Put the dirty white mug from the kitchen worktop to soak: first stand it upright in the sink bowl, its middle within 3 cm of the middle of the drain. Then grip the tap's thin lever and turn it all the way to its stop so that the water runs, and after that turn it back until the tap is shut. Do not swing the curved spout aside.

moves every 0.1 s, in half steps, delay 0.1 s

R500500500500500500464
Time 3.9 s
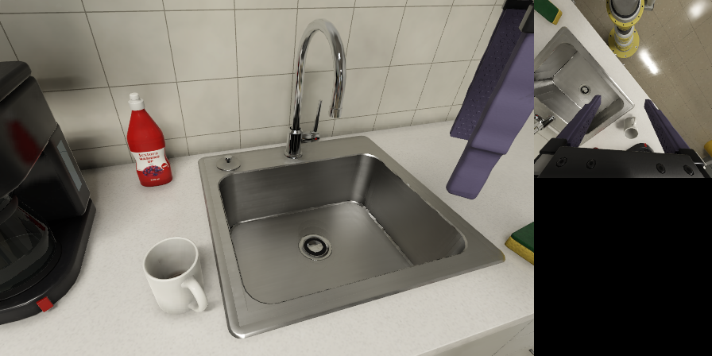C537 R538530297500600500452500412080e600491268

R488510505502500502500
R469524513503498506500
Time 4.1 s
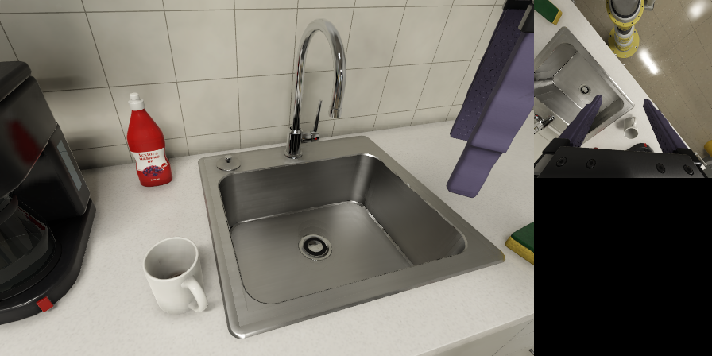C537 R538530297500600500452500412069e600491268

R448542522503496508500
R429556528505496512500
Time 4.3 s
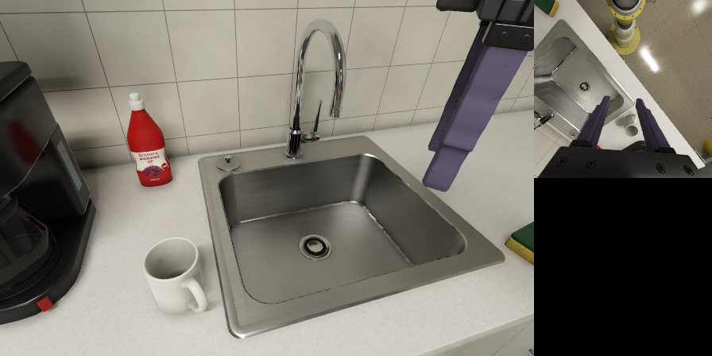C537 R533533299497600502453500412044e599491268

R419564531507498515500
R417564533509498515500
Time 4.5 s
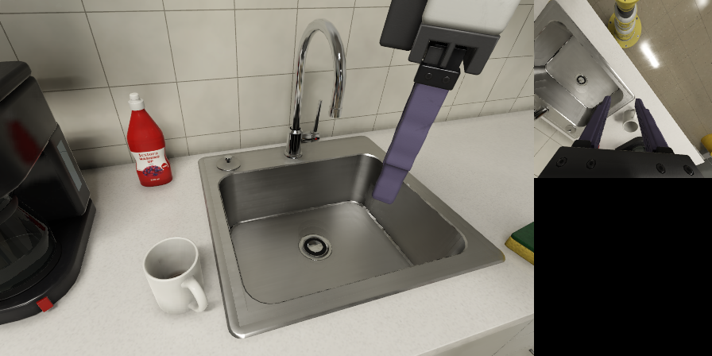C537 R525540302492600504454500411044e596492270

R417564535509496515500
R417564533509496517500
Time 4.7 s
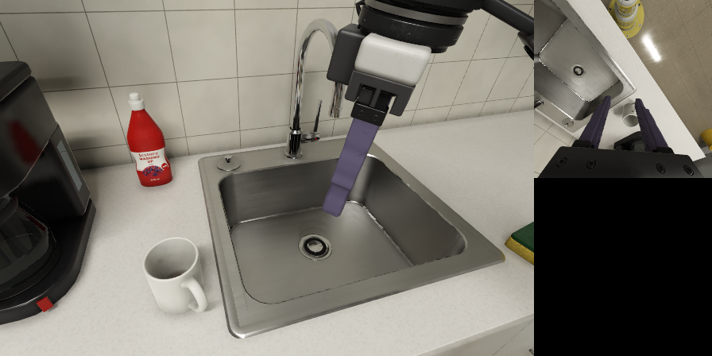C537 R516547306487599506455500411044e591493272

R417564533507496517500
R417564533507496517500
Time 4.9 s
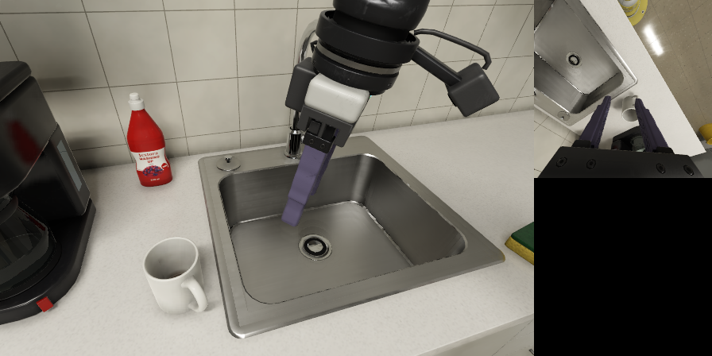C537 R509553308483598508456500410044e586494274

R417562535509498517500
R417564533509498517500
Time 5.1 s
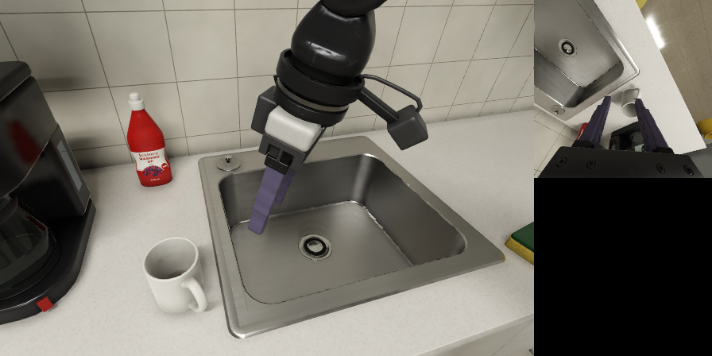C537 R500560312477597510457499410044e581496276

R419562533507496515500
R419560533507496515500
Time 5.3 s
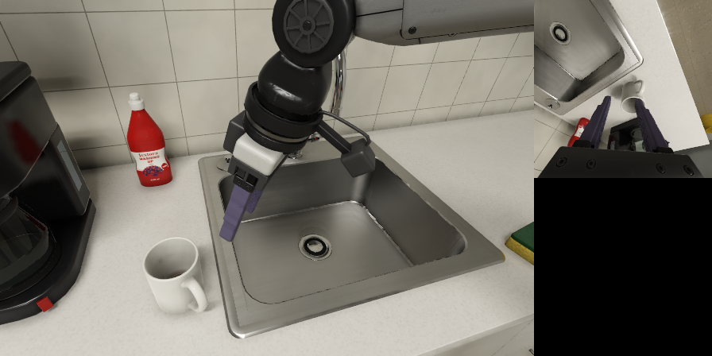C537 R491567316471595513458500409044e575499278

R431552528507498515500
R448540520505498510500
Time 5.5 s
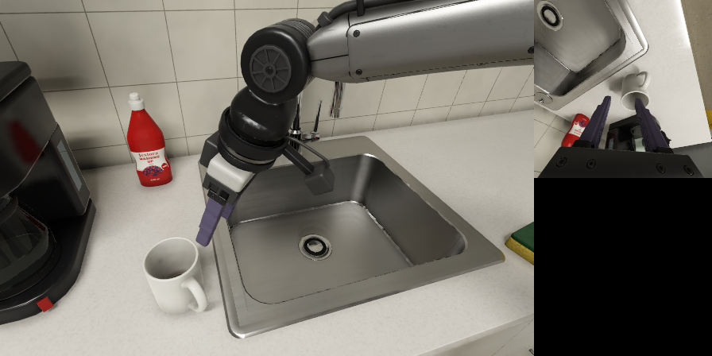C537 R480575320465593515460500409044e569503281

R469522511503500506500
R488510505502500504500
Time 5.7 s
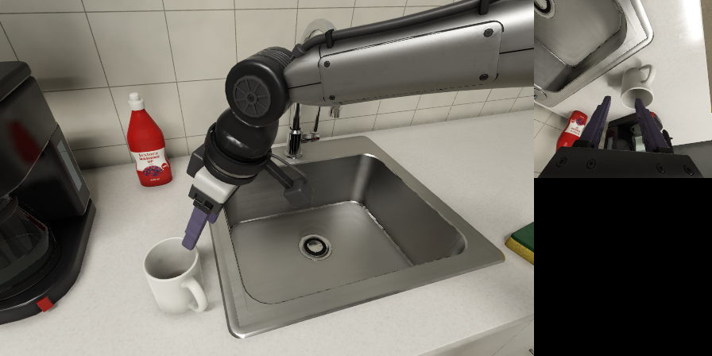C537 R475579322462591516460500408044e565506283

hold
hold
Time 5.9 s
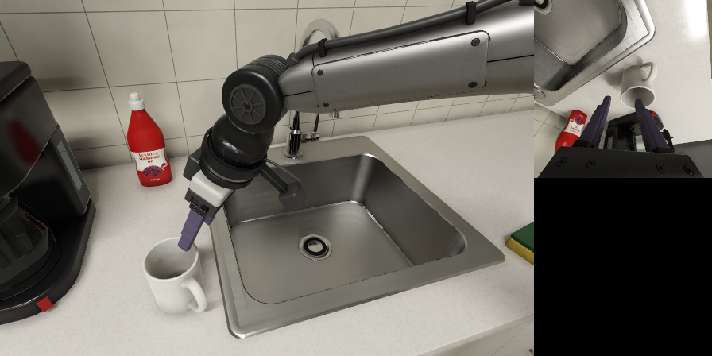C537 R474579322461591517460500408044e564506283

R498502500
R490518503
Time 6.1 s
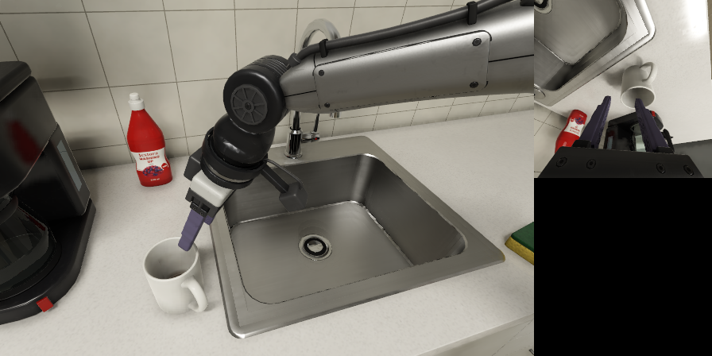C537 R474579322461590517460500408044e564506283

R481538508
R475552510
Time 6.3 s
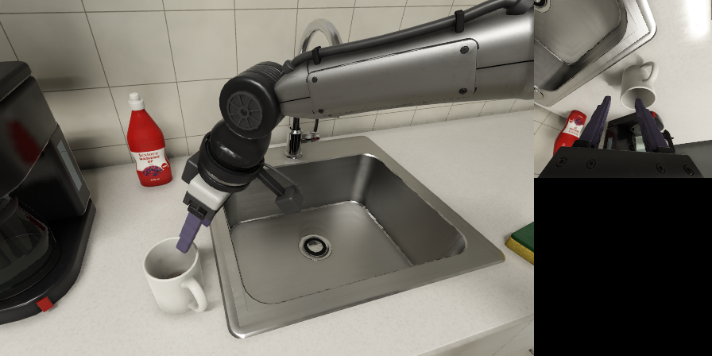C537 R473581322461590517460500408044e563507283

R471554510
R473550510
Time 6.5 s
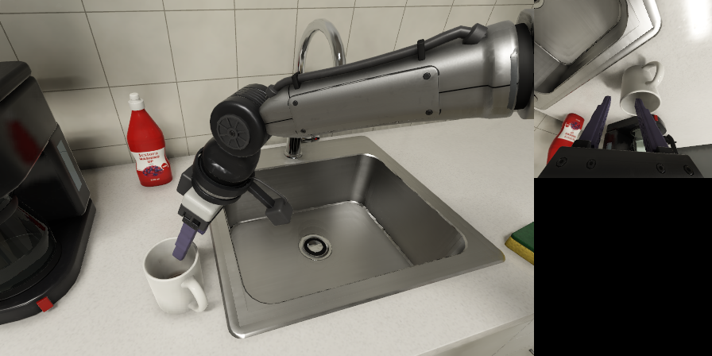C537 R470588324461591517460500408044e560510285

R479542508
R488524505
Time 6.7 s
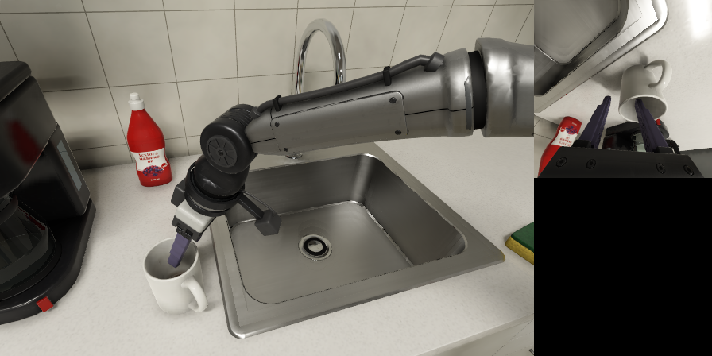C537 R467593325461591517460500408044e556513286

hold
hold
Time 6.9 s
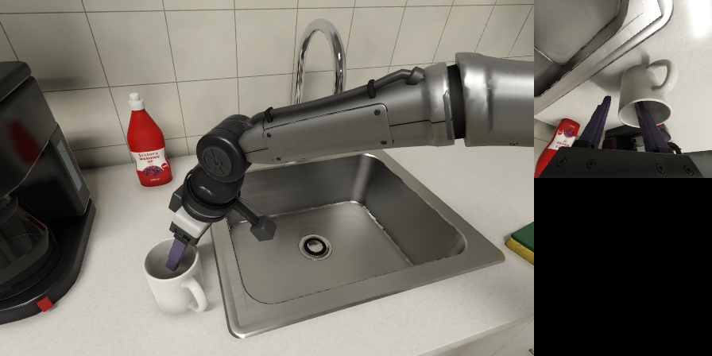C537 R466595325461591517460500408044e554515287

hold
R502500500500500500460
R500500500500500500460
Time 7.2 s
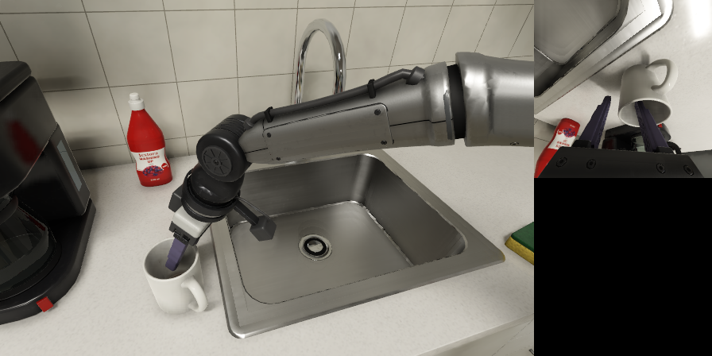C537 R466595325461591517460500408044e554515287

R500500500500500500460
R500500500500500500471
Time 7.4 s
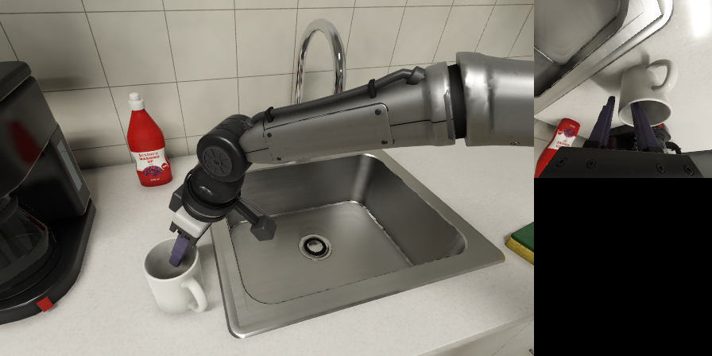C537 R466595325461591517460500408022e554515287

hold
hold
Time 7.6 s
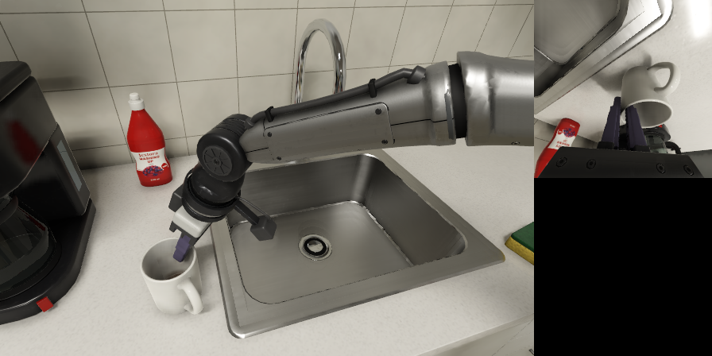C537 R466595325461590517460500408008e554515287

R504488502
R510466503
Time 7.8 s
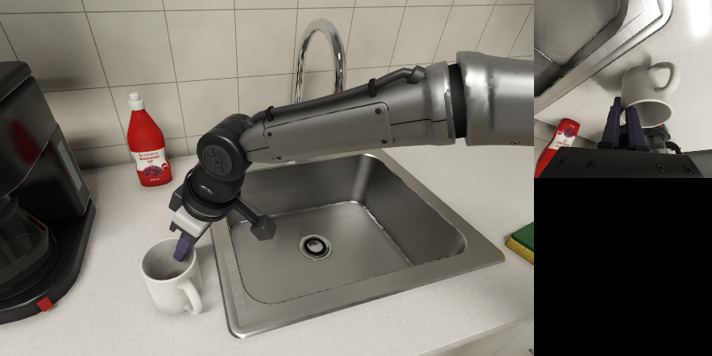C537 R466595325461591516460500408008e554515287

R512446503
R512442503500502500500
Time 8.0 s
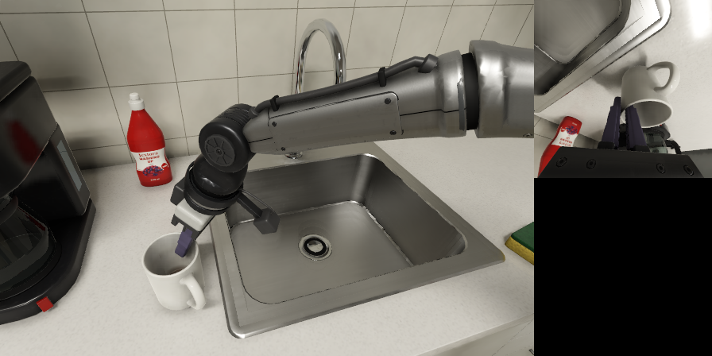C537 R468591325461591517460500408008e555514287

R510456503
hold
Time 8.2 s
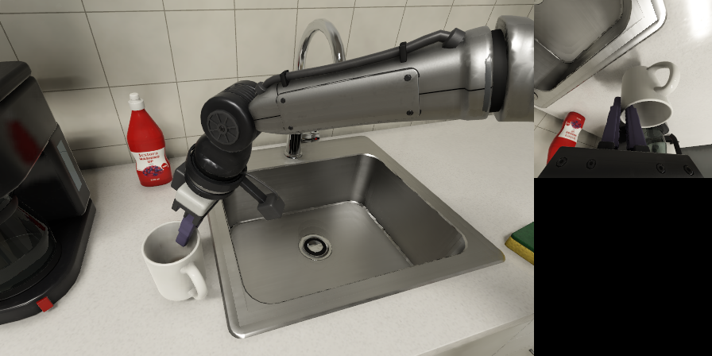C537 R469586326462591517460500408008e557512286

hold
hold
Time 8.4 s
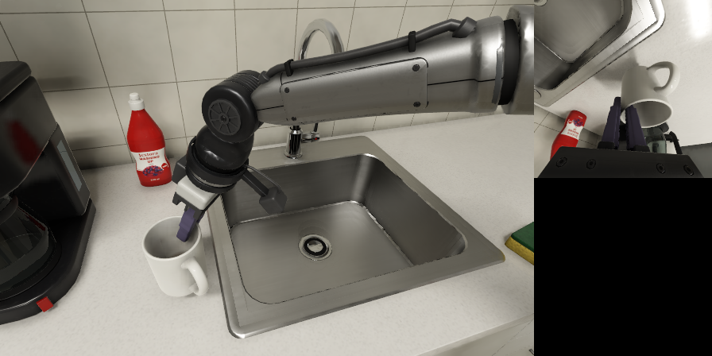C537 R469584326462591517459500409008e558511286

R523498512498504502500
R550498526498508502500
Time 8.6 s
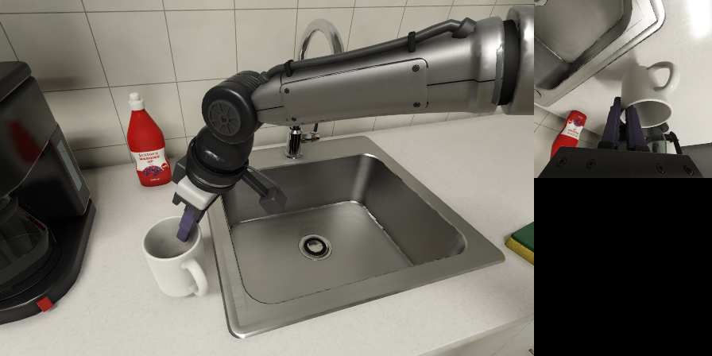C537 R470584326462591517459500409008e558511286

R573498538500514500500
R588500546500518498500
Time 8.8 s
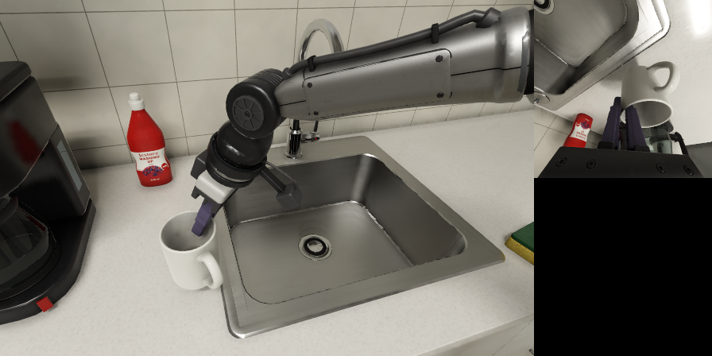C537 R476584330462591518456499410008e562509287

R596502552500518500500
R598502553500520500500
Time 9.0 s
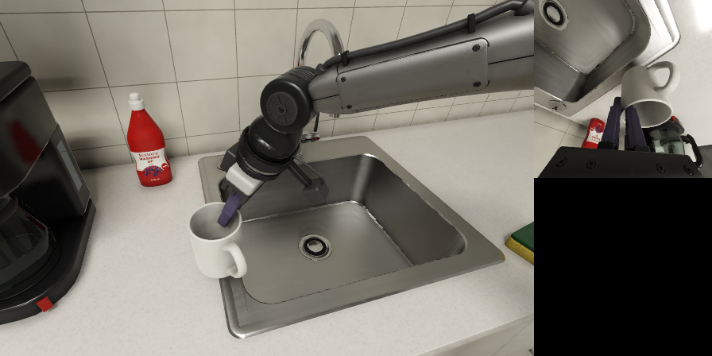C537 R486584335464591521449500414008e568506287

R598502553498520500500
R598504553498522500500
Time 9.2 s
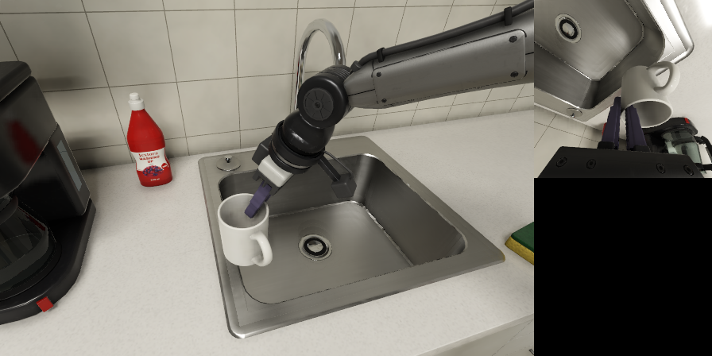C537 R497585341465590524443500418008e574503287

R594514556500522500500
R589524560500522498500
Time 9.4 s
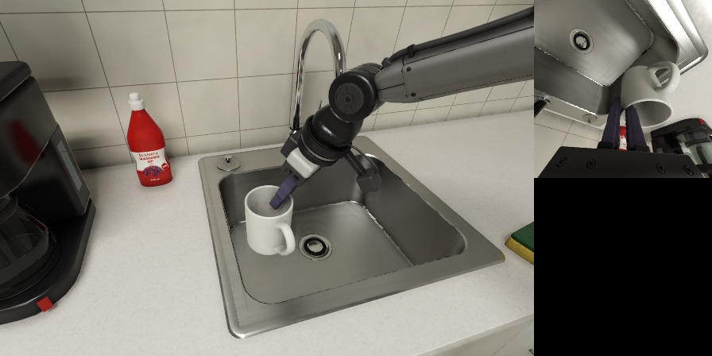C537 R505585346466591526438499421008e579501287

R583534561500524498500
R577546563500524500500
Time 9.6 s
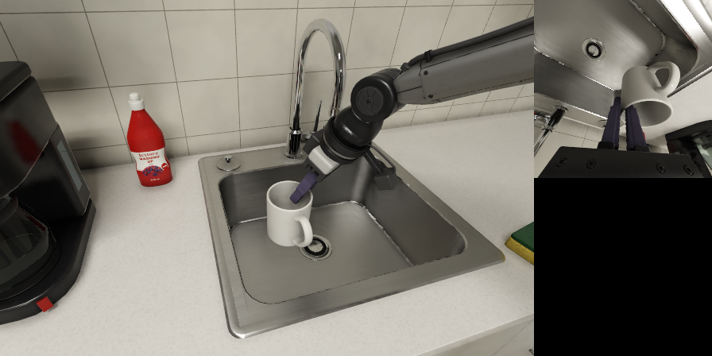C537 R517589354470591529430500428008e583501289

R567558564500520500500
R557568563500518500500
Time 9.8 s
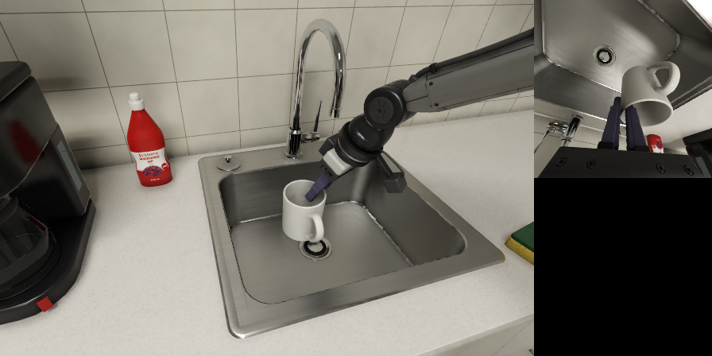C537 R525594361472591532424500435008e584502292

R549574562500518500500
R543576562500516500500
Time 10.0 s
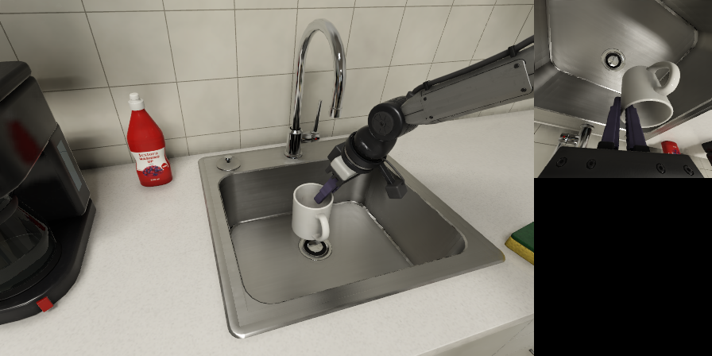C537 R531602368475591534420500440008e584504297

R539580562500514500500
R537580557500512500500
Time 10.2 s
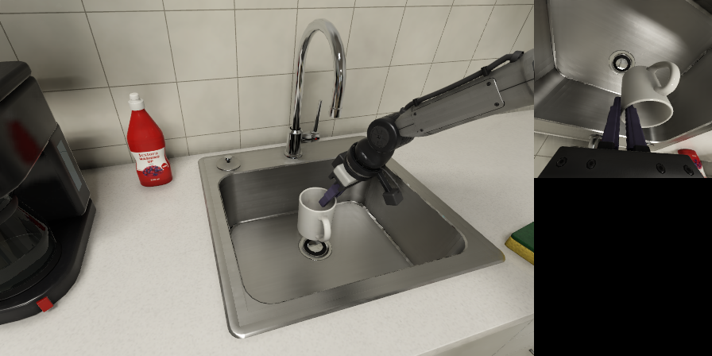C537 R534609373476591535417500444008e582509303

R530582547500510500500
R521582536500508500500
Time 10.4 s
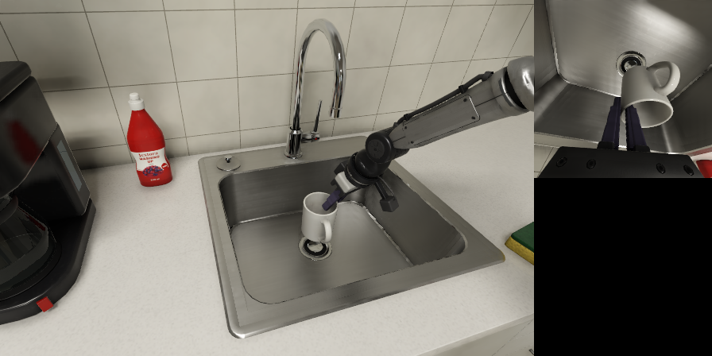C537 R539620381478591536414500448008e581514310

R512572519
R506556504
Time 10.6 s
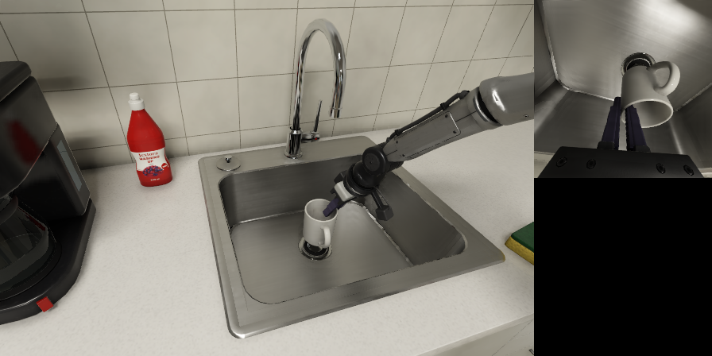C537 R541630385480591537413500451008e580519316

R500540500
R498528498
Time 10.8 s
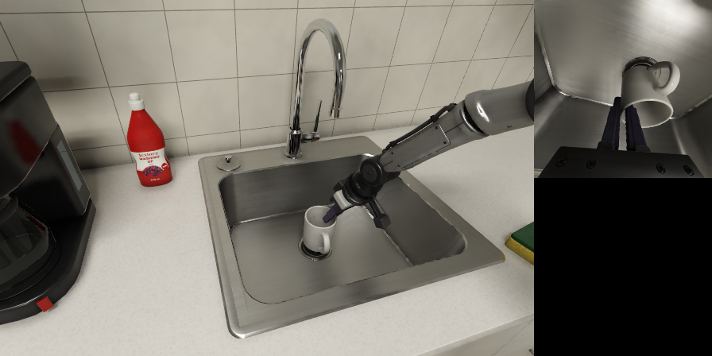C537 R542635385480591537413500451008e579523319

R498512498
hold
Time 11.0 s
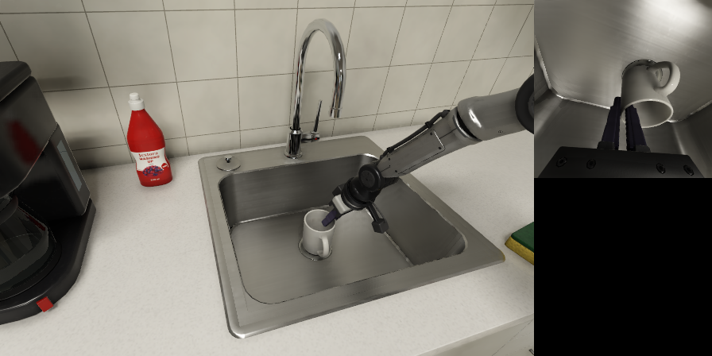C537 R541637385479591537413500450008e578525320

R500504498498502500500
hold
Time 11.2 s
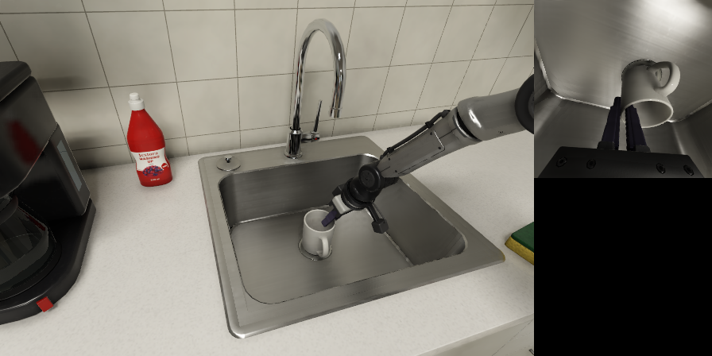C537 R541637385479591537413500451008e578525320

R500504498500500500500
hold
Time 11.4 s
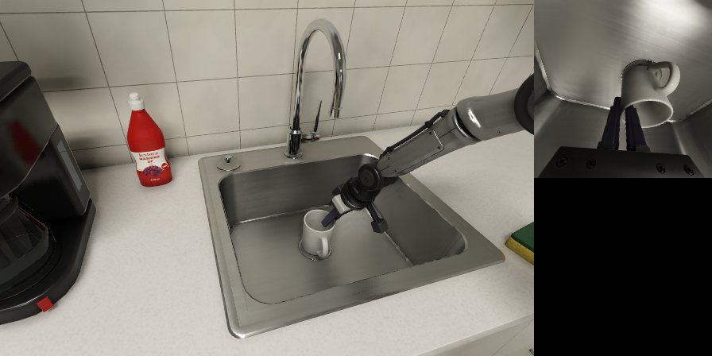C537 R541637385479591536413500451008e578525320

hold
R502504500500500498528
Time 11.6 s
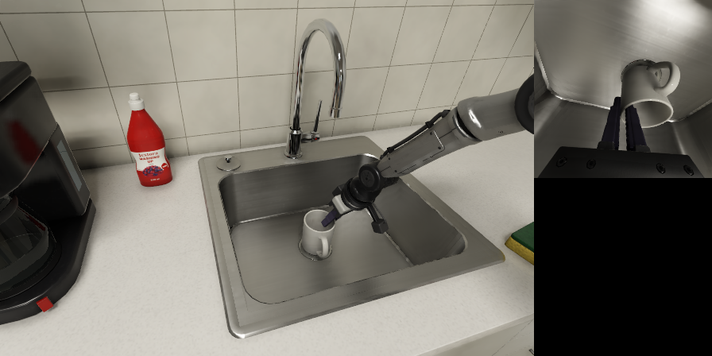C537 R541637385479591537413500451008e578525320

hold
hold
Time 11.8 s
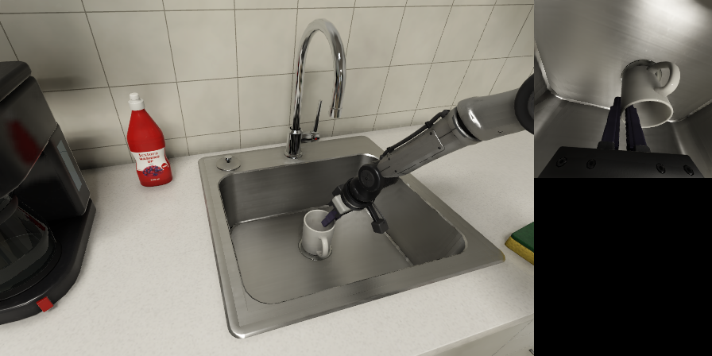C537 R541637385479591537413500451008e578525320

hold
hold
hold
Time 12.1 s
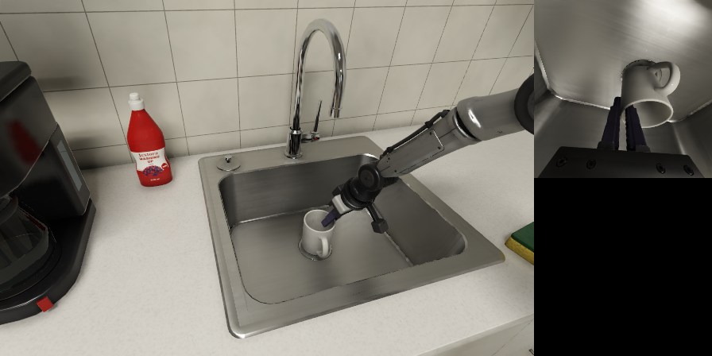C537 R541637385479591537413500451008e578525320

R500502500
hold
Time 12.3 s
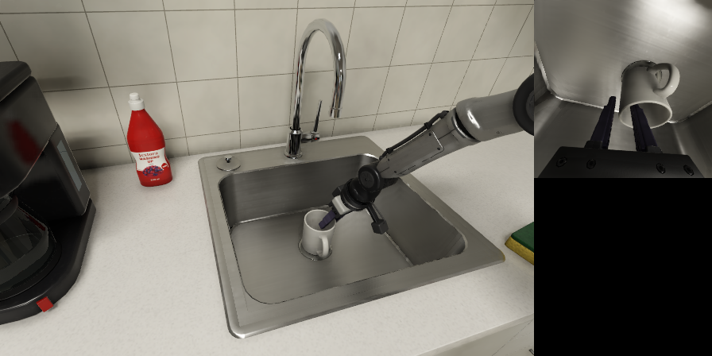C537 R542638385480591537413500451033e578525320

R500496500
R500474500
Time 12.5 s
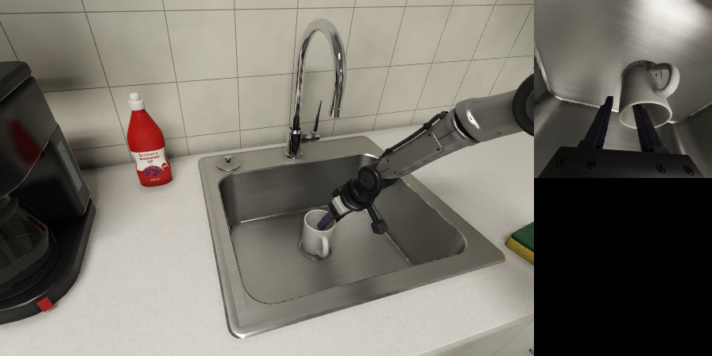C537 R541638385480591537413500451036e578526320

R500446502
R499418508502500502500
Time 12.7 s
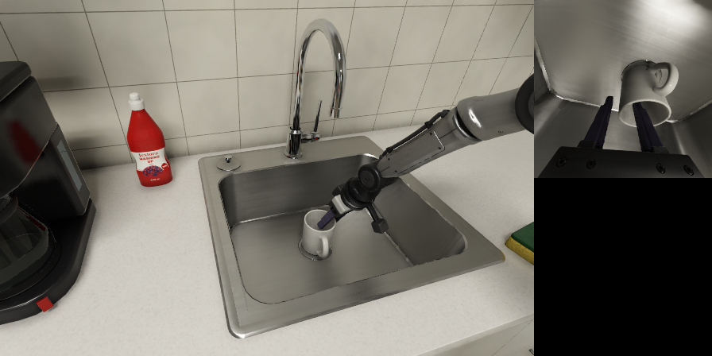C537 R541636385480591537413500451036e578524319

R501402516506502504500
R501402540513504507500
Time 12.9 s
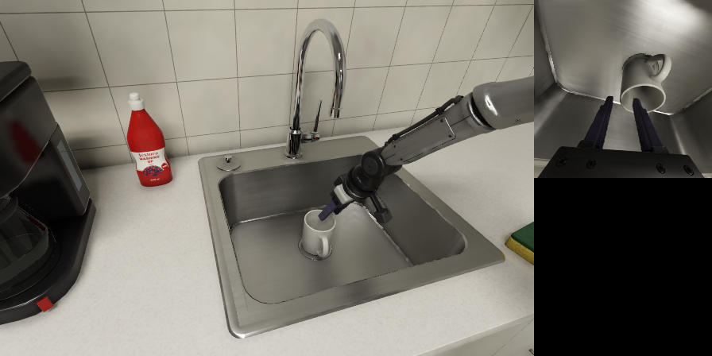C537 R541630385479591537413500451036e580520316

R501410562521506512500
R501420580529508515500
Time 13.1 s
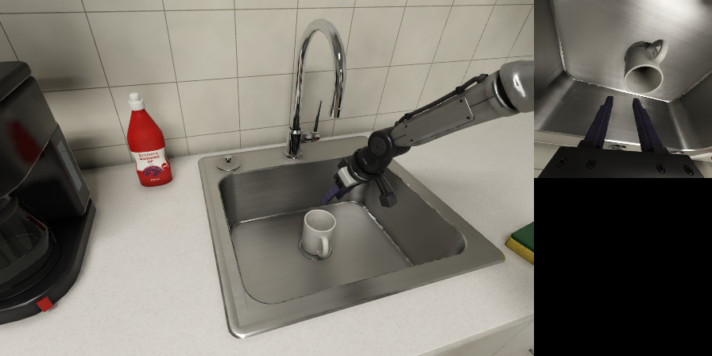C537 R542617389477588542412500452036e583515313

R502430591533508515500
R496436592531508515500
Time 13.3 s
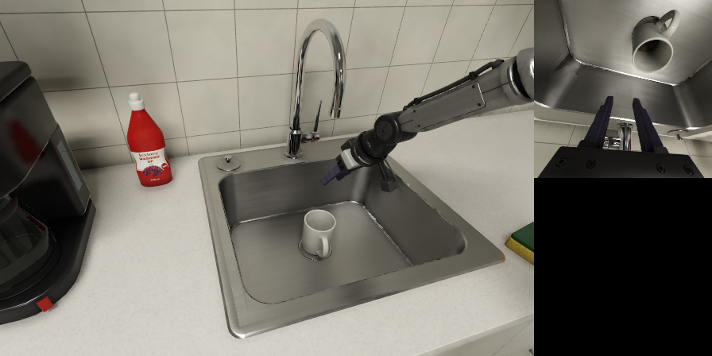C537 R542607398474582551411500455036e585514312

R494436592529508515500
R488440587523506514500
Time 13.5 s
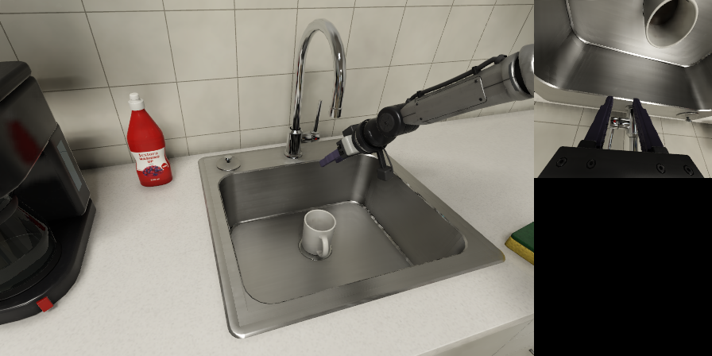C537 R541602405472576559410500457036e586514314

R483446583519506512500
R479452577513506511500
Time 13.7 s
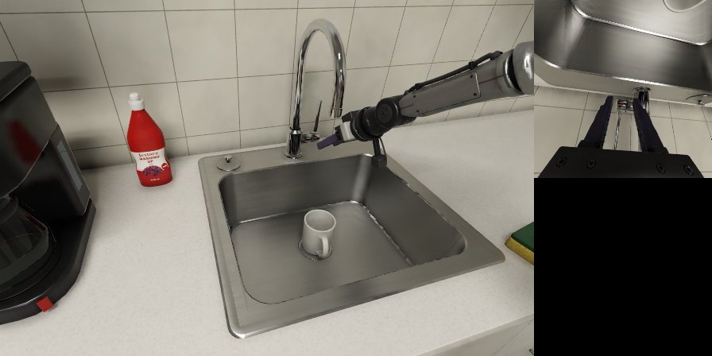C537 R540595415470568567409499459036e585516317

R478458570509504511500
R479466560507504509500
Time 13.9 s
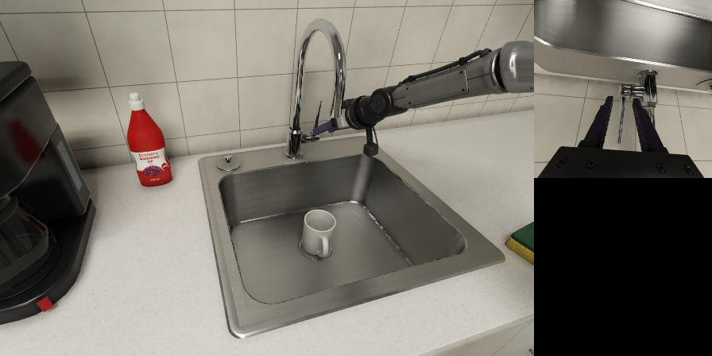C537 R537588426468561572408497462036e584519320

R480474546505504506500
R488486525
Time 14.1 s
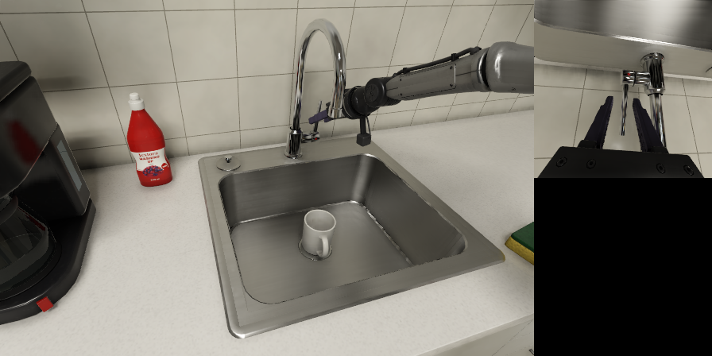C537 R535584433467559574407495463036e583522324

hold
hold
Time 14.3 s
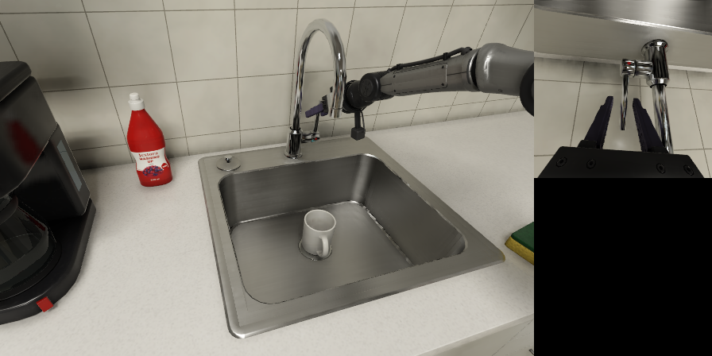C537 R534583436467557575407494464036e582523326

hold
R500500498500500500464
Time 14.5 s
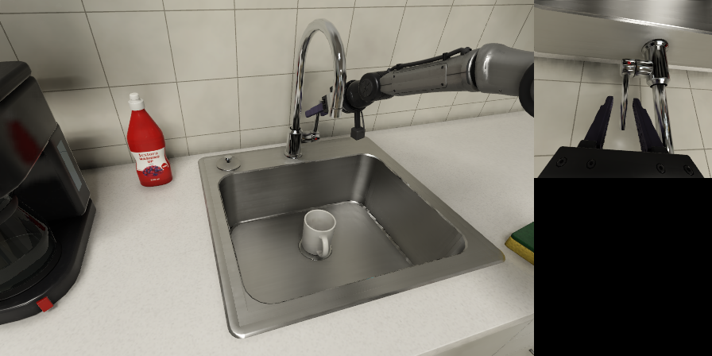C537 R534583436467557575407494464036e582523326

hold
hold
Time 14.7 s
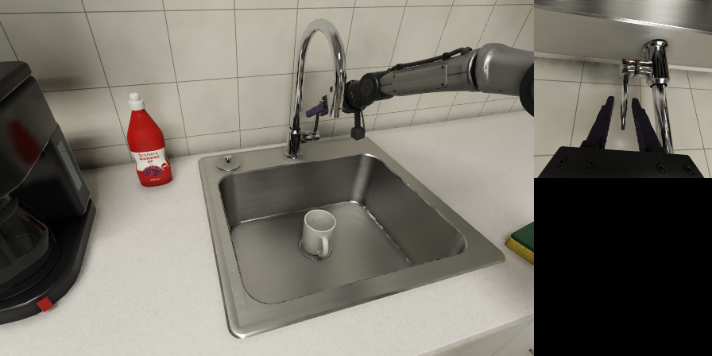C537 R534583436467557575407494464032e582523325

hold
hold
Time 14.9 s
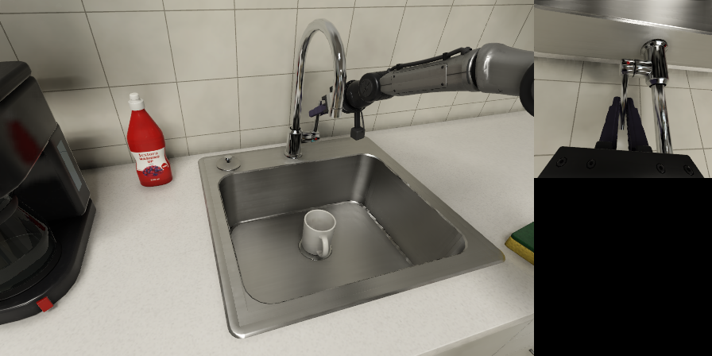C537 R533583436467557575407494464011e582523325

hold
R502500498504500500500
R501498494512498503500
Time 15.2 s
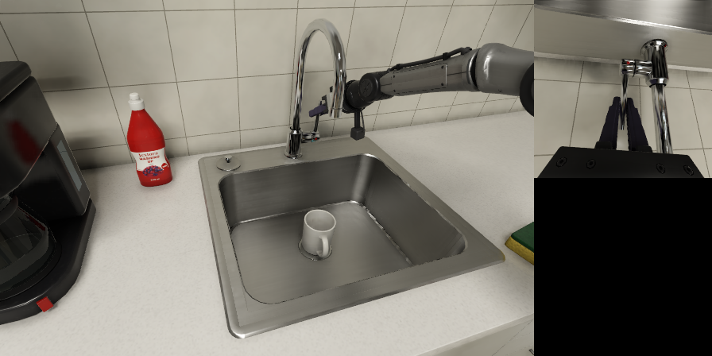C537 R533583436467557575407494464011e582523325

R501498488524498506500
R504498482529498509500
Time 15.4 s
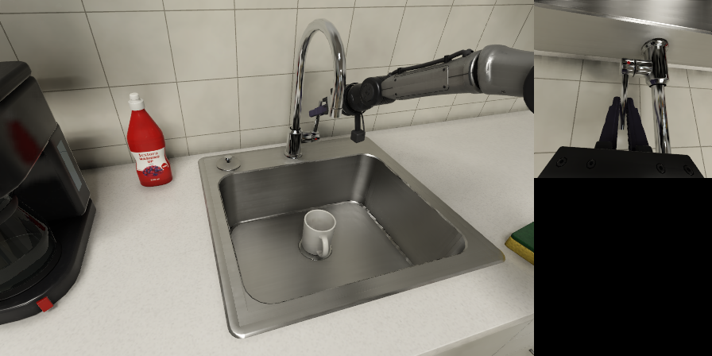C537 R533582435466554577407494463011e583523325

R504498478533496509500
R504500478534496507500
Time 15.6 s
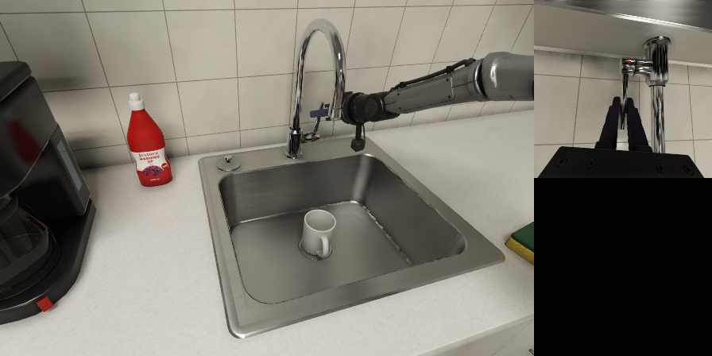C537 R534582434463541583408495461011e583522323

R506502476534498507500
R506502476534498507500
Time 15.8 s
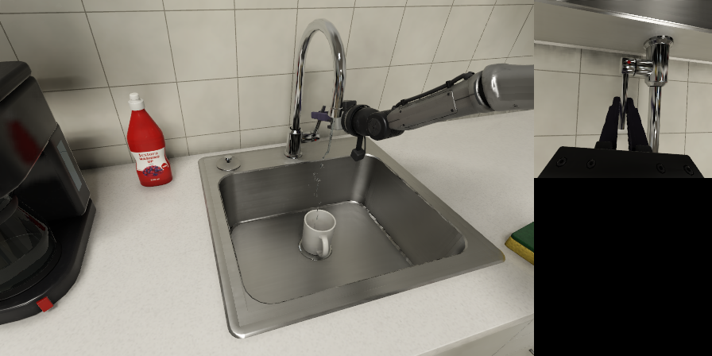C537 R534581432461528588408497460011e584522322

R506504476532498507500
R506506476532498507500
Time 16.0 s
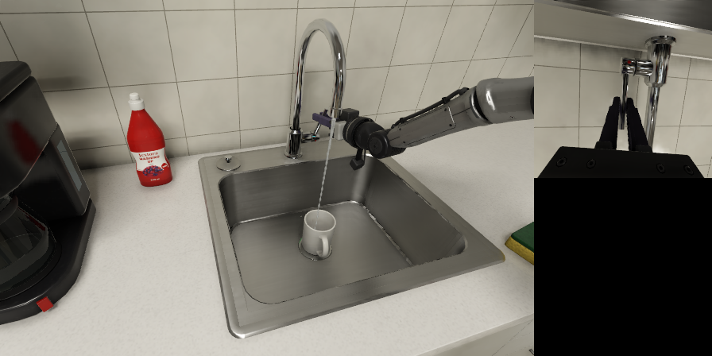C537 R535581430460515590409499459011e583524322

R506508476534498507500
R506508476534500507500
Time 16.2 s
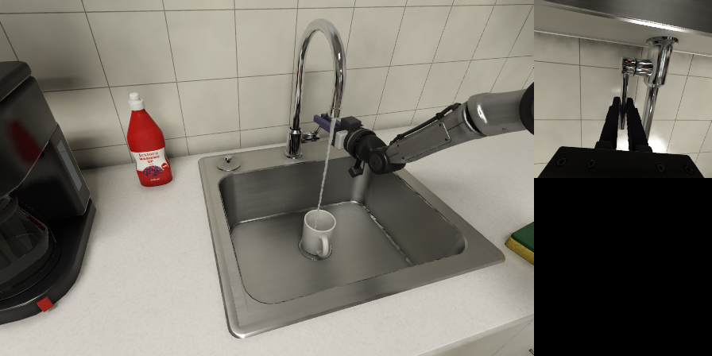C537 R536582428459502591409501459011e583528323

R506510478528500506500
R504508482522500504500
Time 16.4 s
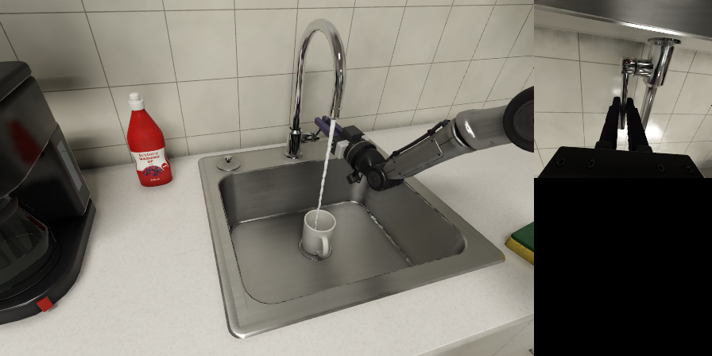C537 R536582426459490591409503459011e582532325

R503508486514500503500
hold
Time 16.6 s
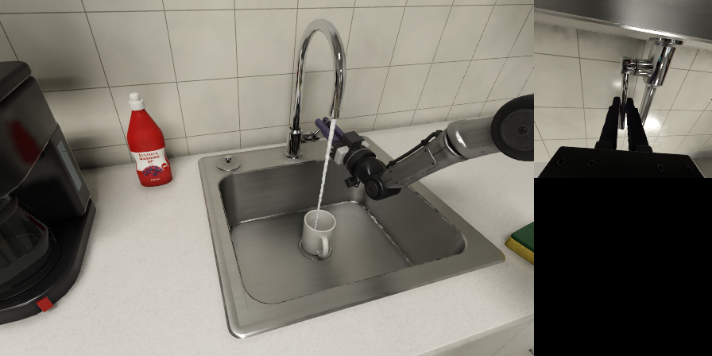C537 R536582425459484590409504459012e581536327

R503508488502502498500
R503508490502502498500
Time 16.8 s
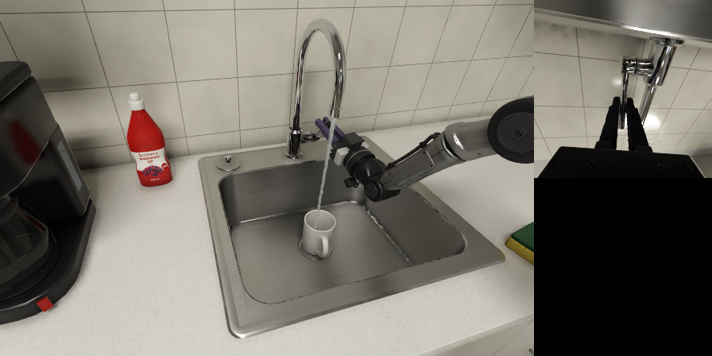C537 R536582425459481589409504459011e581537327

hold
hold
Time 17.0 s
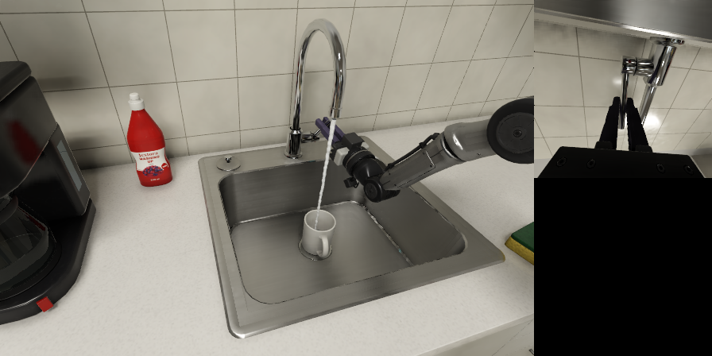C537 R536582425459481589409504459011e581537327

hold
R501506494490502495500
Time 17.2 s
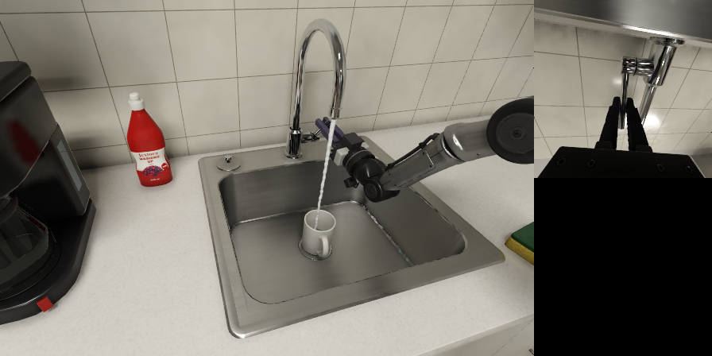C537 R536582425459481589409504459011e581537327

R498504500481502492500
R497500508471500489500
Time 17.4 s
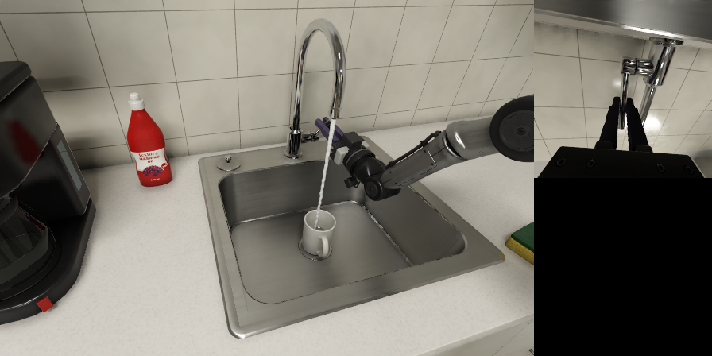C537 R536582425459483590409504459012e581536327

R495496516465500487500
R492494521463500489500
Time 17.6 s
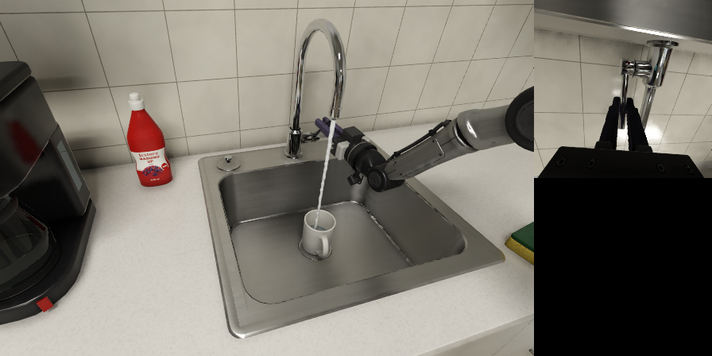C537 R536583426459498591409502459012e582532324

R492496523463502489500
R492498523463502491500
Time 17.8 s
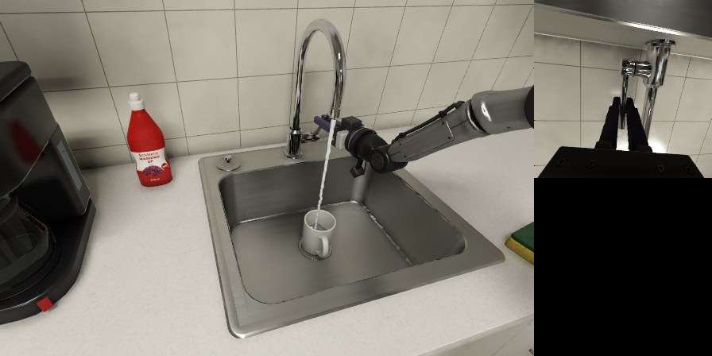C537 R536582427459509591409501459011e583527322

R492500523465502491500
R492502523465502491500
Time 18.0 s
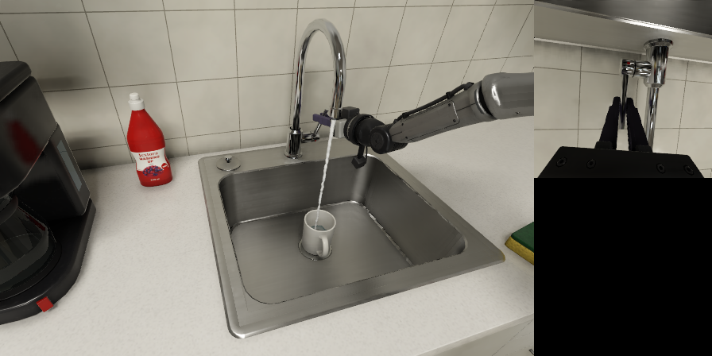C537 R535582430460523589409499459011e584523321

R492502523465504491500
R492504523465504491500
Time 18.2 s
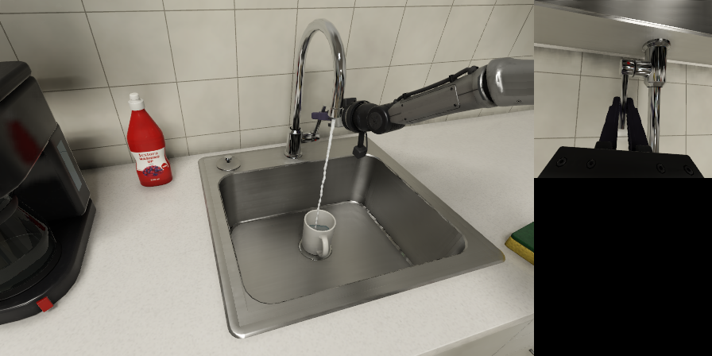C537 R534582432462540584408496460011e584521321

R492506523467504491500
R494506522473504492500
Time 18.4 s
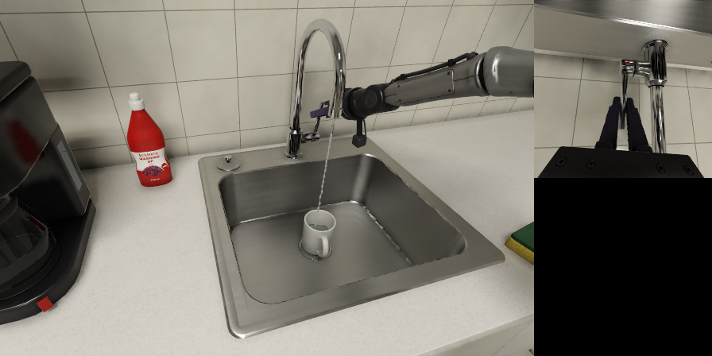C537 R534582434465550579408495462011e583521323

R494506518480502494500
R495504512490502497500
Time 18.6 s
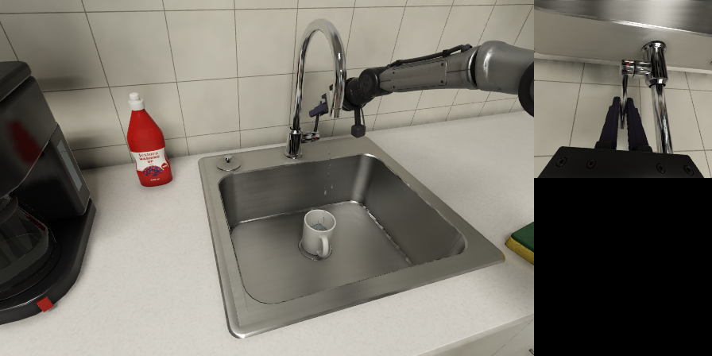C537 R534583435468561572407494464012e582523326

hold
hold
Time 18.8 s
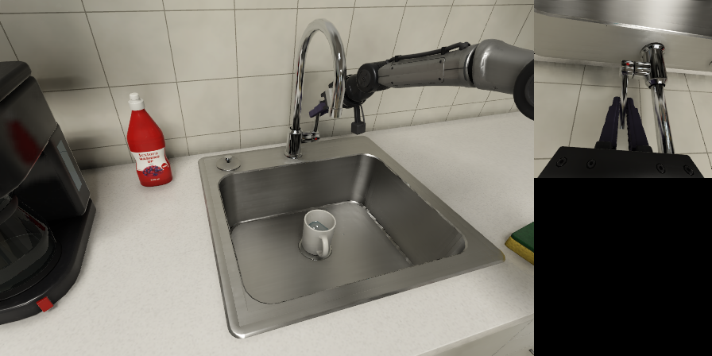C537 R534583435469564571407494465012e582524327

R495502514
R495502514500500502525
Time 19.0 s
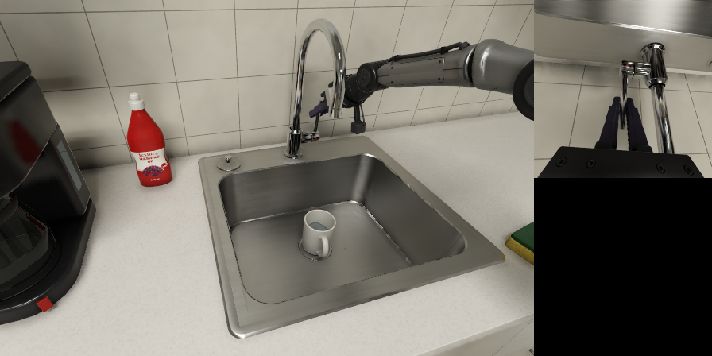C537 R534583435469564570407494465011e582524327

hold
hold
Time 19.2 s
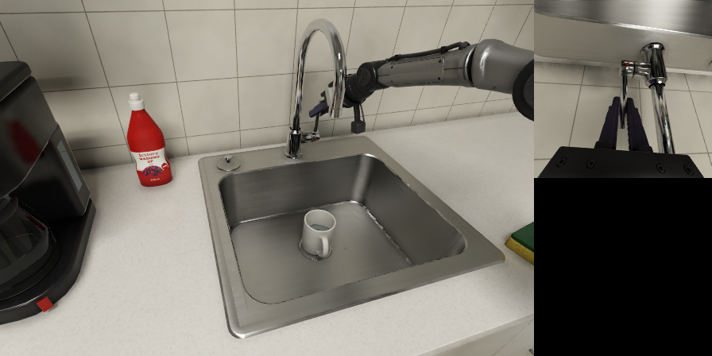C537 R534583435469564570407493465012e582524327

hold
hold
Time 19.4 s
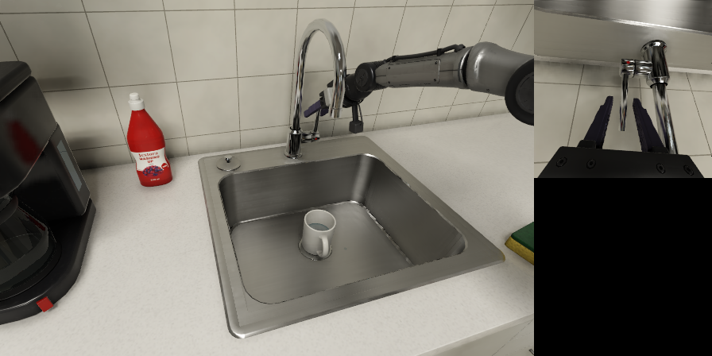C537 R533583437469564570407493465036e581526328

hold
R503500490502498498500
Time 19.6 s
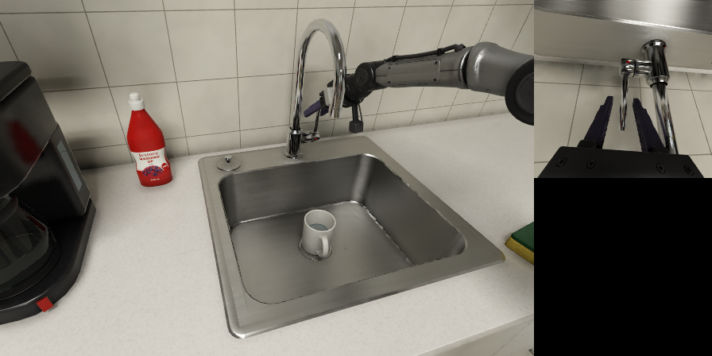C537 R533583437469564570407493465036e581526328

R510504475504498498500
R520506456504498498500
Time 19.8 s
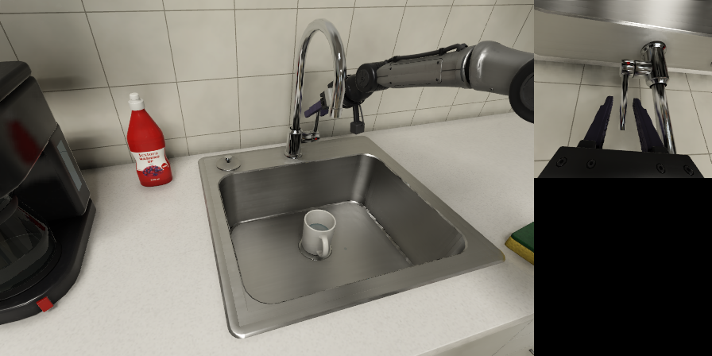C537 R534583436469563571407494464036e581525327

R527508438506496499500
R532510427508496497500
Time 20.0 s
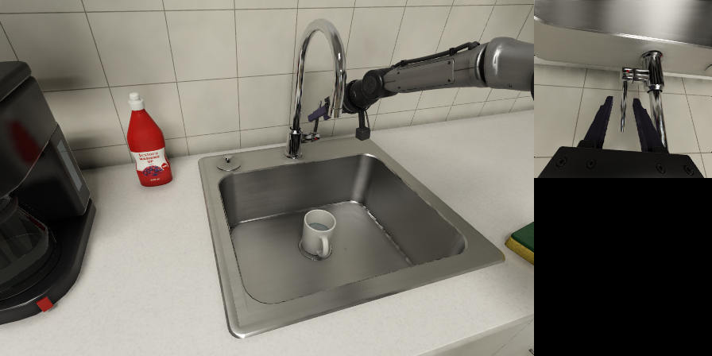C537 R536584430468562572407495463036e583521324

R533512425508496497500
R528508432506496497500
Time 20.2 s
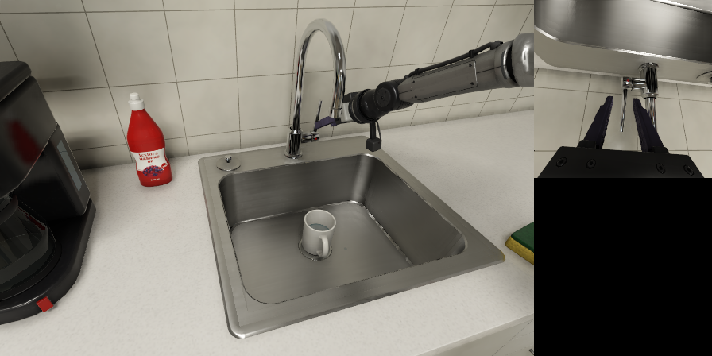C537 R540585422468560574408497462036e586516318

R522508450506496499500
R515504469504498498500
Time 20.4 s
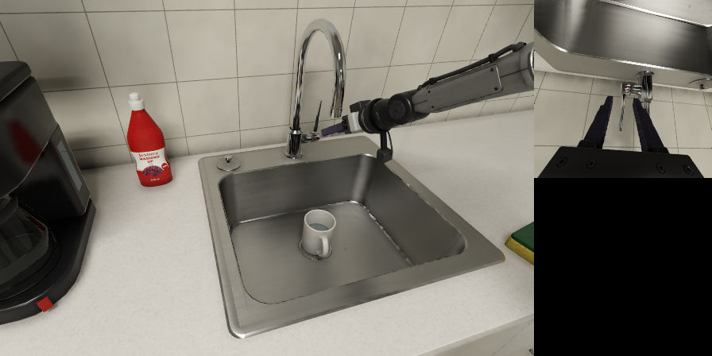C537 R543586415467558575408499460036e588512312

R505504486
R500500496
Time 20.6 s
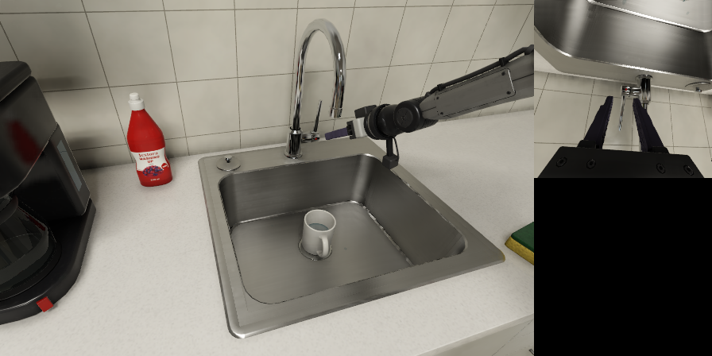C537 R544586413467557575409500459036e589511309

hold
hold
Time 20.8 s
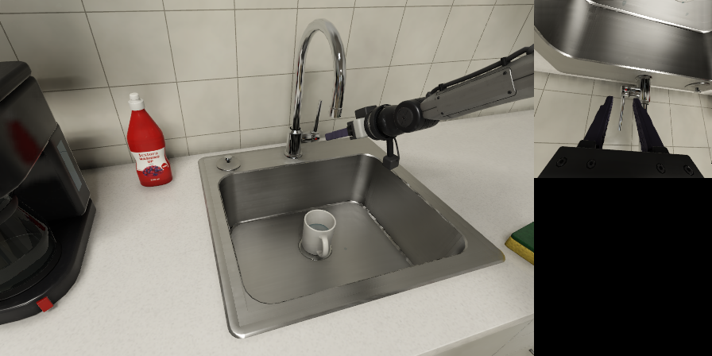C537 R544586412467557575409500460036e590511309

hold
hold
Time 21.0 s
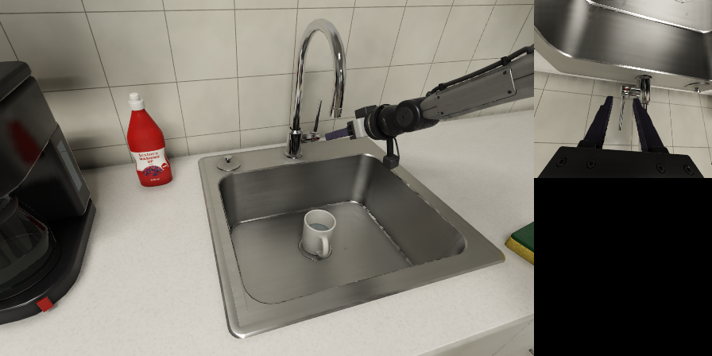C537 R544586412467557575409500460036e590511309

hold
hold
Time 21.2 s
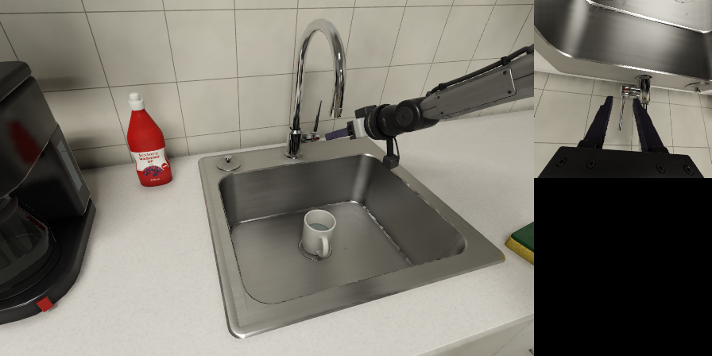C537 R544586412467557575409500460036e589511309

hold
hold
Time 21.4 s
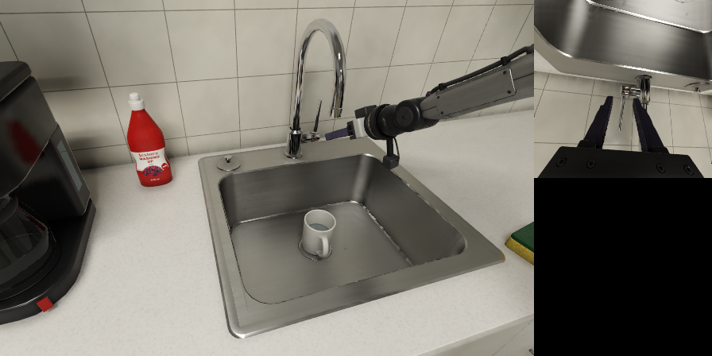C537 R544586412467557575409500460036e589511309

hold
hold
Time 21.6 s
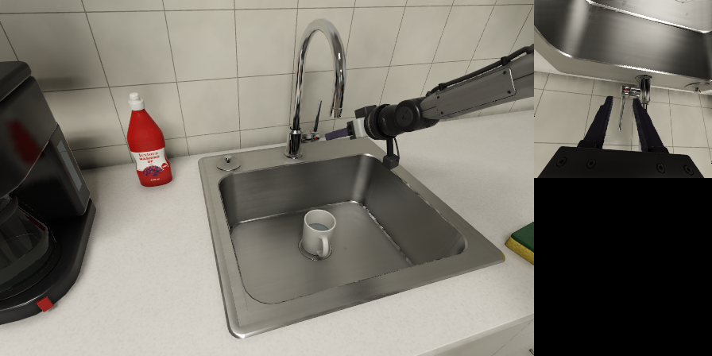C537 R544586412467557575409500460036e589511309

hold
hold
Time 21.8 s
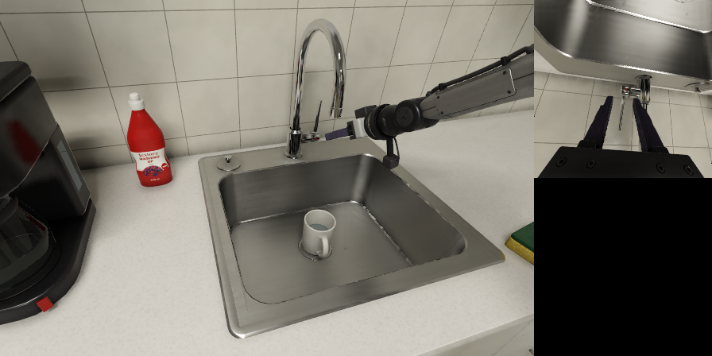C537 R544586412467557575409500460036e589511309

hold
hold
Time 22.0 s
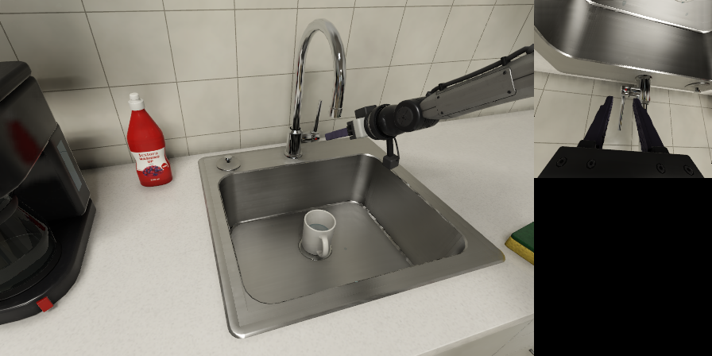C537 R544586412467557575409500460036e589511309

done
